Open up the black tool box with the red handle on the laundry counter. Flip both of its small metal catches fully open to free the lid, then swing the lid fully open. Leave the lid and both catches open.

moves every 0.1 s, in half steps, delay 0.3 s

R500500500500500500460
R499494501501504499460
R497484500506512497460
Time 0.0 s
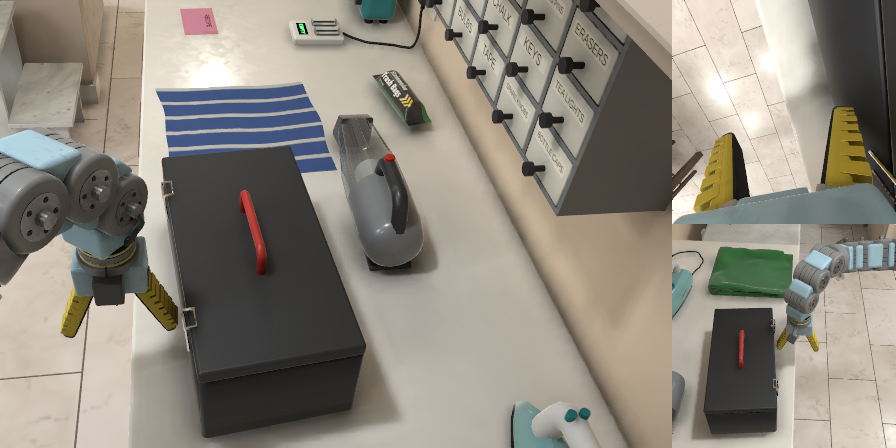C543 R449677388500600500599500516092e423616338

R500474500510520493460
R503468497514528492460
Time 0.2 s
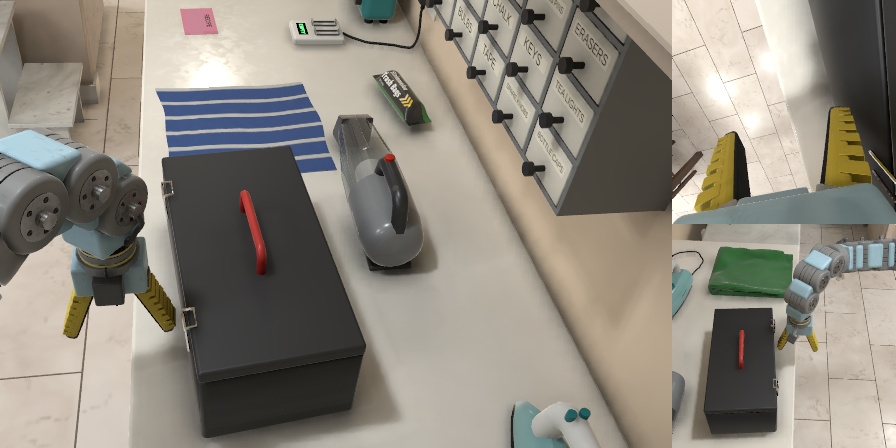C543 R448677389500600500599500515073e423616338

R502464496514530492465
R503464494514530492500
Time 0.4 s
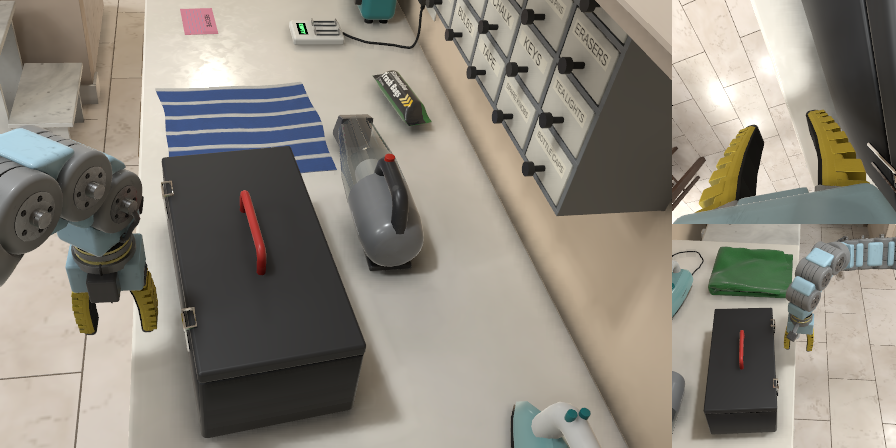C543 R448674389503600504600496508035e423615335

R506464497517530492500
R507466496517530492500e499524476
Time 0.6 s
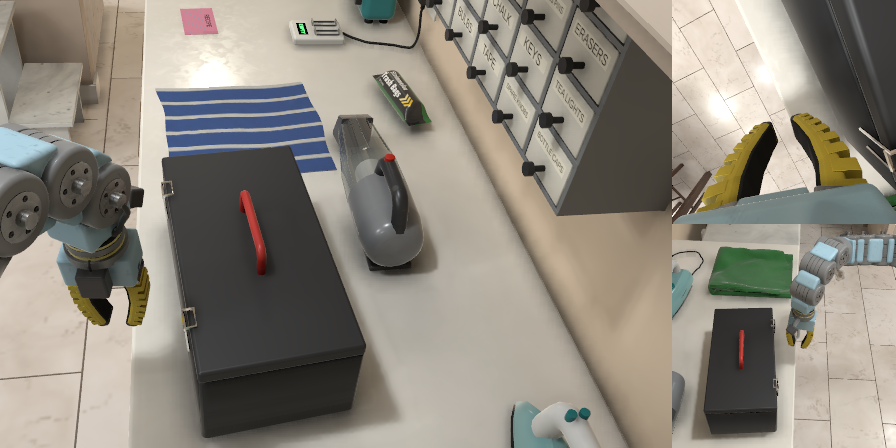C543 R449671388507599508600493499012e423614332

R510466493516530493500e498528477
R517462495517532492500
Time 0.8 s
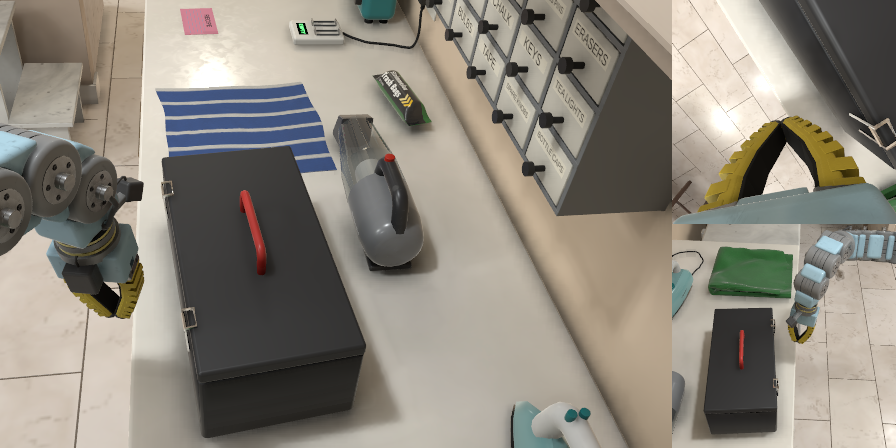C543 R449665388513598513598489484000e423611326

R521466493514532492500
R523470492514530492500
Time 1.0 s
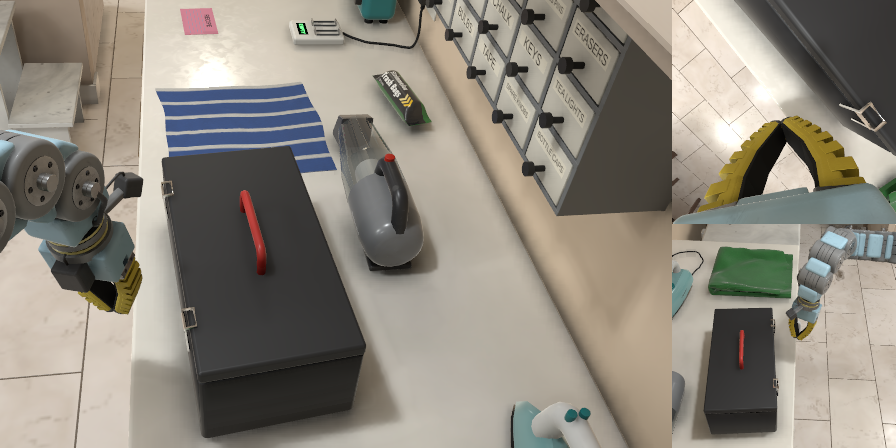C543 R450663387516597516596488476000e423613325

R524470493516530490500
R527472491516530490500
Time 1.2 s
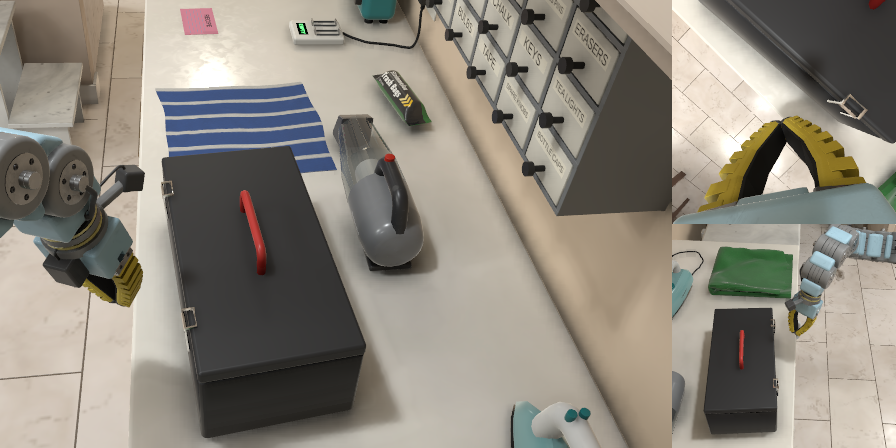C543 R452658387523595520591486460000e422613321

R531476492516530490500
R533480491516530490500e495508489
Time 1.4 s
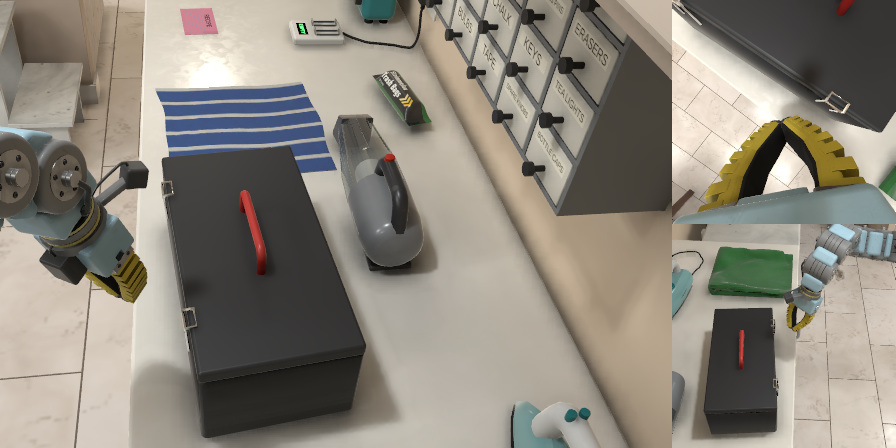C543 R455654386529593523585485449000e422612319

R533484491516530490500e494512494
R535486494516530490500
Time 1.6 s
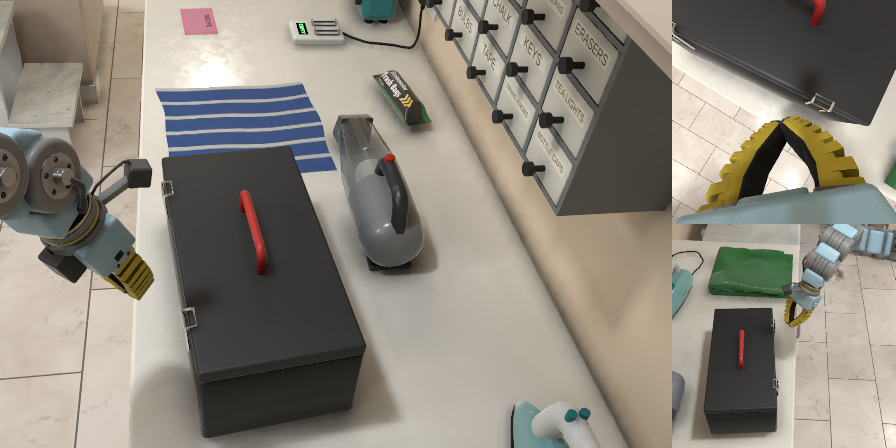C543 R458652385535590524578486439000e422612317

R538490494516530490500
R538496494516530490500
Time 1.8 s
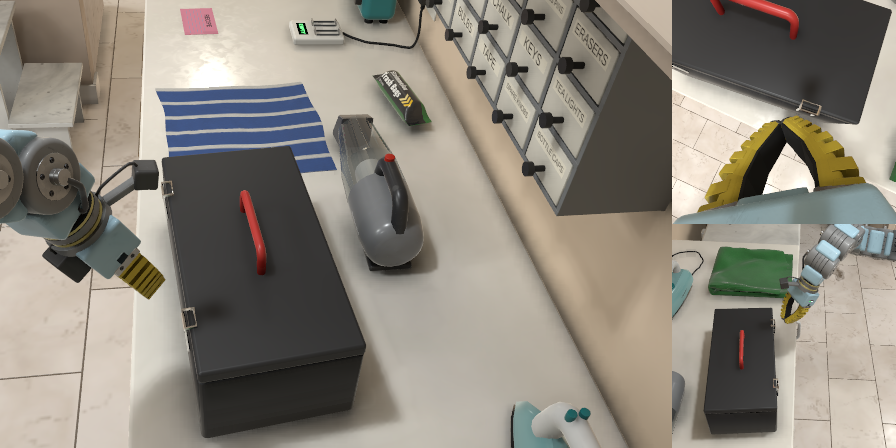C543 R461650384540588525572487432000e421612317

R537500495516530490500
R537502498514530489500
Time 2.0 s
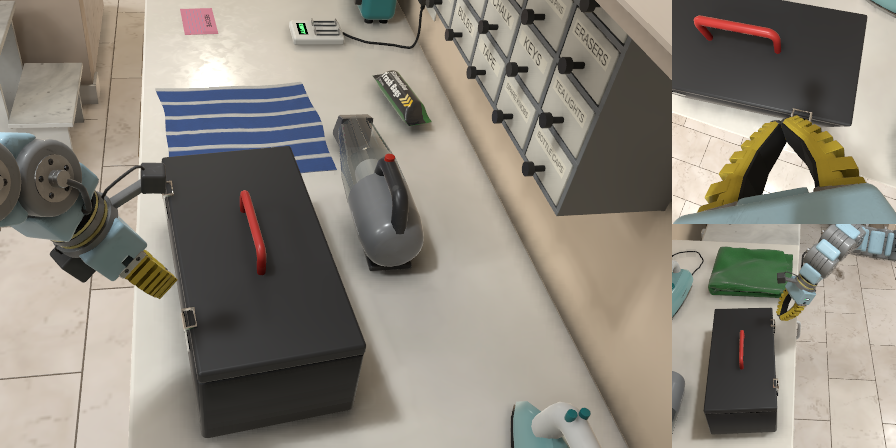C543 R466648383547585525561489421000e421614316

R534508501513528490500e487532518
R530510502513526490500e487536521
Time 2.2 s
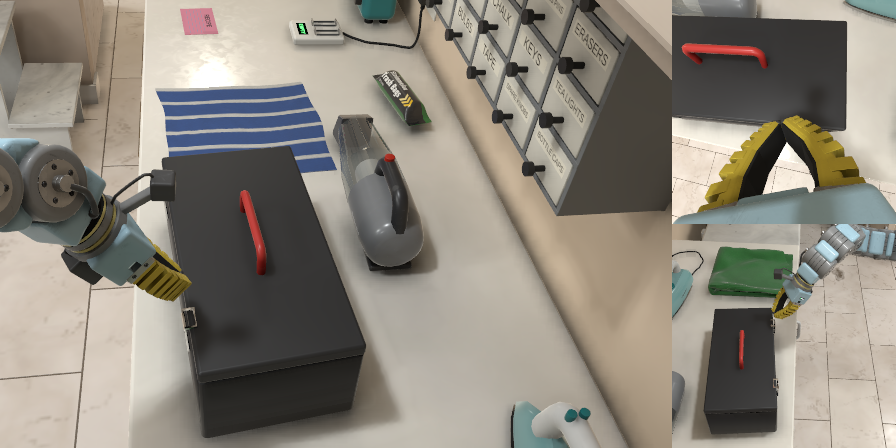C543 R470648383553582524551492414000e420615316

R524512502511522492500
R518510502507518493500
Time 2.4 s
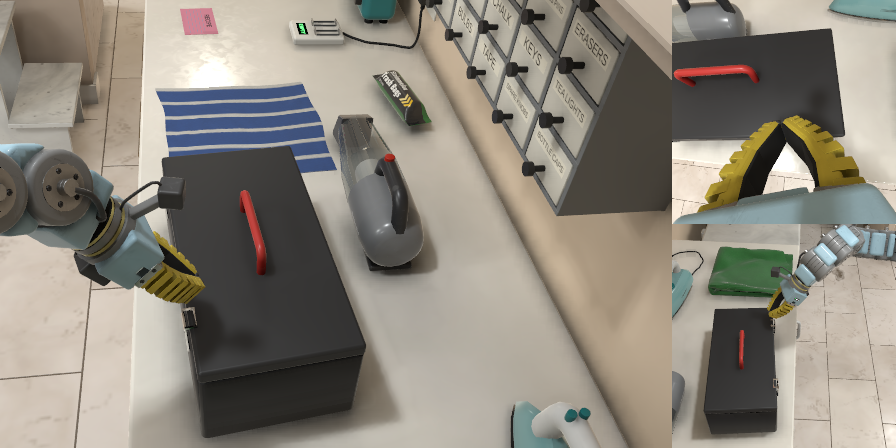C543 R474649383558578522541495409000e419618318

R510506502504510496500
R504502502
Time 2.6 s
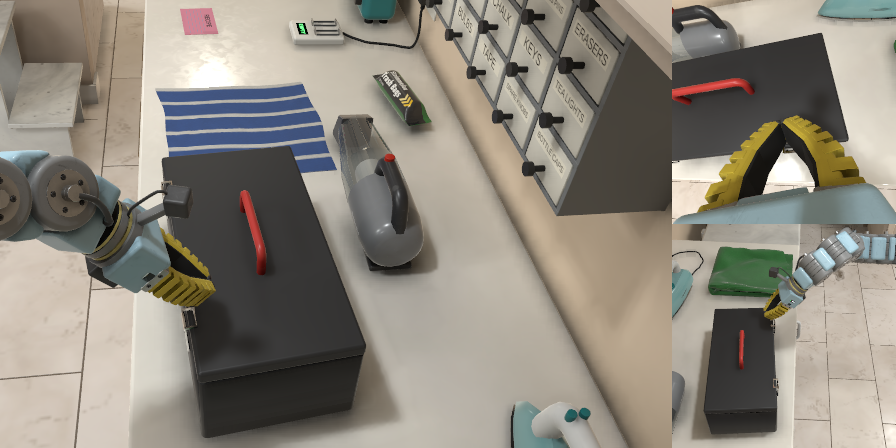C543 R477650383562576520533498406000e418621320

hold
hold
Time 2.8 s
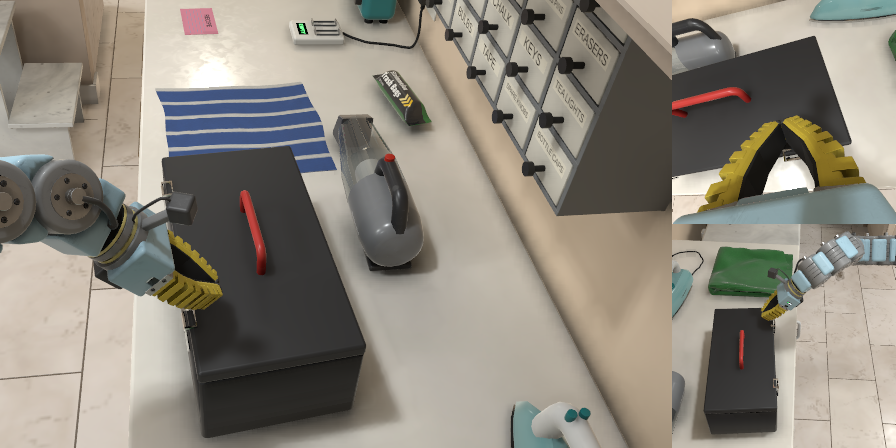C543 R478651383564575519529499404000e417621320

R499502499
R500512497500502500500
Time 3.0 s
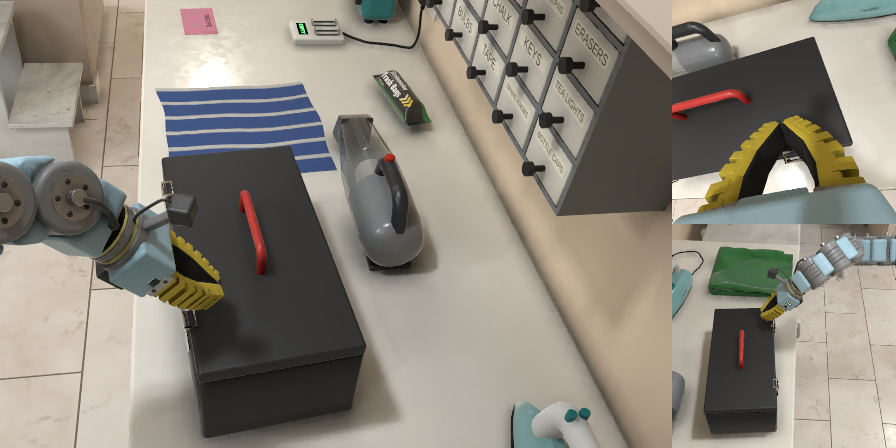C543 R479651383564574519529500404000e417622321

R500524497
R500528497
R500528497
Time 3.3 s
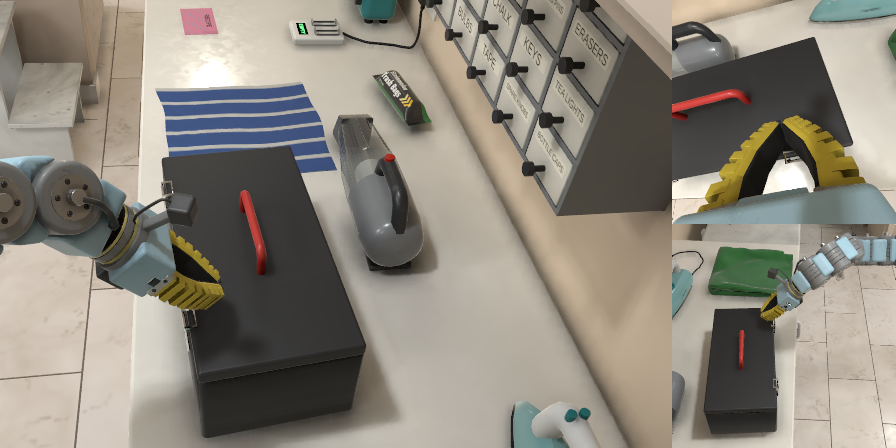C543 R479651383564574519528500404000e417622321

R499524499
R496518498
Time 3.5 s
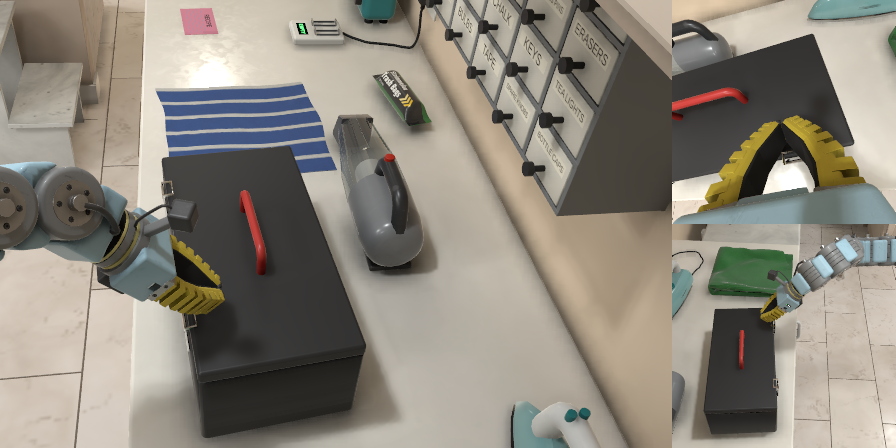C543 R479654383564574518528500404000e416623321

R490508498
R483502497
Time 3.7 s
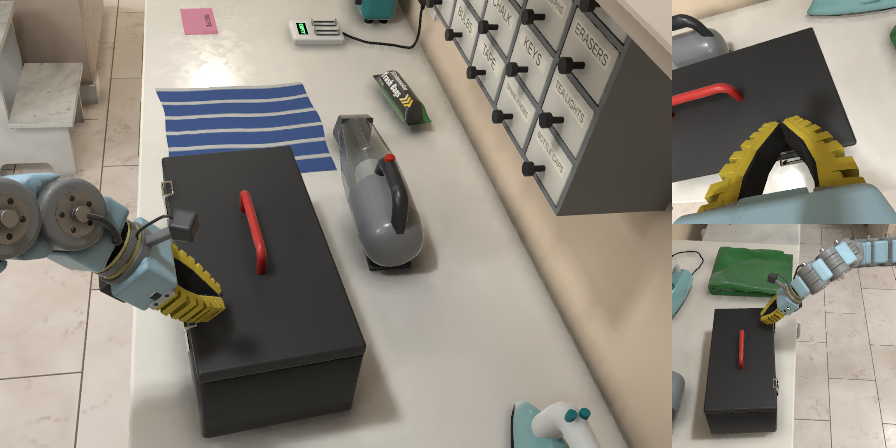C543 R479658382564575518528500404000e415625320

R477500494
R473500492
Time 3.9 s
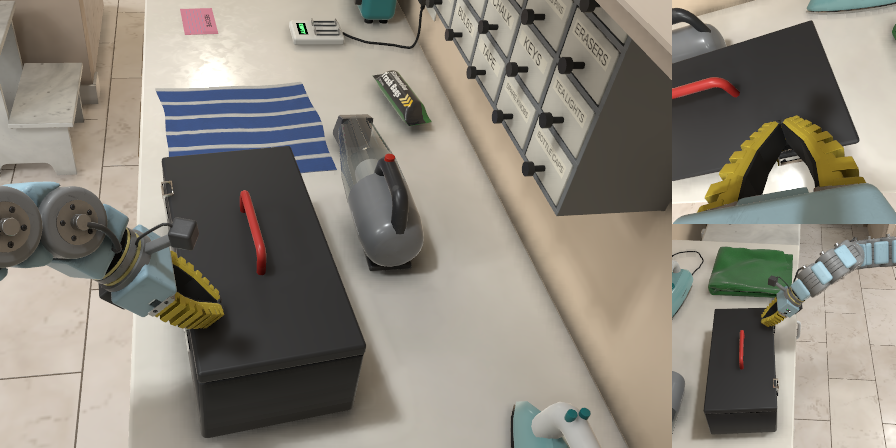C543 R478659382564575518528500404000e415626320

R470504492
R471512489
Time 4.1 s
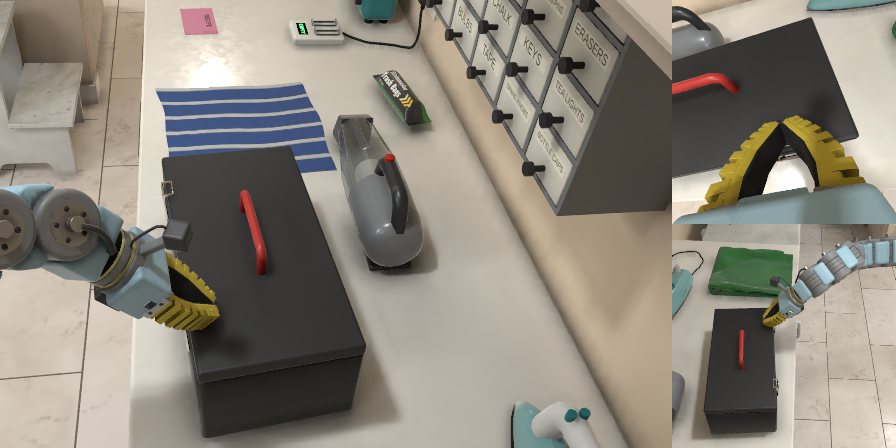C543 R476659382564574518528500404000e413626318

R471520489
R472526491
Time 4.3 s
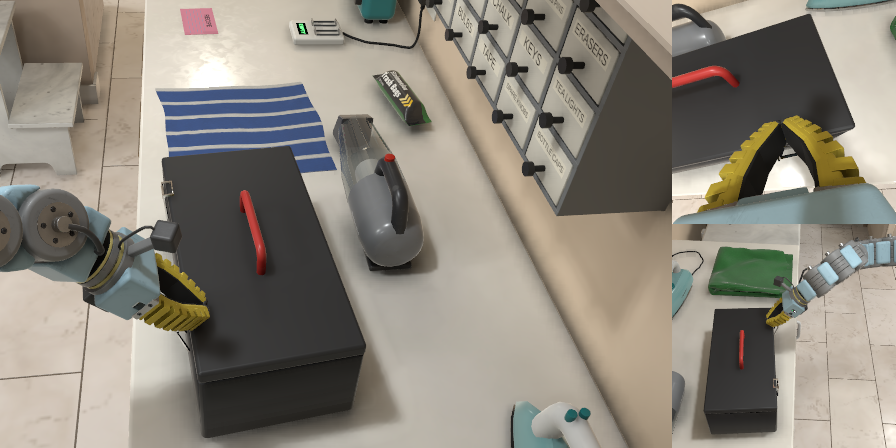C543 R473659381565574519528500404000e412627317

R477530494
R483532494
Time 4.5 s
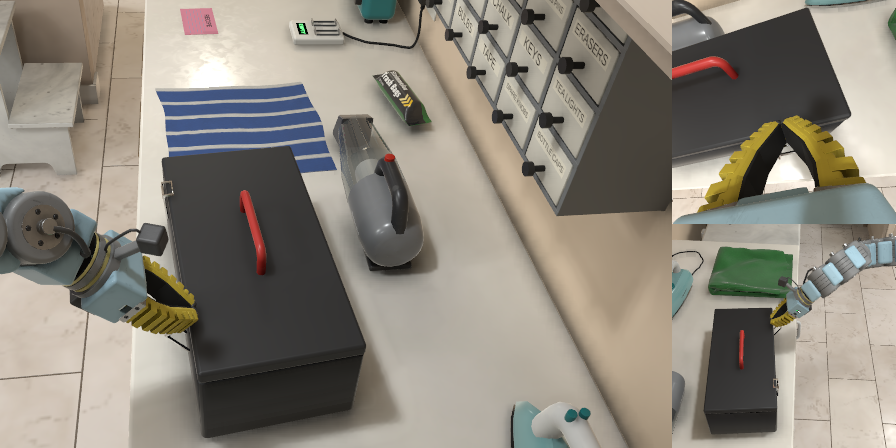C543 R470660380565574519528500404000e411628316

R487534495
R492532497
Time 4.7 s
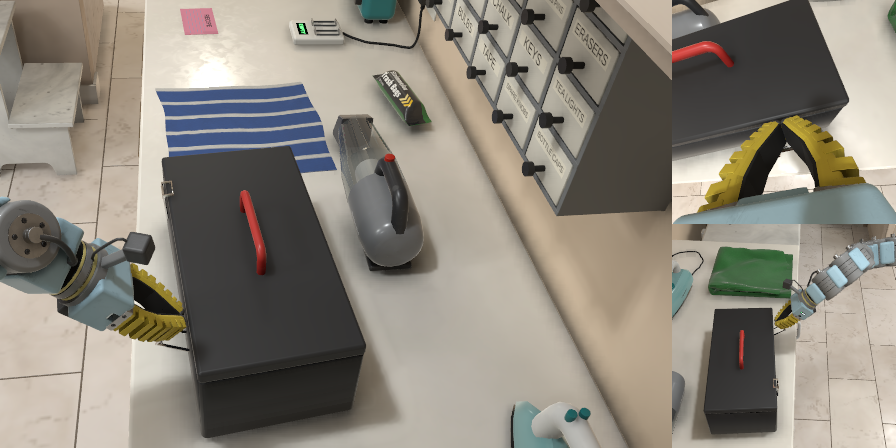C543 R467663379564574518528500404000e408629315

R494524500e494506494
R497516500e497502494
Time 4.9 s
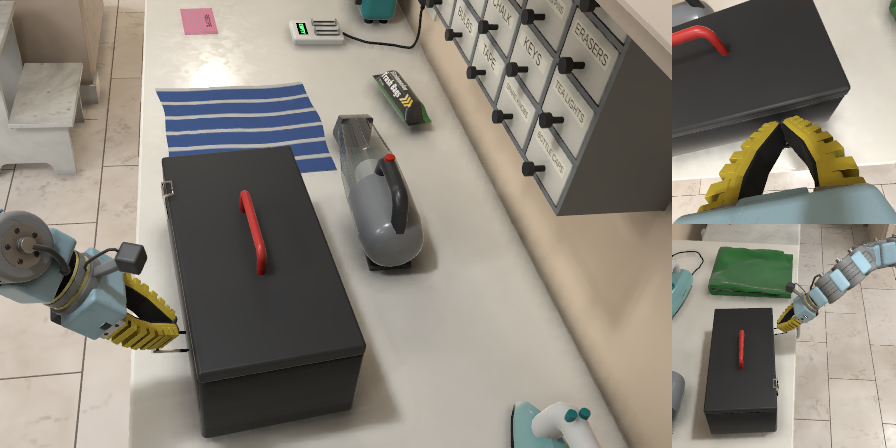C543 R465667379564574518528500404000e406632314

Re499500499
R499500501
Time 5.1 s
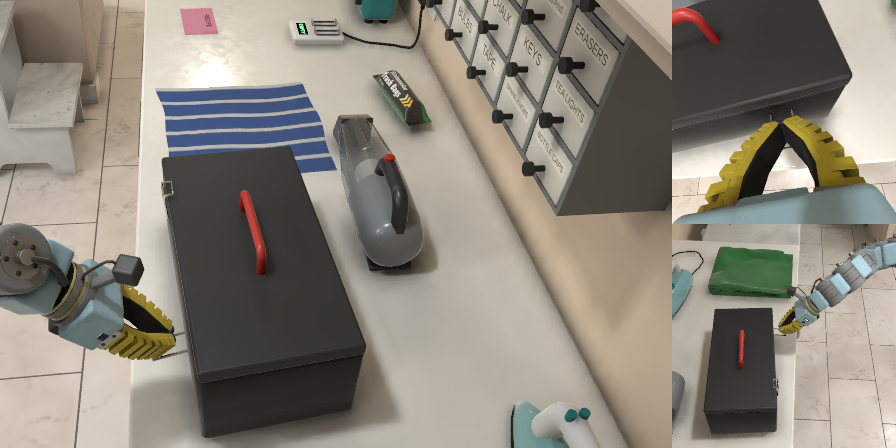C543 R464670378564574518528500404000e405633313

R501486501
R506468503
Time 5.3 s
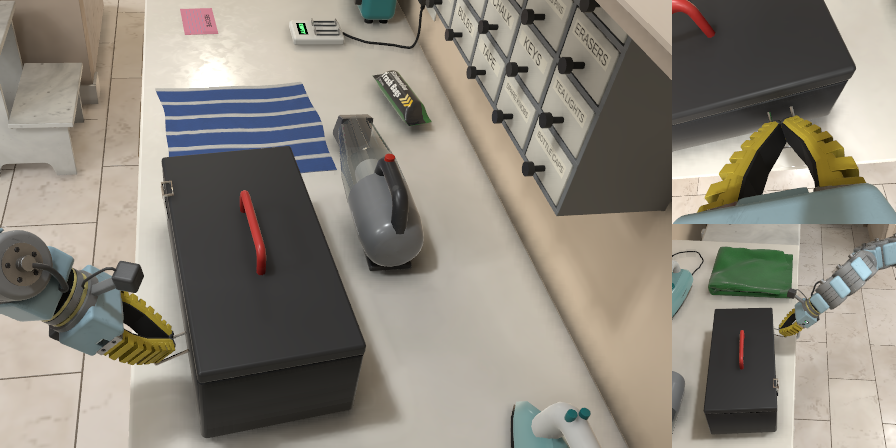C543 R465672378565574518528500404000e405633313

R506456506
R501452510
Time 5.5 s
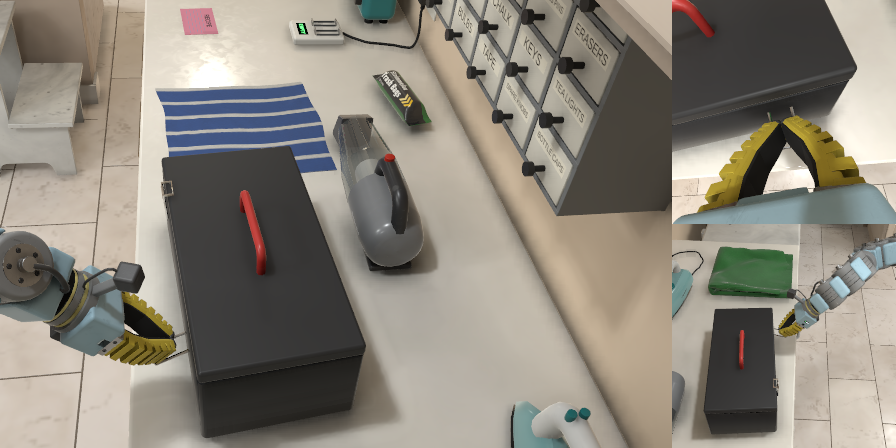C543 R464671378564574518528500404000e405633313

R497448525
R493446545
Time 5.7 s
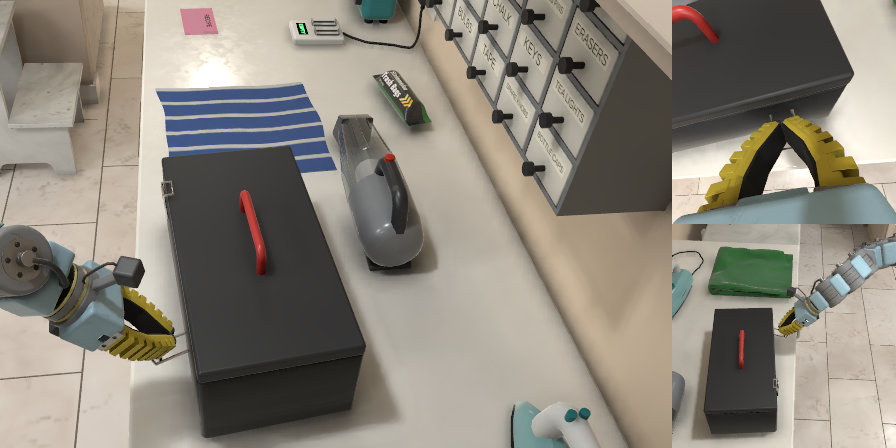C543 R465667379564574518528500404000e407631314

R491452572
R491468586e517476587
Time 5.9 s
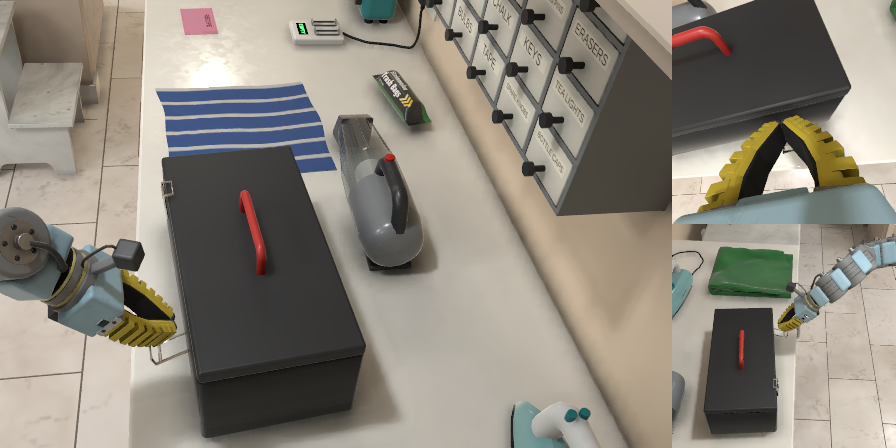C543 R465663380564574519528500404000e407630315

R491480595e511480592
R492488596e502484595
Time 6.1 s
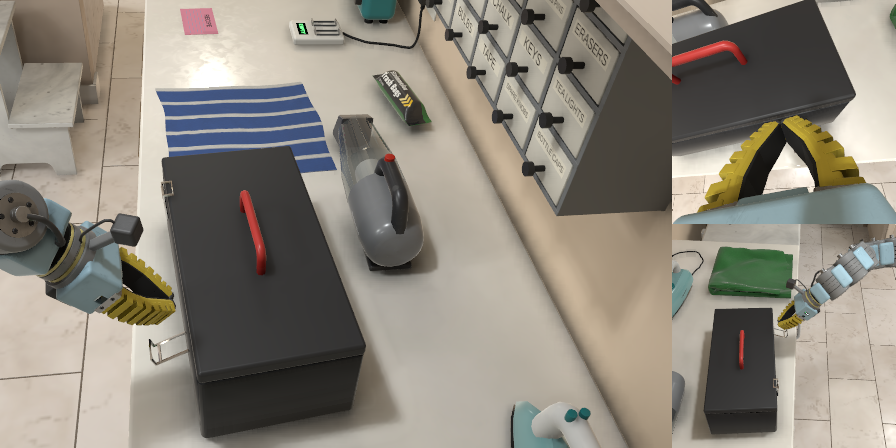C543 R464656386564574519528500404000e410626324

R492496596
R494500595
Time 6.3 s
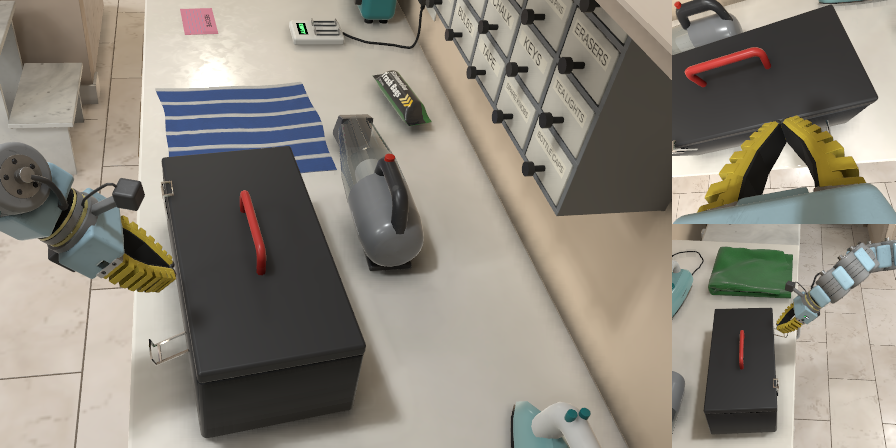C543 R463653396564574519528500404000e412624334

R494500597
R494500597501500499500
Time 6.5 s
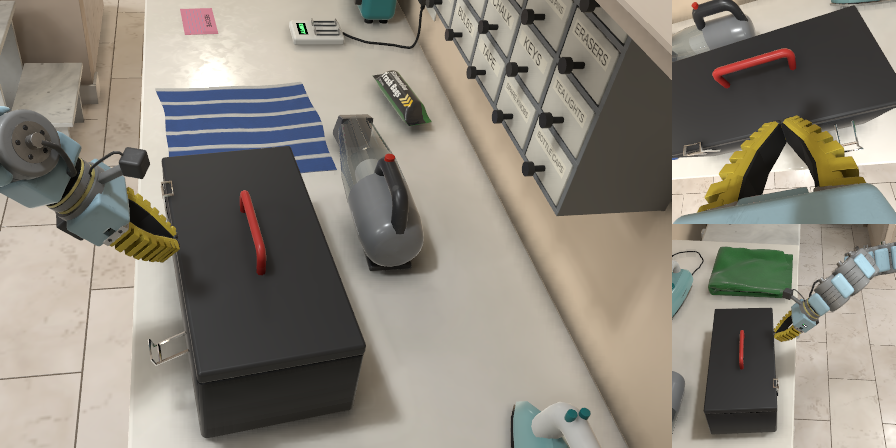C543 R463652407564575518528500404000e411623344

R494502589
R496500579
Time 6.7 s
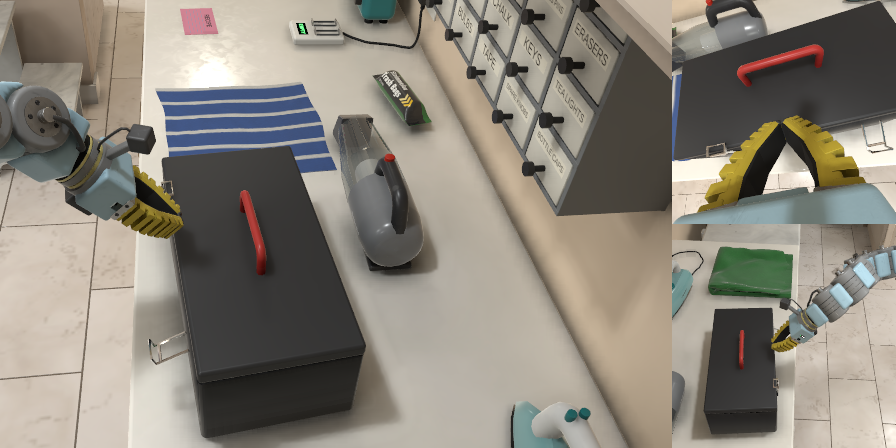C543 R462652417564575518528500404000e410622355

R497500561
R496502545
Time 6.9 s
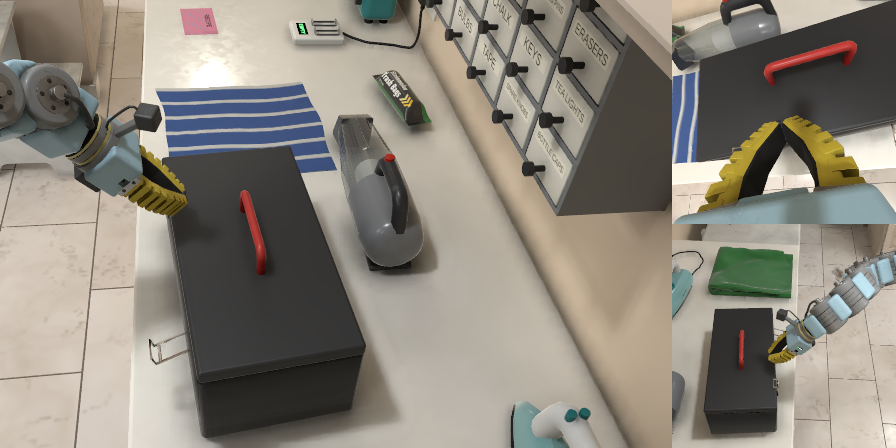C543 R462653427564575518527500404000e407621365

R498500524
R500498508
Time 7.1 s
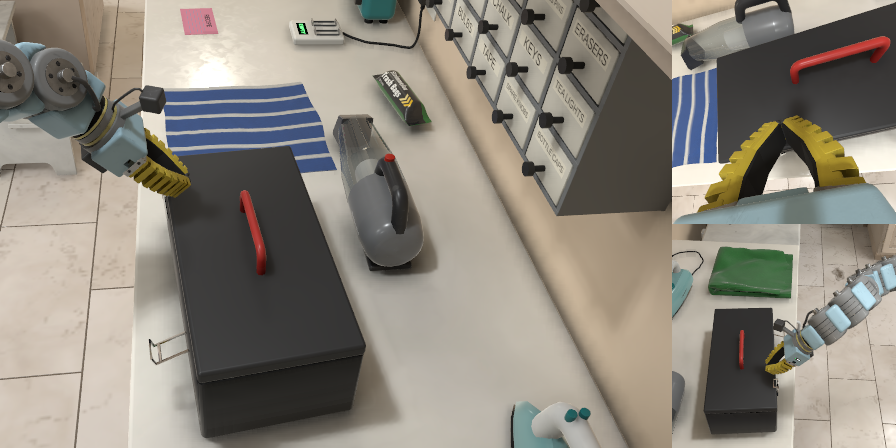C543 R462652436564575518527500404000e404620373

hold
hold
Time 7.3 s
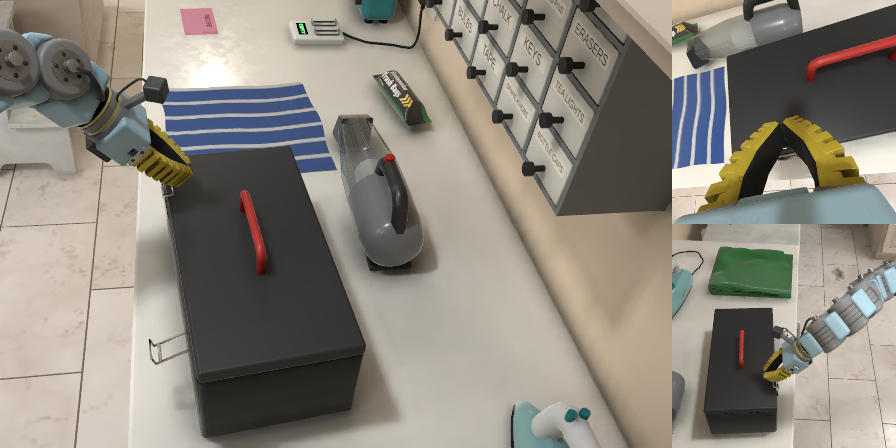C543 R461653440564575518528500404000e402620376

hold
hold
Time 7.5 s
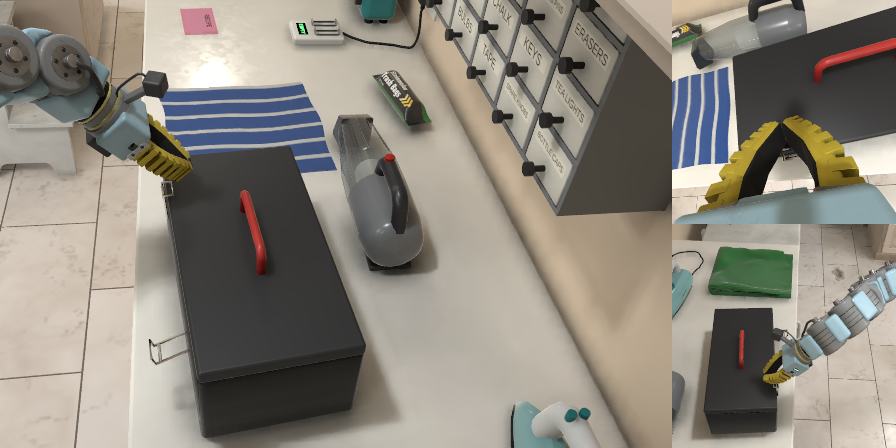C543 R462653440564574518528500404000e402620376

R503518500
R507534499500502500500
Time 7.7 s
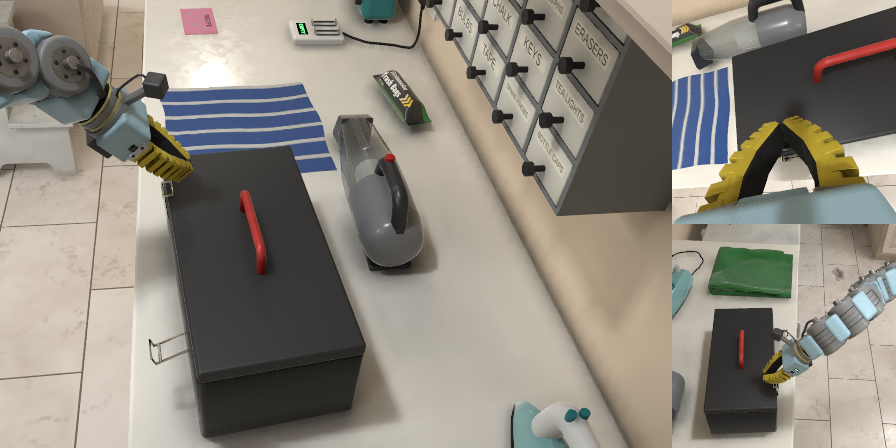C543 R462653440564574518528500404000e402620376

R503532497
R497518500
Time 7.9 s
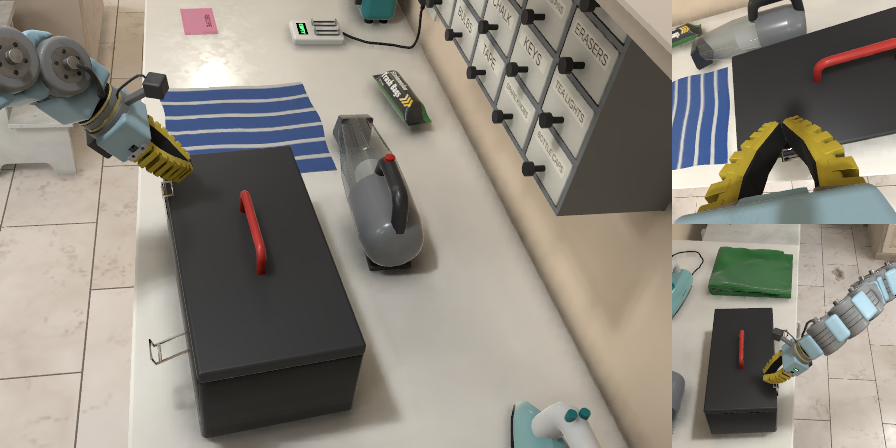C543 R462653440564574519528500404000e402620376

R489510500
R483504497
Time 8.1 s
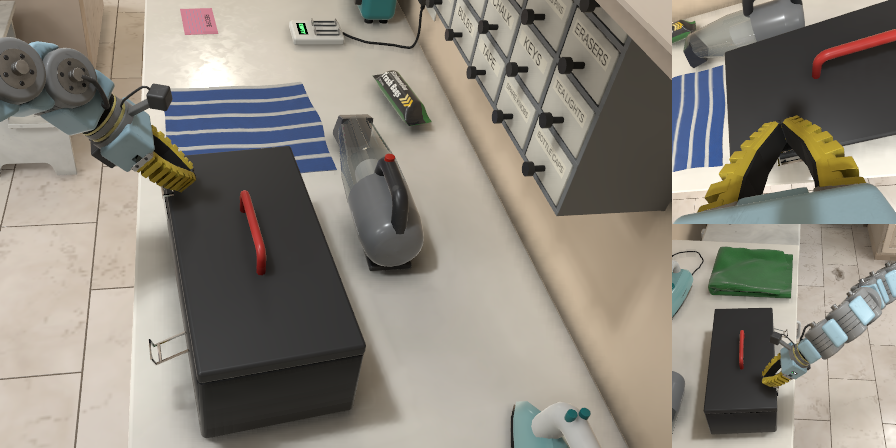C543 R463658439564575517526500404000e402622376

R476500495
R472500494
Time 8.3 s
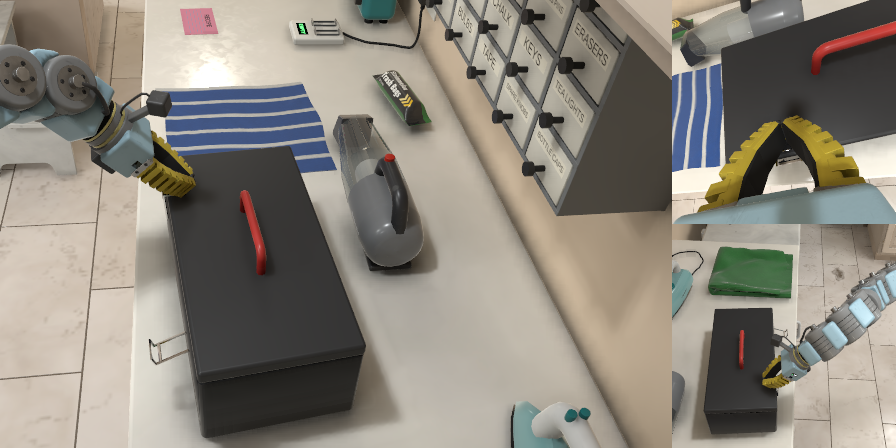C543 R462659439565574518527500404000e401623375

R470506492
R471512489
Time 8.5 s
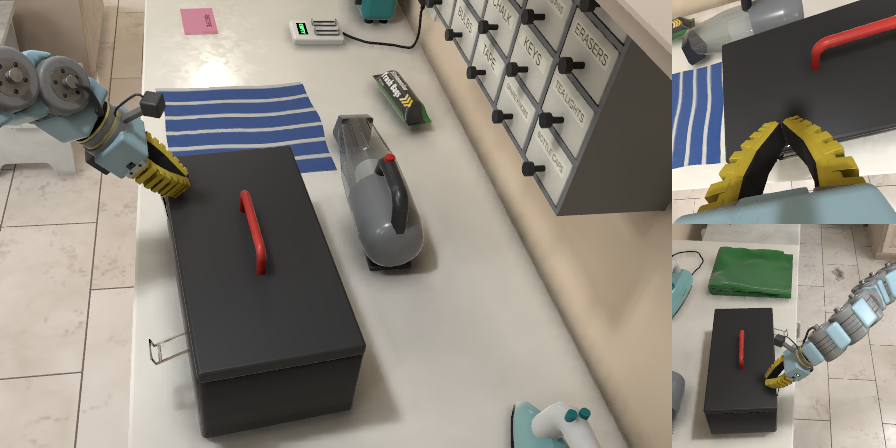C543 R460659439565574518527500404000e401624375

R471520489
R473526492
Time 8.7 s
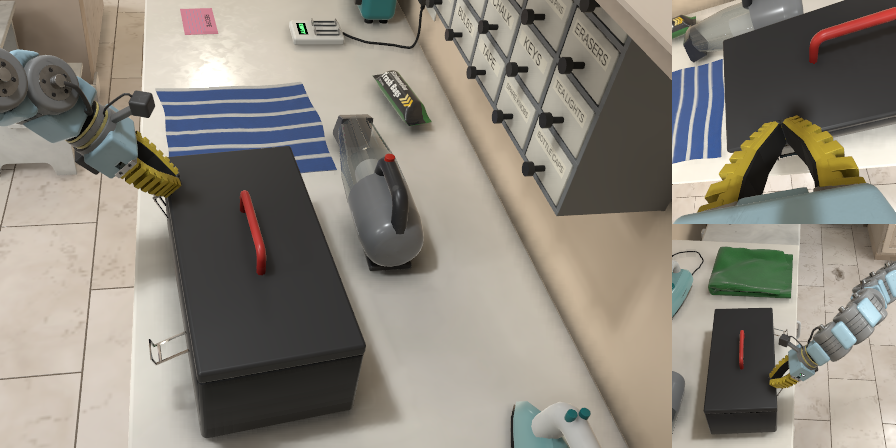C543 R457659438565574518527500404000e400624373

R477528497
R482532495
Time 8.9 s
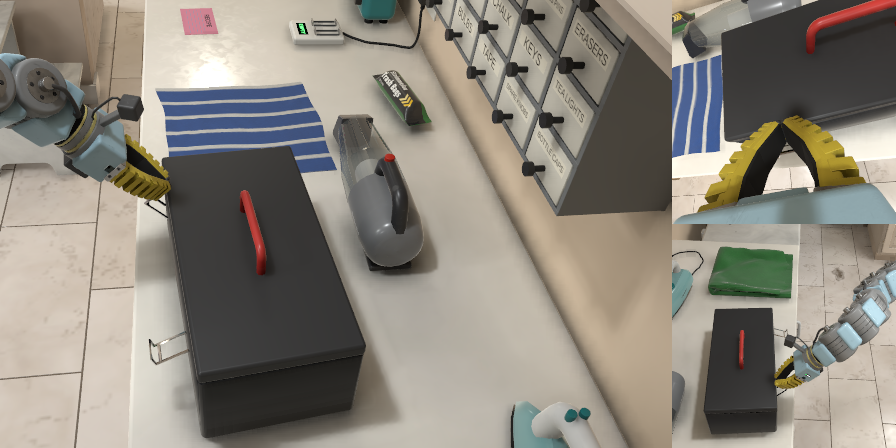C543 R452661437565574518527500404000e399627371

R487534495
R492532497
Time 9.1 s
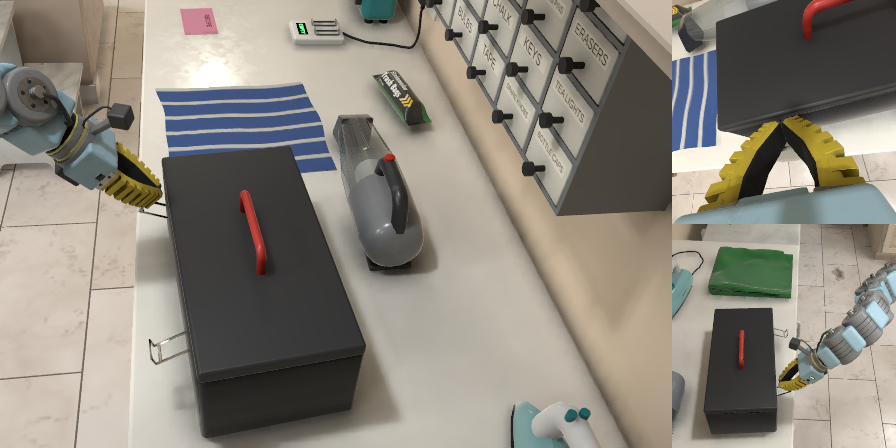C543 R450664436565574518527500404000e397629370

R496524498
R499518499
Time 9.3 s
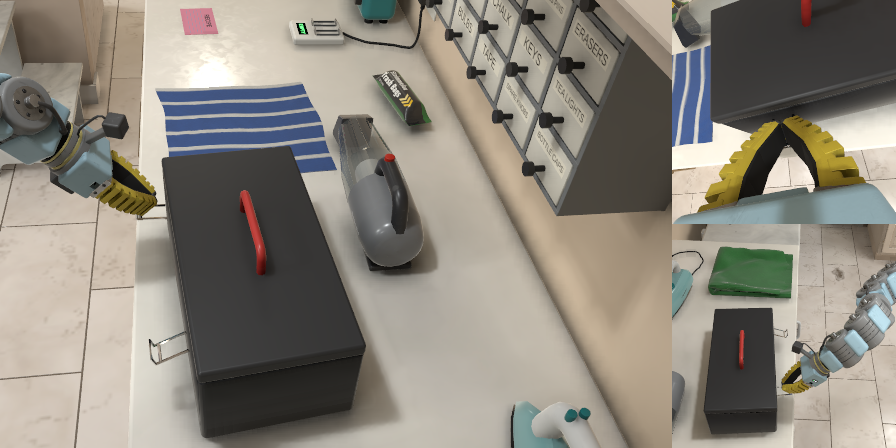C543 R448667436565574518527500404000e396630370

hold
R500500500
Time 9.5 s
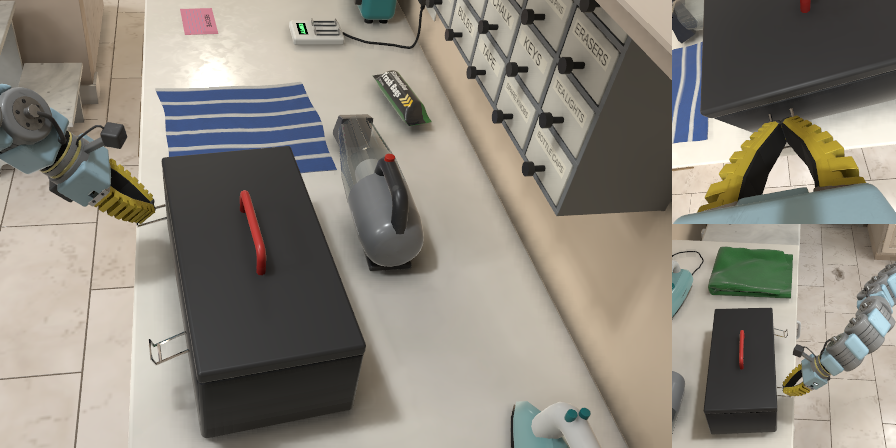C543 R448671436565574518527500404000e395633369

R503486500
R507470502e511478503
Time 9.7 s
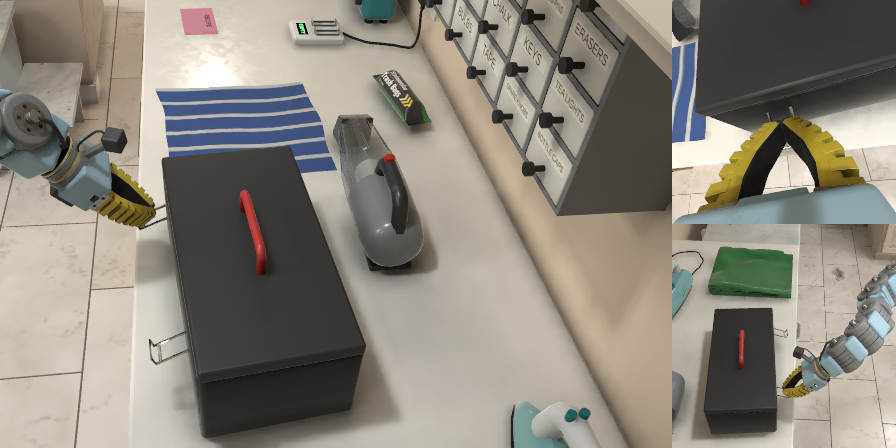C543 R448671436565574518527500404000e395633369

R508456500504504502500e516472499
R507452496510508502500
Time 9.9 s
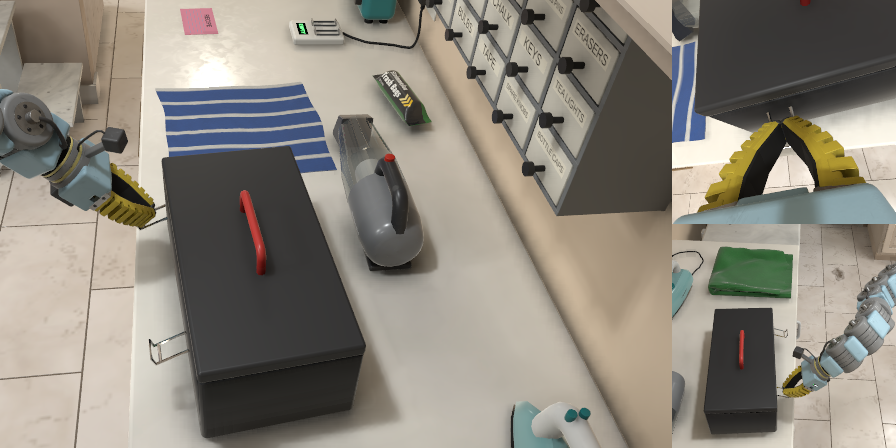C543 R448670436564574518527500404000e395632369

R509454492516516502500
R510462490521524505500
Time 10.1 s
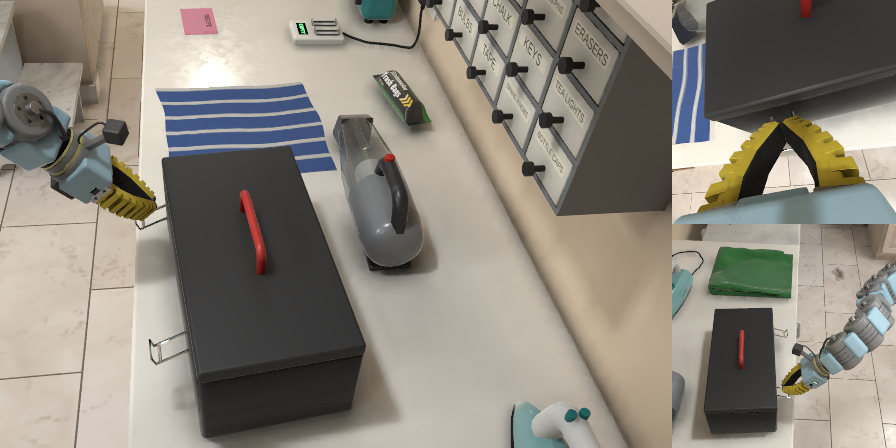C543 R449667436564574518526500404000e396631369

R516466488525526506500
R519466485527526505500
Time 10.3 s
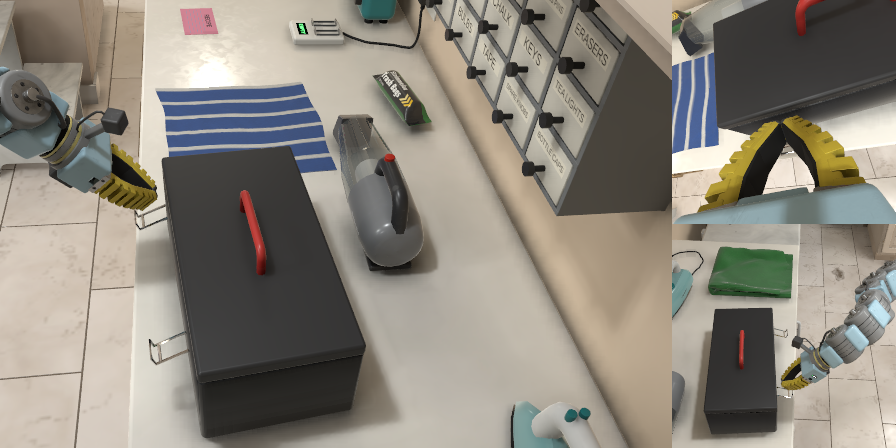C543 R450660435565574519521507402000e398627368

R520470483527526505500
R522474482527526505524
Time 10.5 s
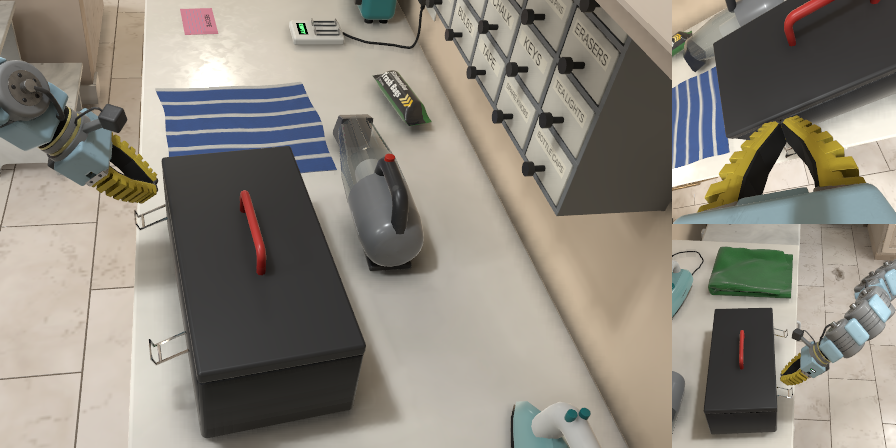C543 R451658434565574519513514402000e399627368

R527474479525526503500
R527476479525526503500
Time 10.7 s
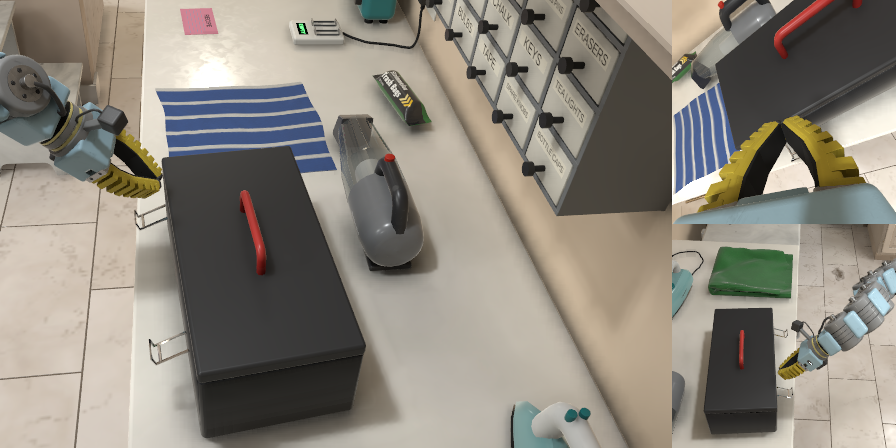C543 R453653432566573521501527404000e401627366

R526480478527526505500
R527484477527526505500
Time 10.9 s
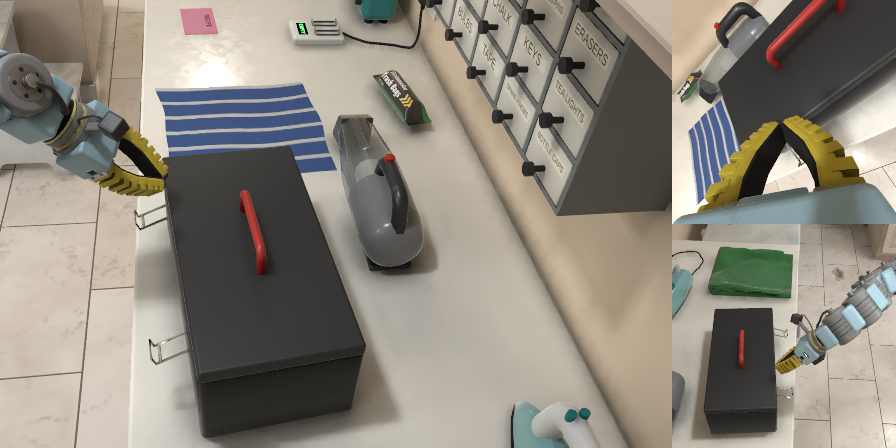C543 R456650430567571521491536407012e402627365

R530486477527526505500
R532488475525526503500
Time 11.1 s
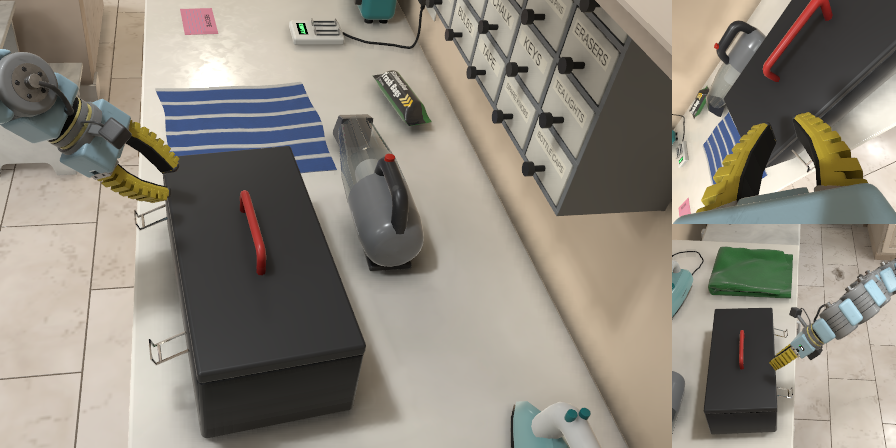C543 R458648428568570522484543411025e402627364

R532490475525526503500
R530492477527526505500
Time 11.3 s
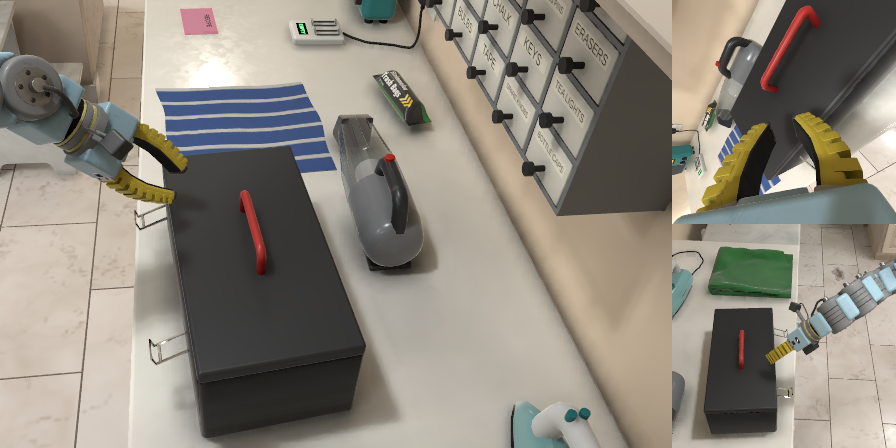C543 R462646425568569522472554420025e403628362

R533492477527526505500
R533496479527526505500
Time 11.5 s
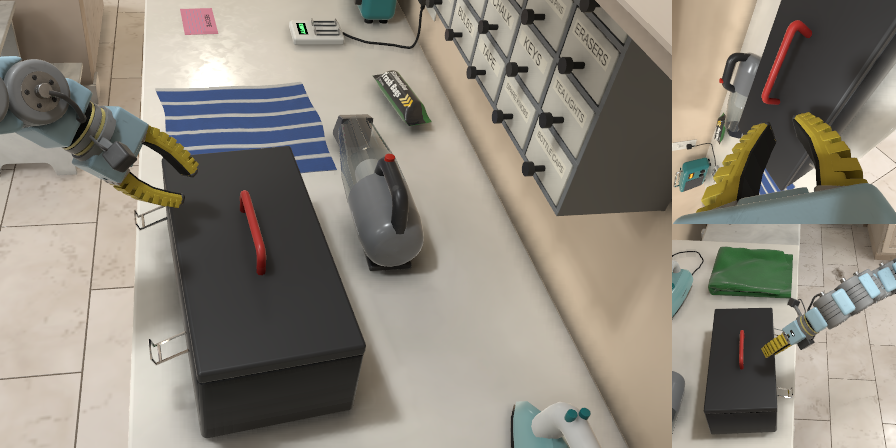C543 R465646422569569522465559427025e404629361

R534498481525524503500e509506489
R534502481525524503500
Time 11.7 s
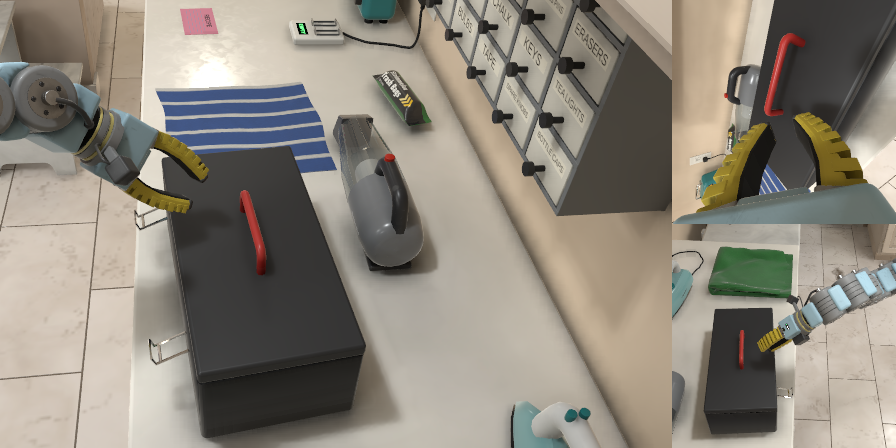C543 R469645419570568522455566440025e405630360

R534508481525526503500
R534512487527526505500
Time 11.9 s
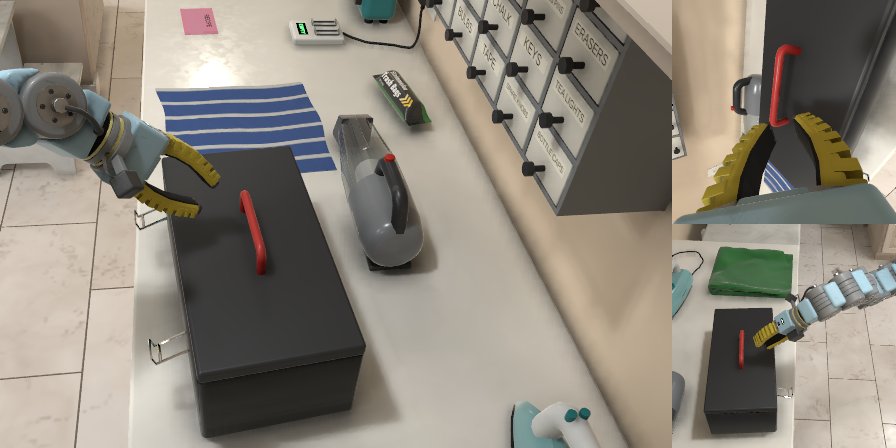C543 R472644418571567522450570449025e405630360

R531514492524522502500
R524512496518518502500
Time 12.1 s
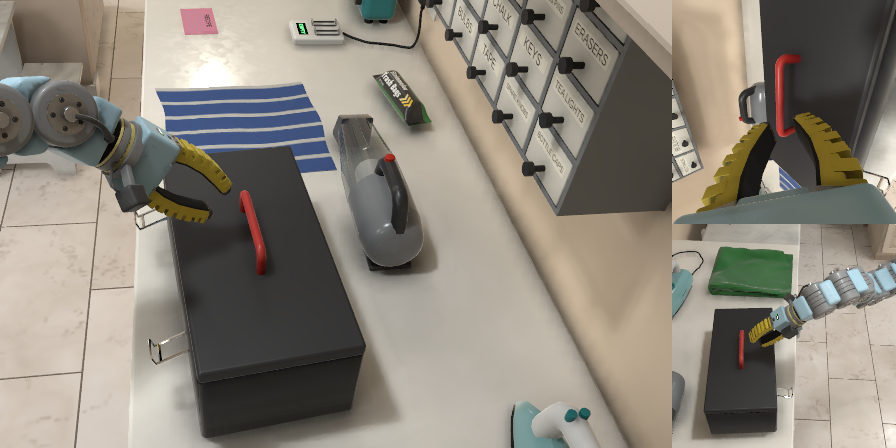C543 R477645415572566521443574464025e406632359

R510508499510510502500
hold
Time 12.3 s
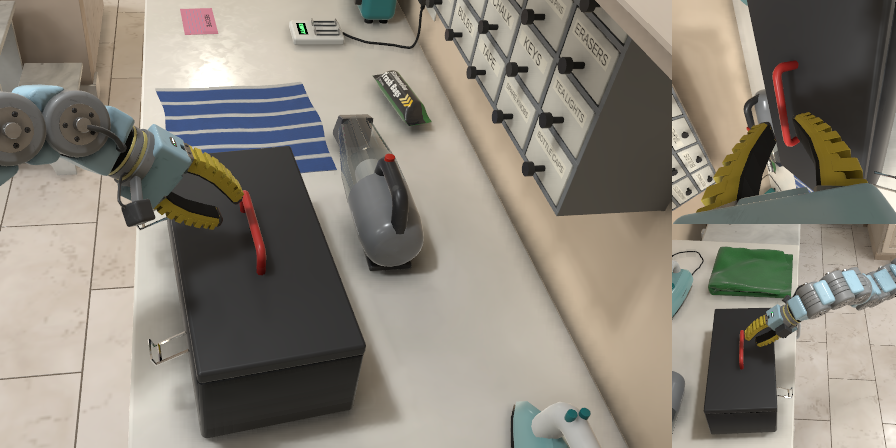C543 R481646414573565521440576476025e406633359

hold
R500502500
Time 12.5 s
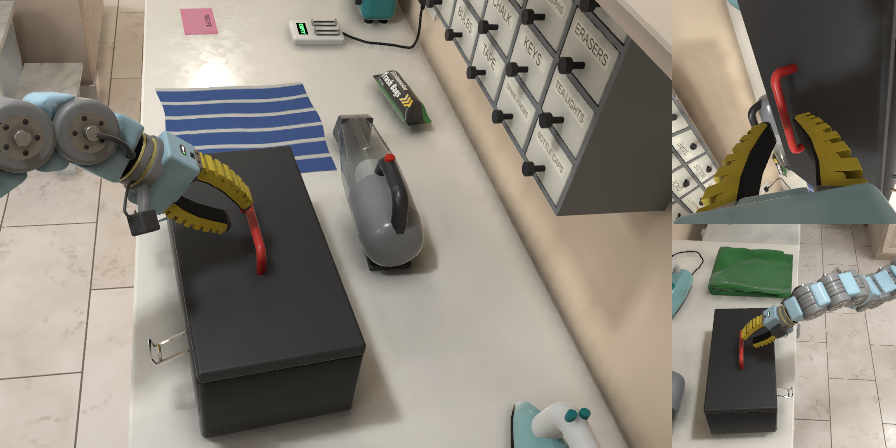C543 R482647414574564520438576482025e406634360

hold
R500500500
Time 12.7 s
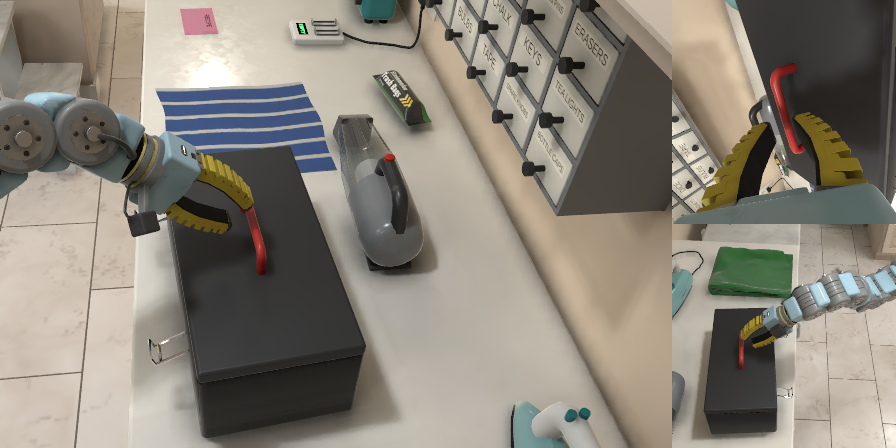C543 R482647414574564521438577483025e406634360

R507506504
R522520512
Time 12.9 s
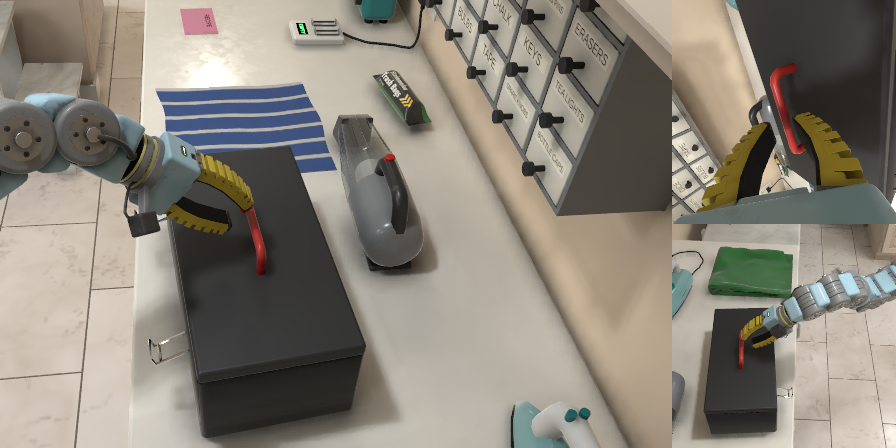C543 R482648414574564521438577482025e406634360

R529528513500498500500
R527528510
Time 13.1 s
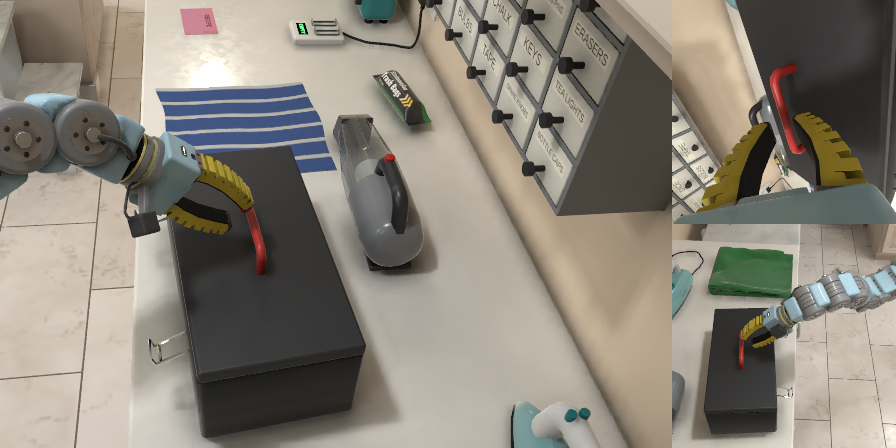C543 R483648414574564521438577482025e406634360

R518520505
R511510503
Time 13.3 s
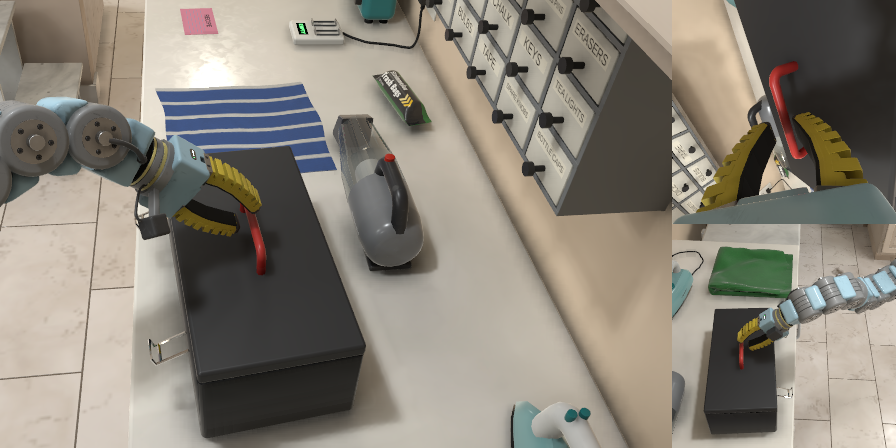C543 R485650416574564521438576482025e407634361

hold
R501502501
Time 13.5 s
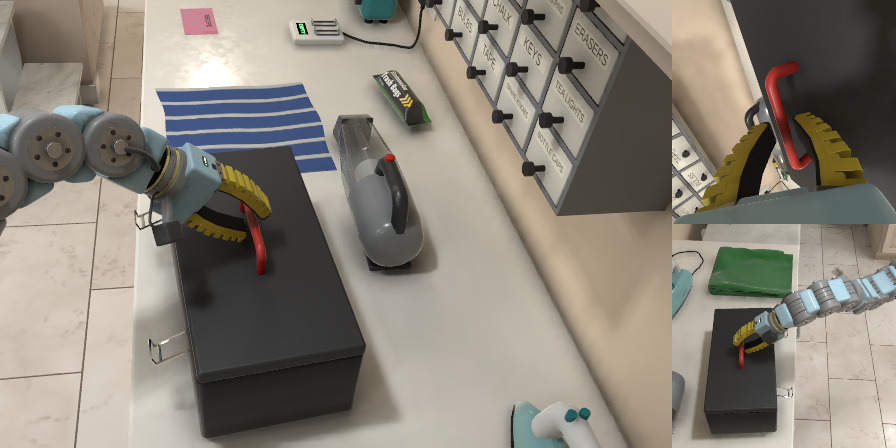C543 R488653417573565521438576482025e408635362

R500502500500500500481
hold
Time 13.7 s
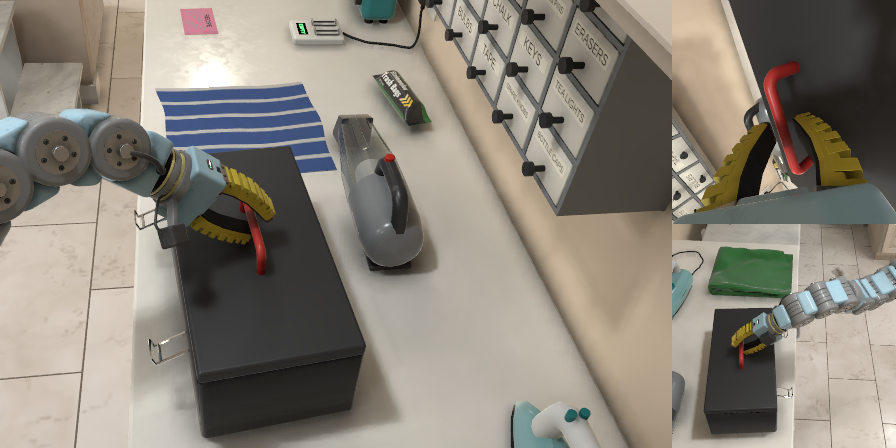C543 R489654417574564521438576482025e409635362

hold
hold
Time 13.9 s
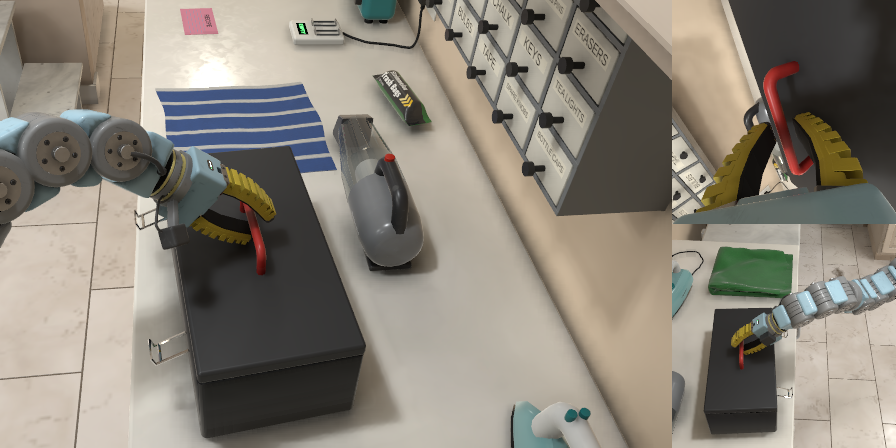C543 R489654417573564521438576482025e409635362

hold
hold
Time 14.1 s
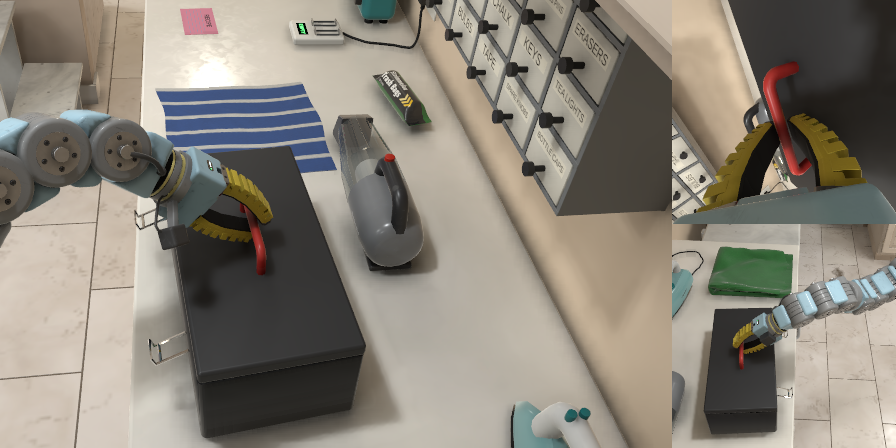C543 R489654417573564521438576482009e409635362

R501498501500500500497
R504492502
R506484503500500503500
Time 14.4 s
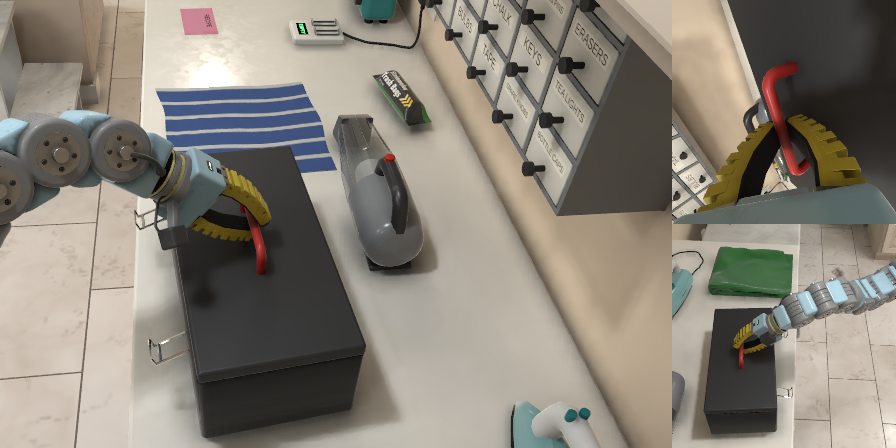C543 R489654417573564521438576482008e409635362

R513474505498500507500
R517466506498500507500
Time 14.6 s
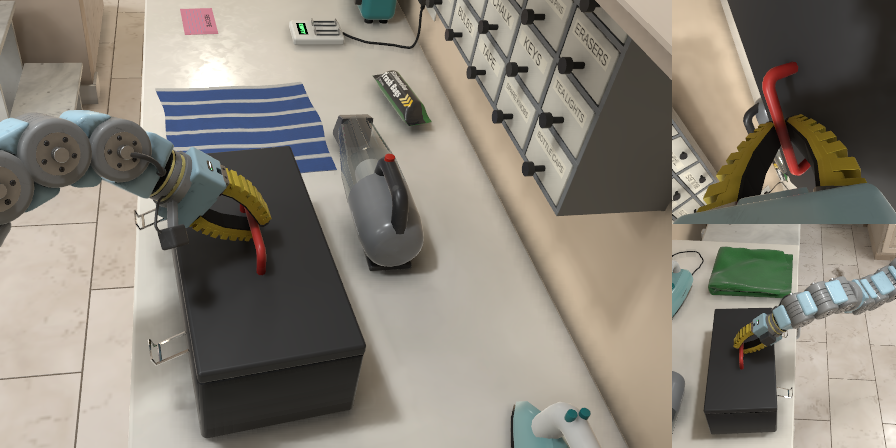C543 R489654417573565521438576482008e409635362

R520464506498500507500
R517470506498500507516
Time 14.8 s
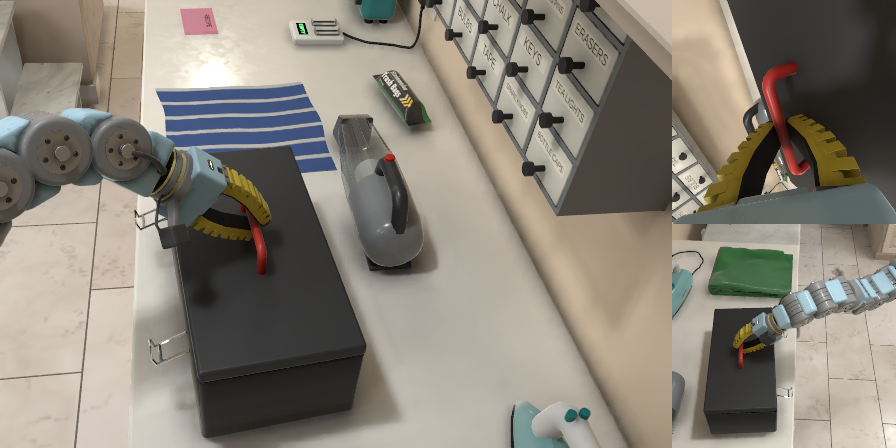C543 R489654417573566521437575482008e409634363

R513476505498498504500
hold
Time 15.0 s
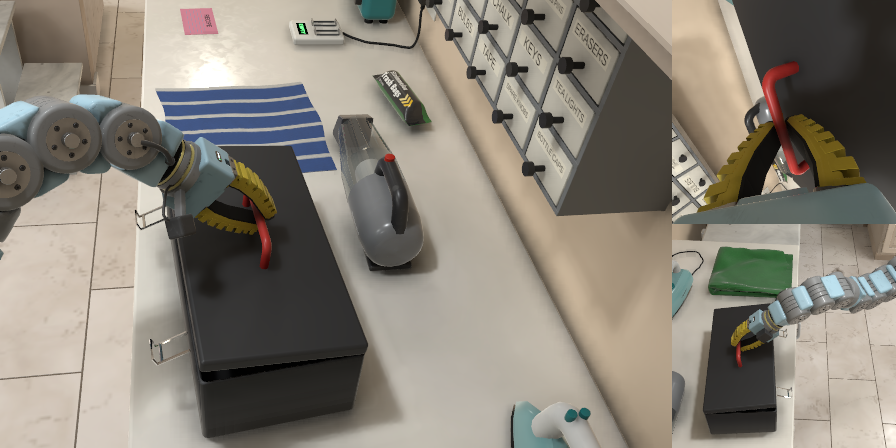C543 R491650417570569520434573481008e413629366

R500498500500500500500
R497496500
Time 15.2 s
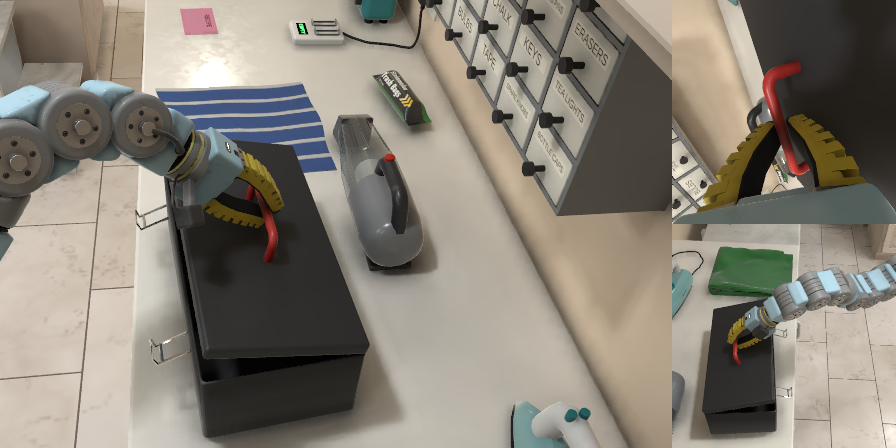C543 R493648418568570520433571481016e414627367

R486484497
R473470492
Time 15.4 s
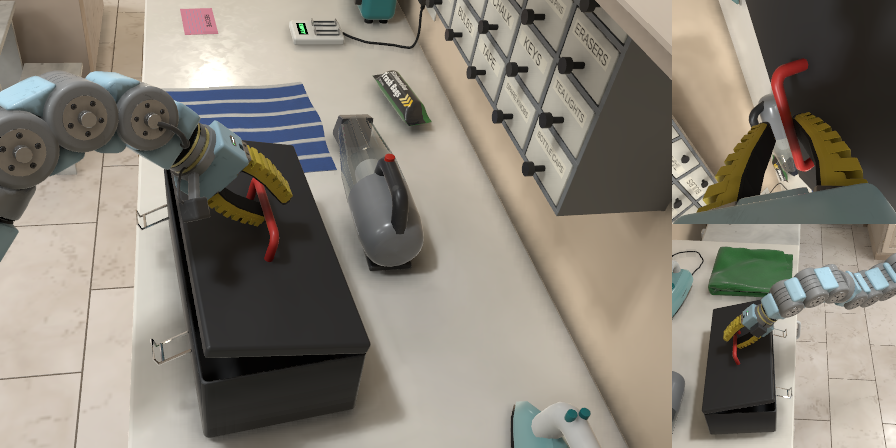C543 R493647418568571520432571480025e415626367

R462456489502500493500
R452454485503500489521
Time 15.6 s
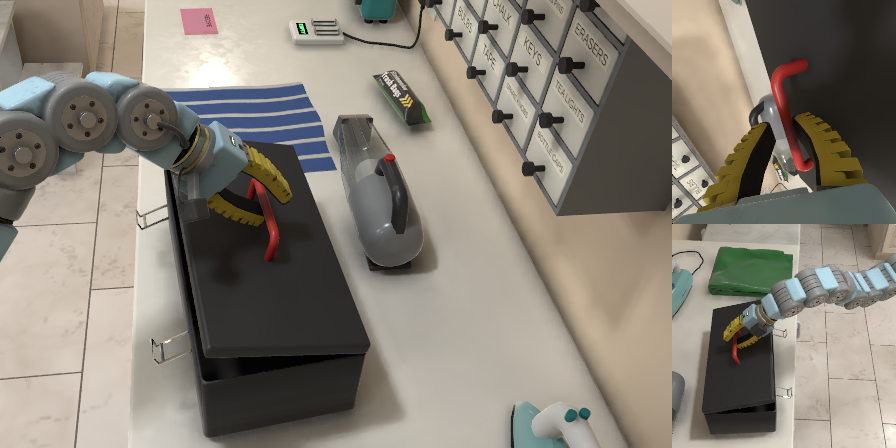C543 R493647418568571520432571480025e415626366

R435456482503500486500
R424468479503502486500e455520465
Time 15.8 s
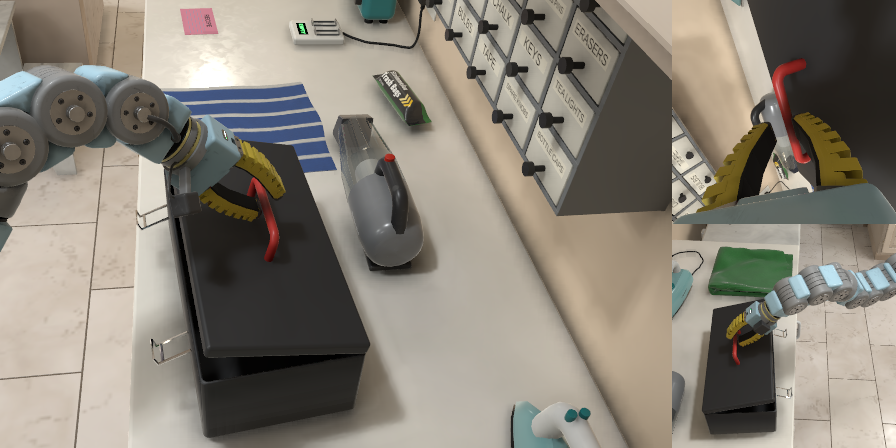C543 R489642417569570521433572481023e413626365

R417496477505502485500
R421522479503500483500
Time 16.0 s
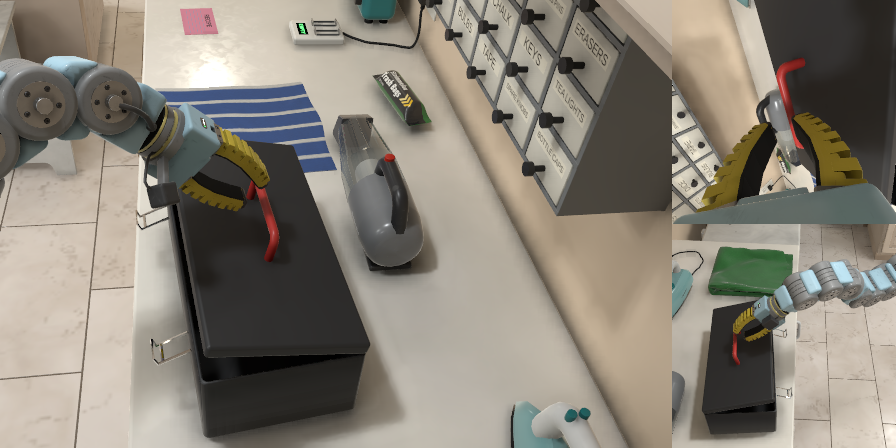C543 R485638416571567522436575481026e411627364

R435548482503500483500
R456564486503502486500
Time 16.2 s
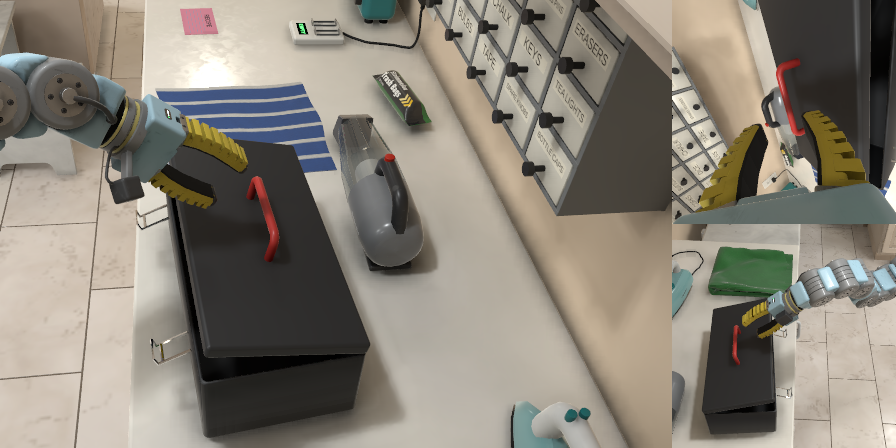C543 R474633413576560523442580483045e403631357

R472564491503502489500
R483548497503500492500
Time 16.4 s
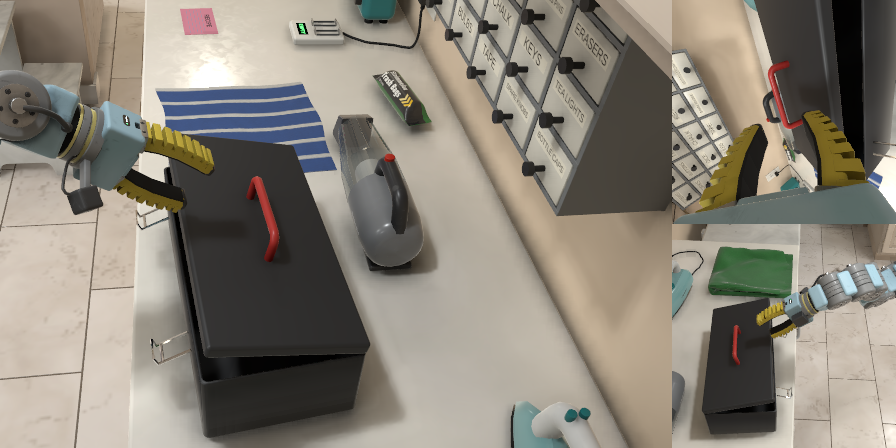C543 R467635411579556524446583484045e399634354

R493530496502500496500
R499508499
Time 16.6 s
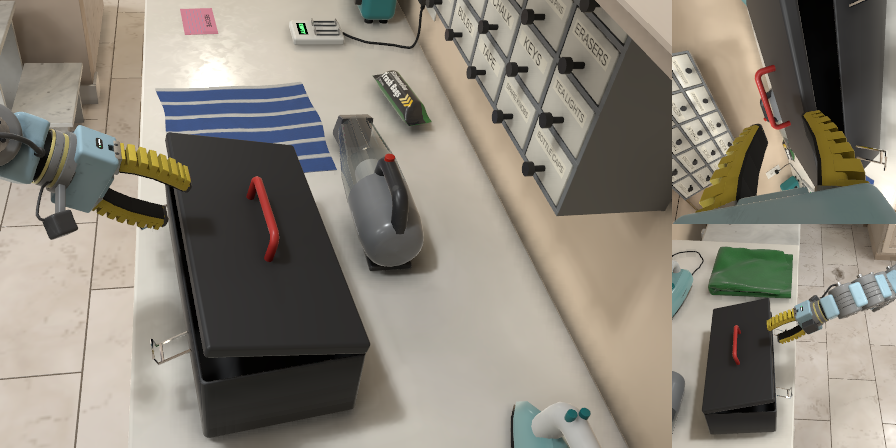C543 R462644409583550524452586486045e391643348

hold
hold
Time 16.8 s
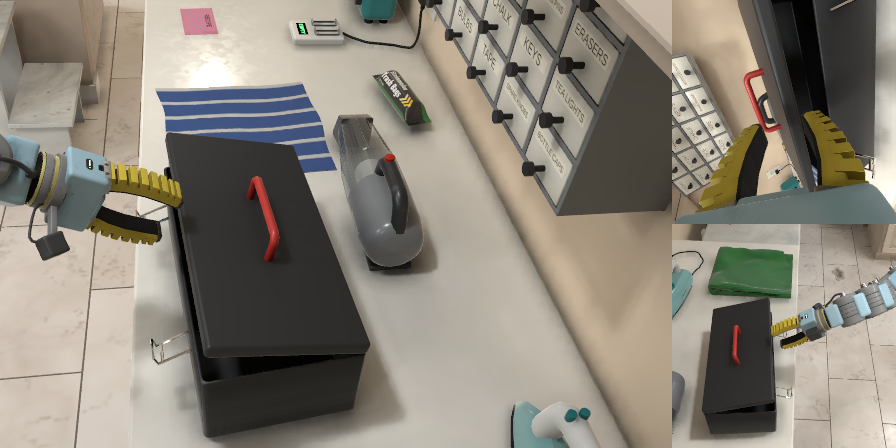C543 R461647409584548524454588487045e389645347

R523514506e513500499
R544524514e523500506
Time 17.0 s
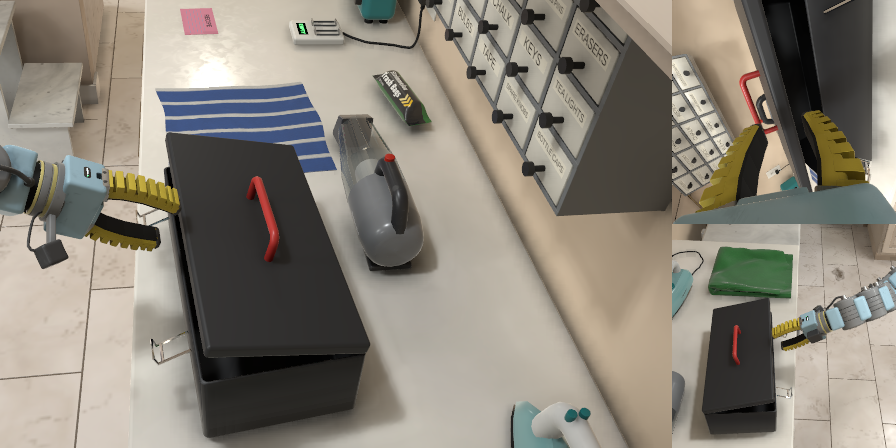C543 R460648409585547524455588487045e389646346

R553520515
R551508515
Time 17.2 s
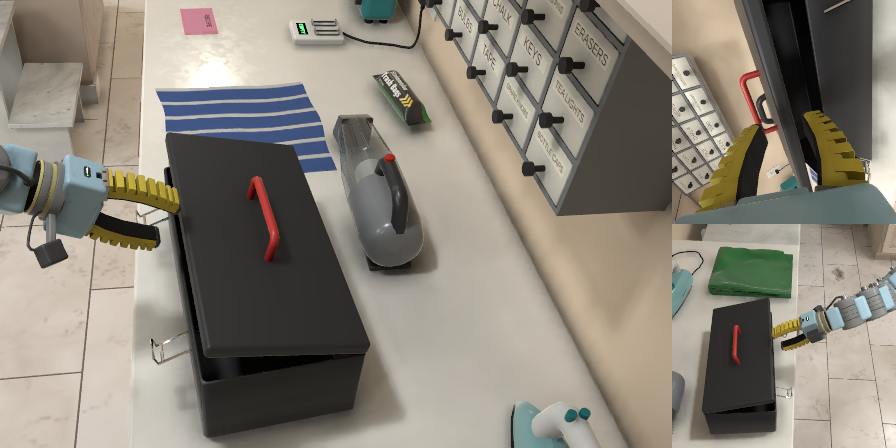C543 R461649409585547524454588487045e390646346

R539484509
R523460506498498504500
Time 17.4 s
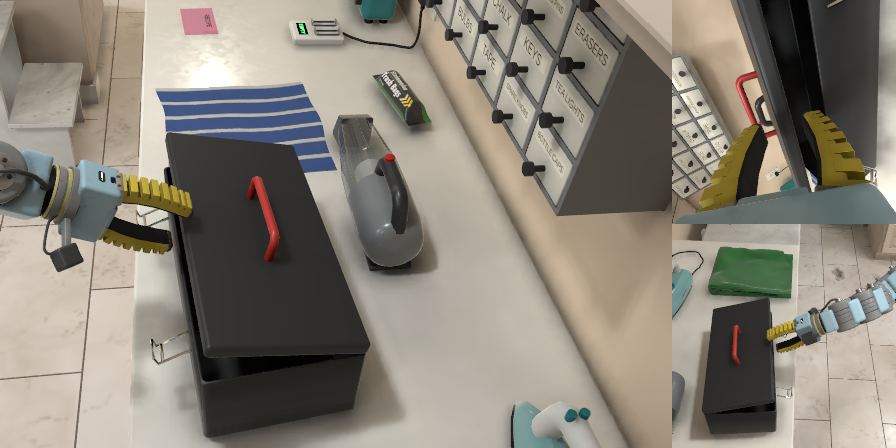C543 R465651410585548524454588487045e391646347

R520444506497498508500
R525438509497500514500
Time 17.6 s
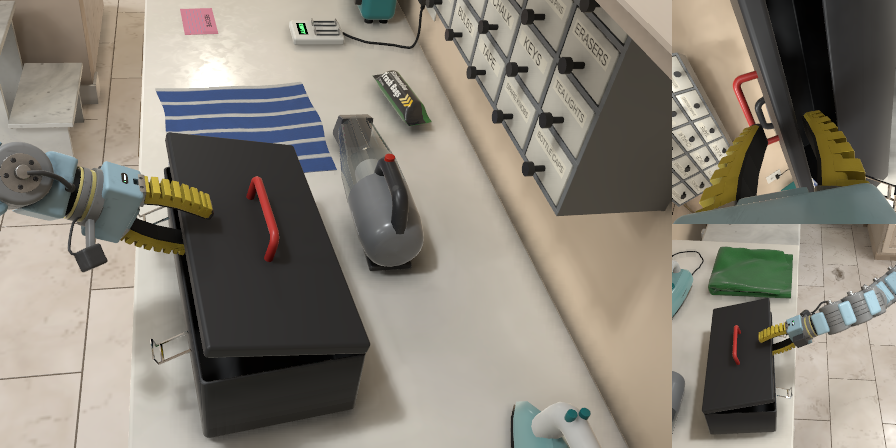C543 R472652412585548524454588487045e395644350

R534434512495500515500
R541428514495500515500
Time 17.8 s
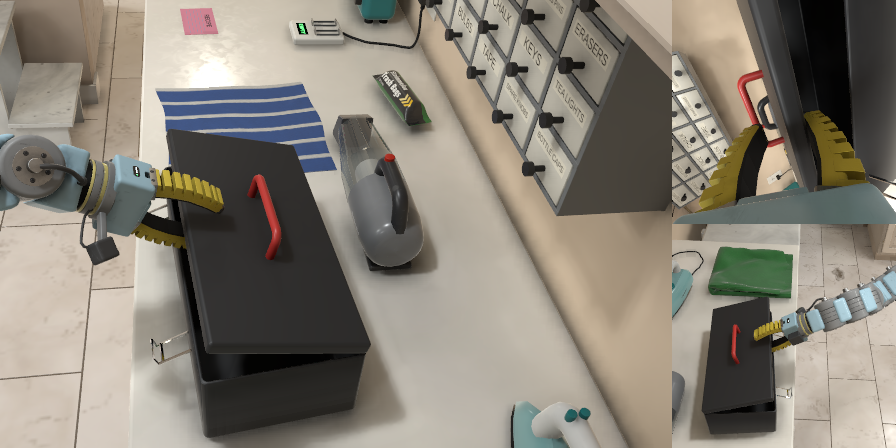C543 R474647412583550524452587486045e398640352

R546430514495500518500
R551434515495500518500
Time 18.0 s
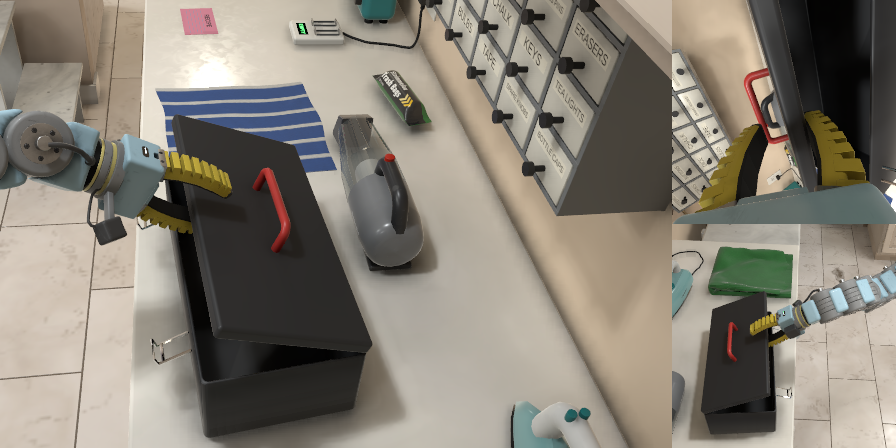C543 R477641413580555523447583485046e403634357

R555442517495500518500
R556448518495500518500
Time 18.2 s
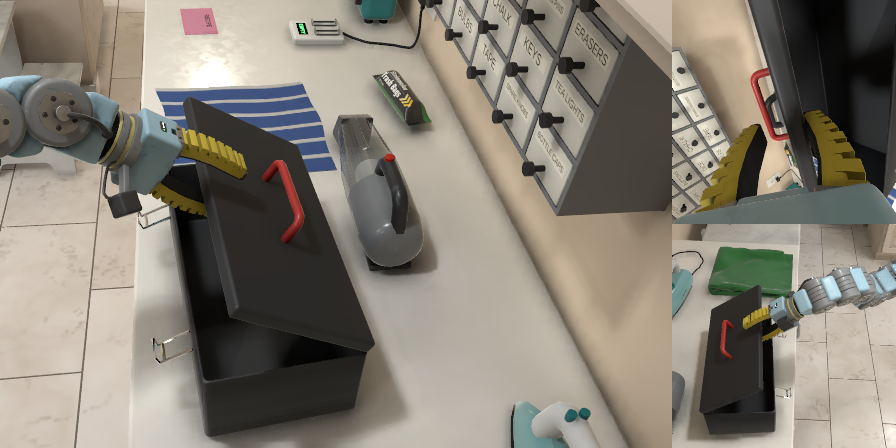C543 R481634415577560522442580483047e409626362

R559454518494500517500
R558460517495500515500
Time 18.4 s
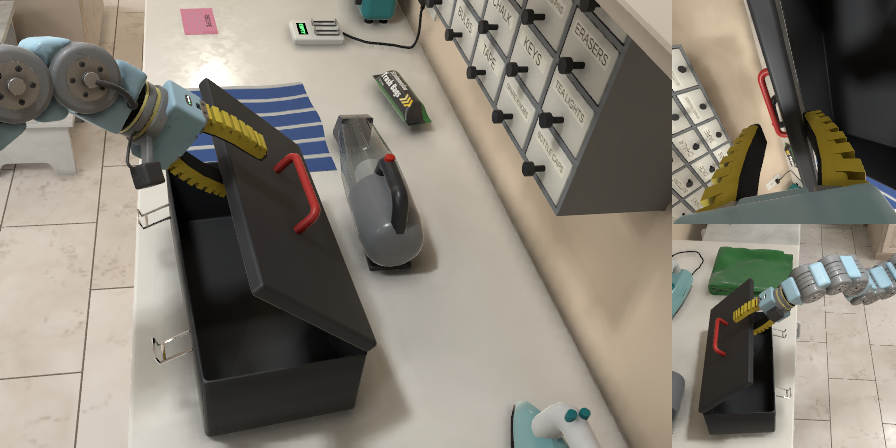C543 R487628416572566521436575482046e416617368

R553470515495500513500
R549476514497500511500
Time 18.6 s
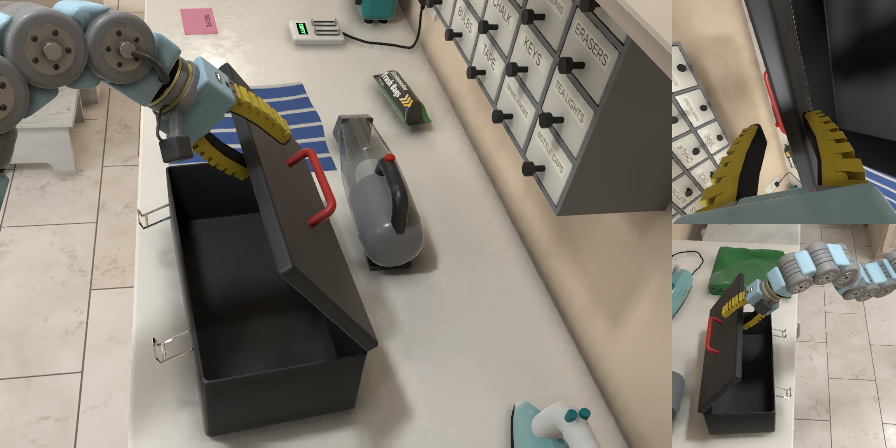C543 R492624418568570520432571481046e419613370

R539484512497498508500
R532486511498498504500
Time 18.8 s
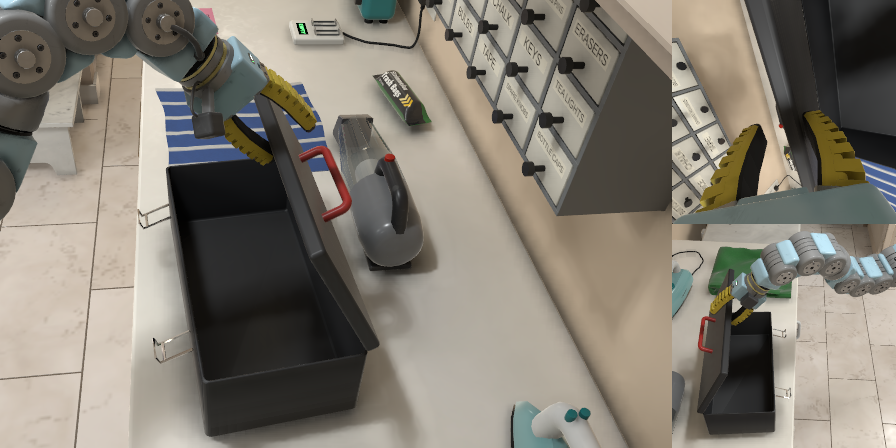C543 R500619420562576518427565479046e427600377

R517494506
hold
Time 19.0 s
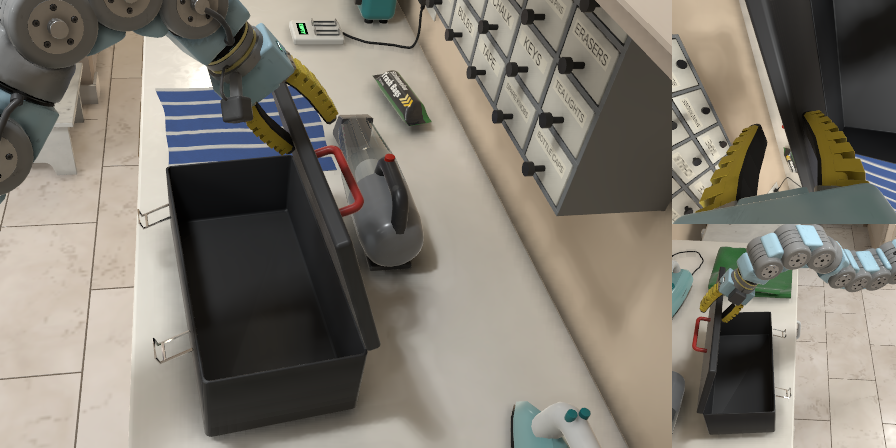C543 R504618421560579517425562478046e429597379

hold
hold
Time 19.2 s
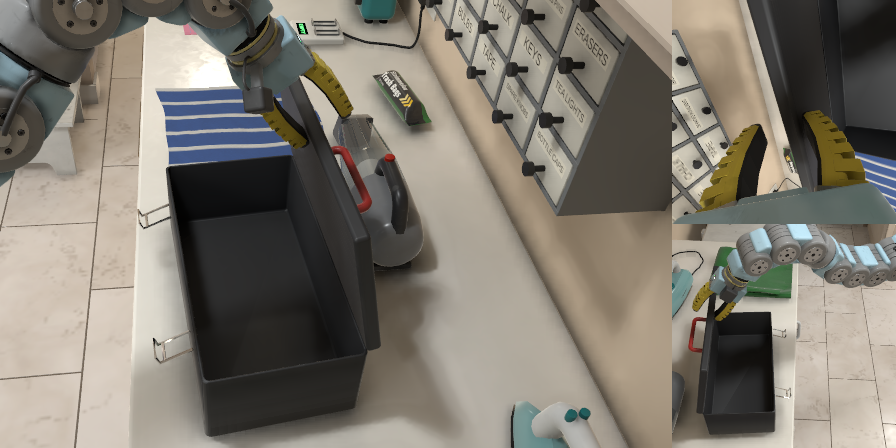C543 R508616423557580517423560477046e431591381

hold
hold
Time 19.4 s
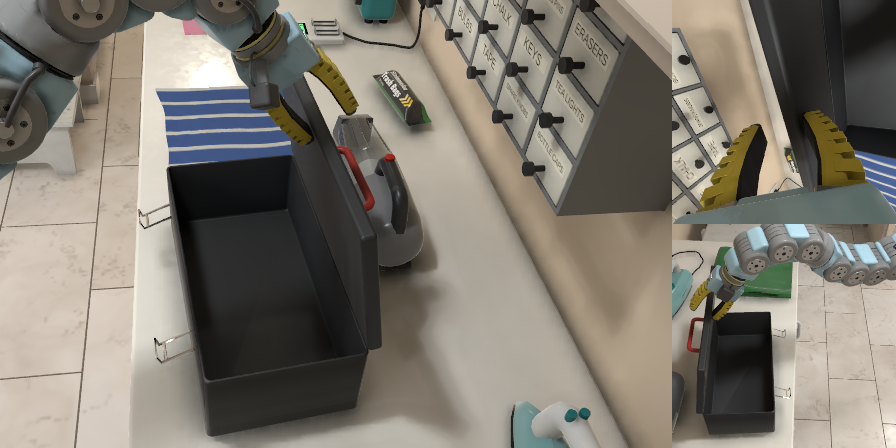C543 R508616423558580517423560477046e431591381

R503502497
hold
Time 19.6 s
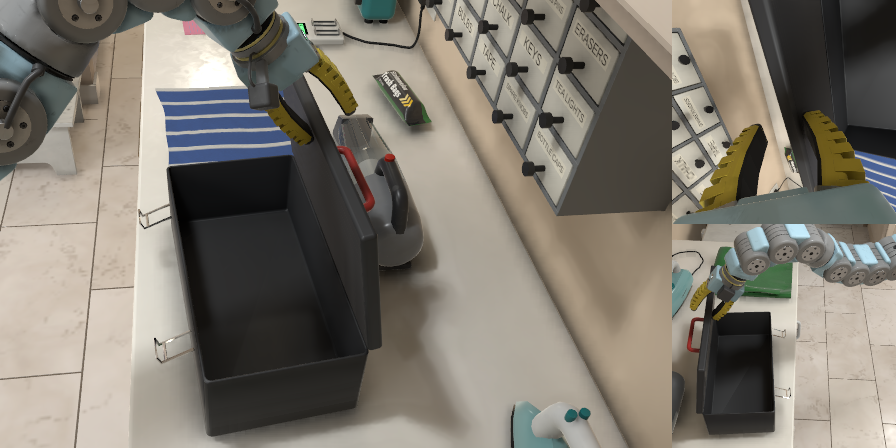C543 R508616423558580517424560477045e431591381

hold
hold
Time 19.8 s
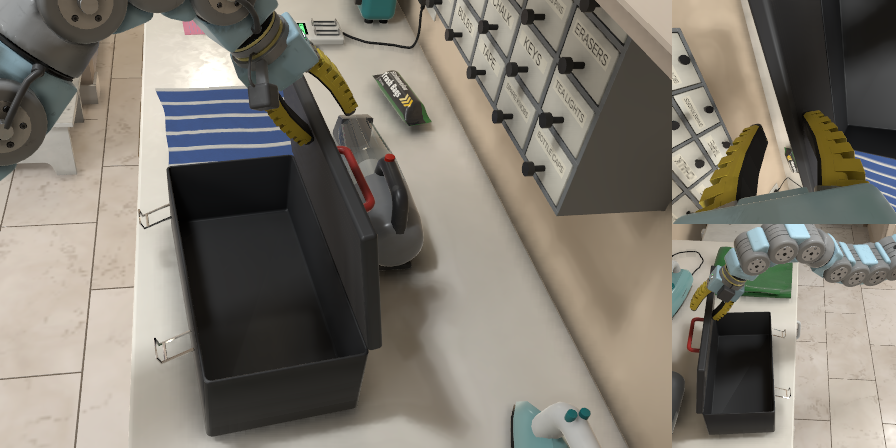C543 R508616423558580517424560477045e431592381

R490500496
R479496492500502500514
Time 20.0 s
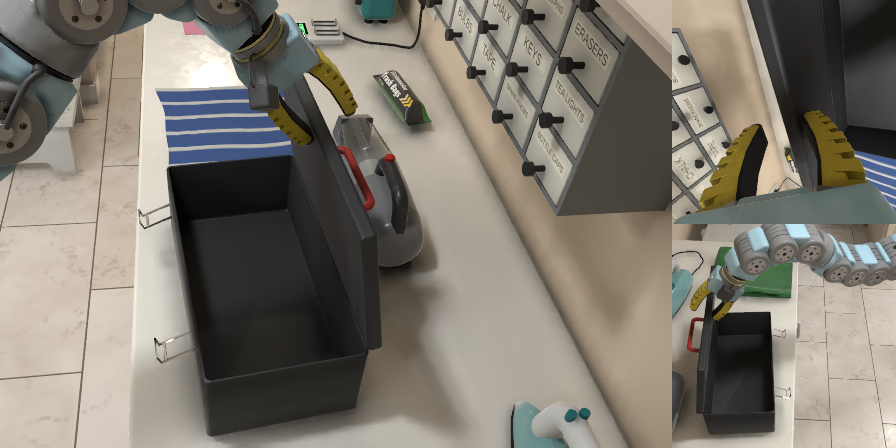C543 R508616423558580517423560477045e431592381

R477480494502500496500
R482454495505500487540
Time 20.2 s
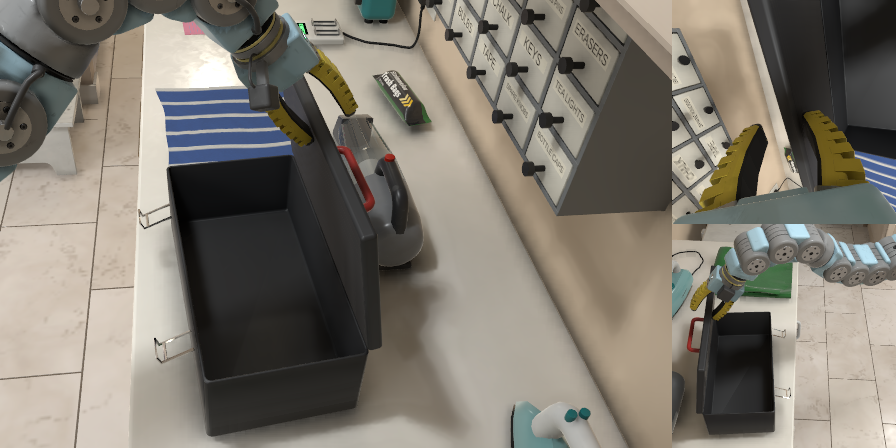C543 R508616422558580517424560477045e431592381

R468448489506502480532
R449450485508500473500
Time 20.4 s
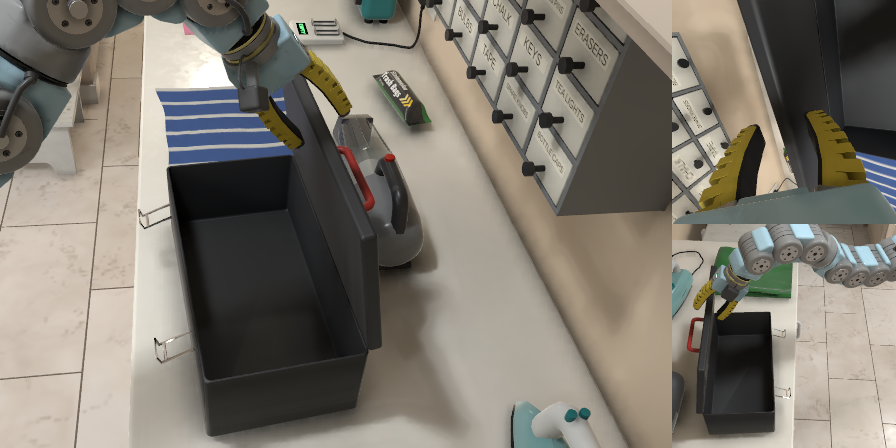C543 R505614421559579517424562478060e430593379

R435466482508500470500
R430478482506500472500e477518403
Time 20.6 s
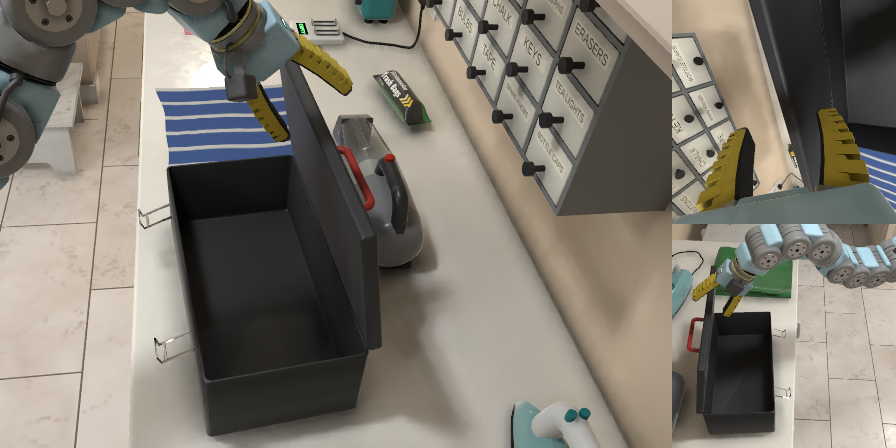C543 R502608420565574519429568480089e427596377

R435488487506500477500e491498401
R438486485506500480500e489496411
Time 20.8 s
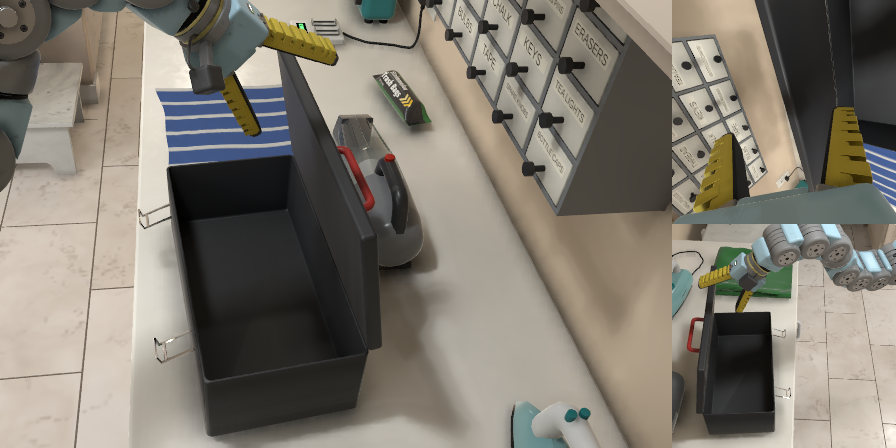C543 R495604418573565521437576482092e422602373

R446496493503498486500
hold
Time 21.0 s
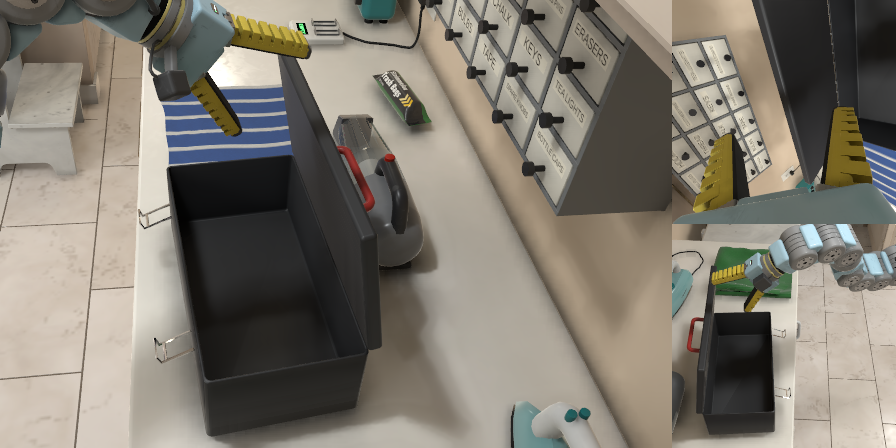C543 R490603416577559522443580484092e421603364

R500498506
hold
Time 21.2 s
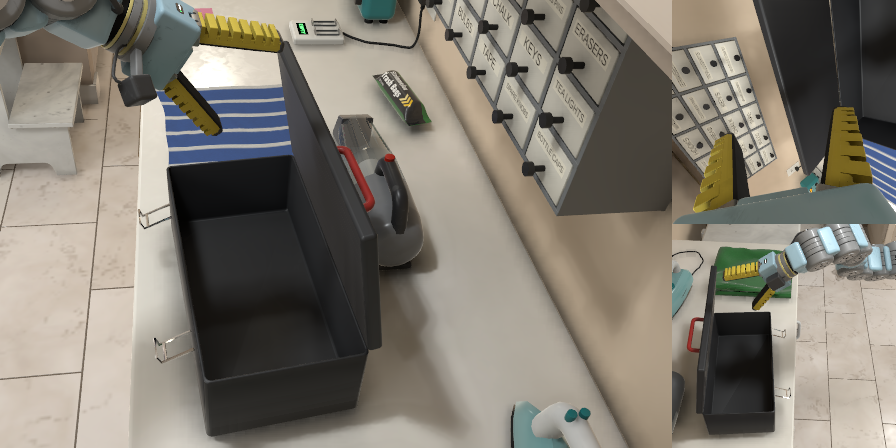C543 R483602415581554523448584485092e420603357

hold
hold
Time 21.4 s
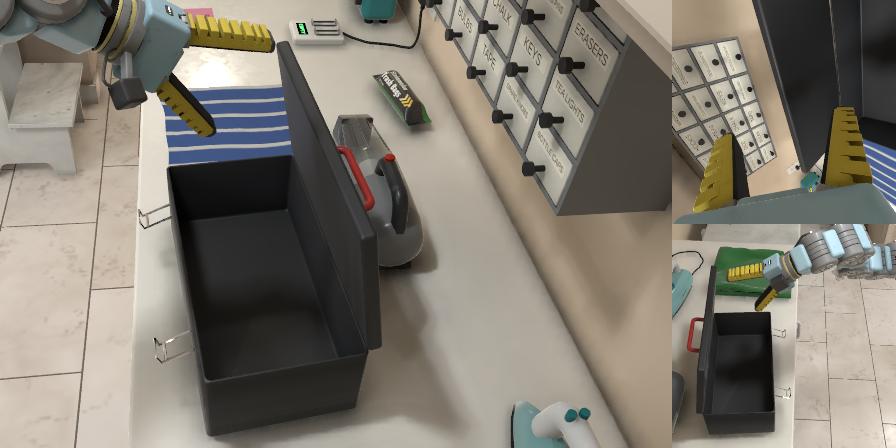C543 R484602415581554523448584485092e420603358

hold
R500498500
hold
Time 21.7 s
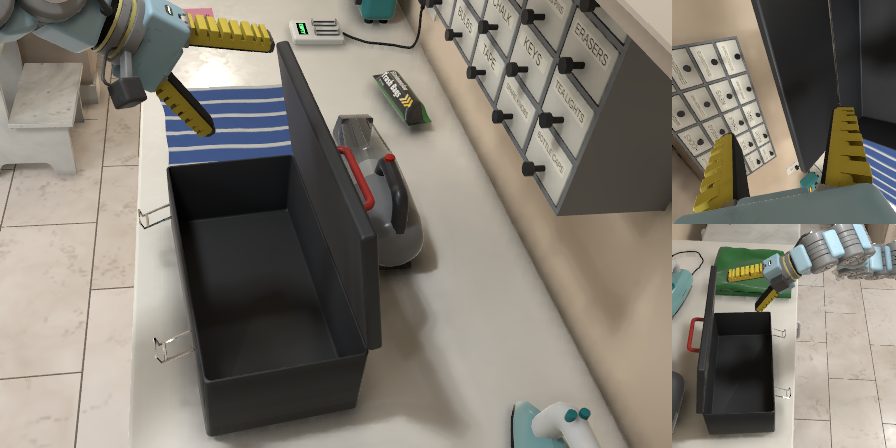C543 R483602415581554523448584485092e420603358

hold
hold
hold
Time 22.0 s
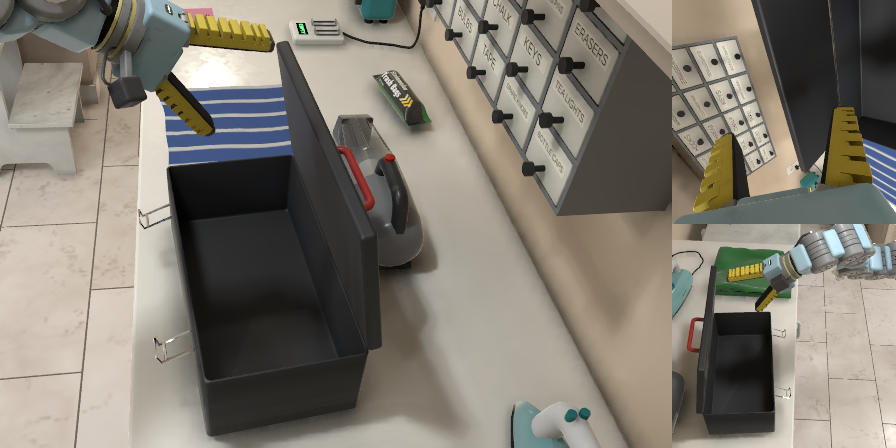C543 R483602415581554523448584485092e420603358

hold
hold
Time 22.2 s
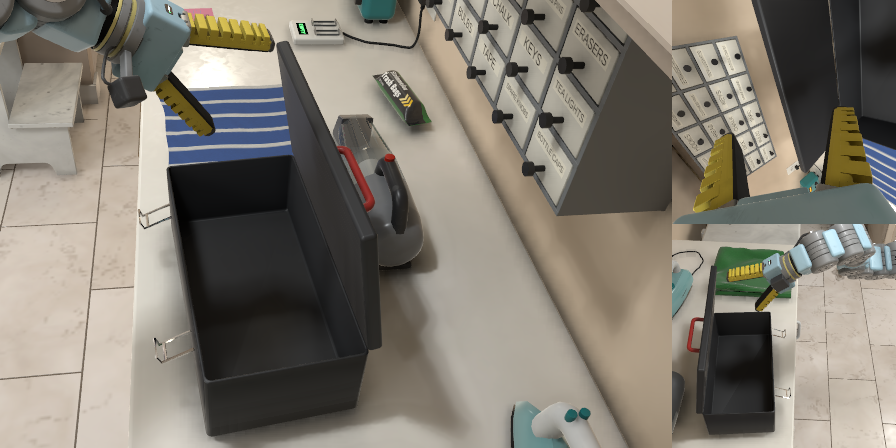C543 R483602415581554523448584485092e420603358

hold
hold
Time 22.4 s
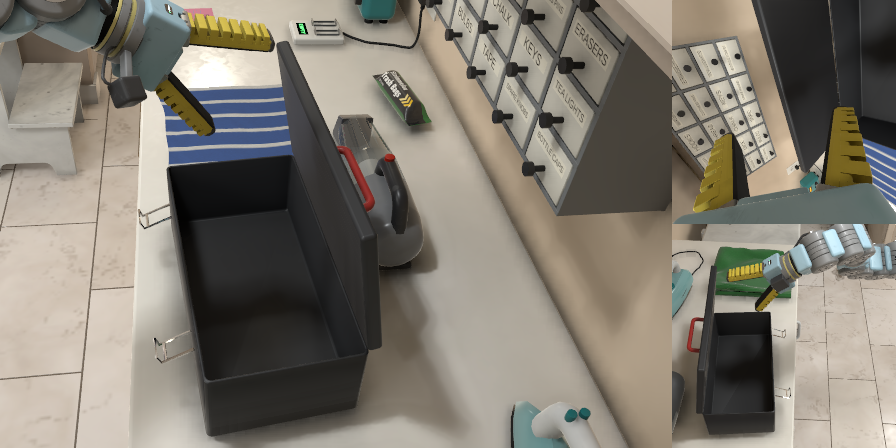C543 R483602415581554523448584485092e420603358

hold
hold
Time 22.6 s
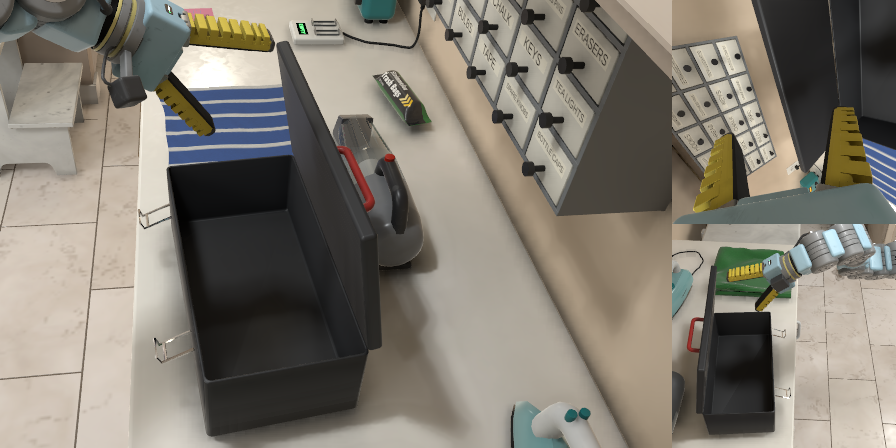C543 R483602415581554523448584485092e420603358

hold
hold
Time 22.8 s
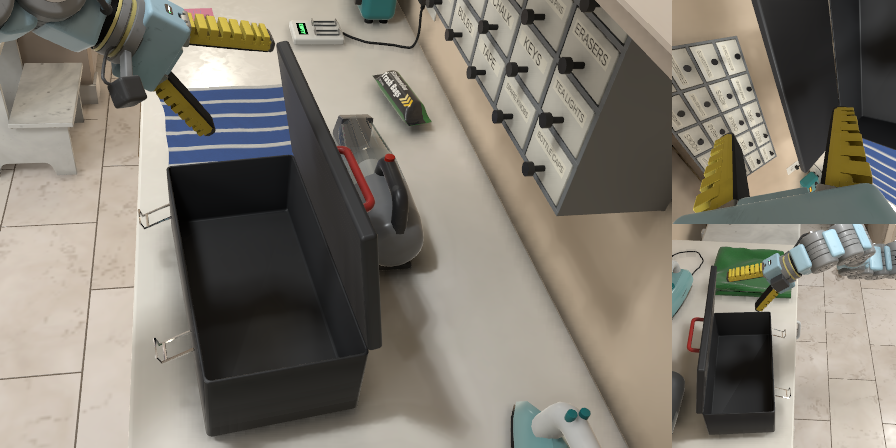C543 R483602415581554523448584485092e420603358

done
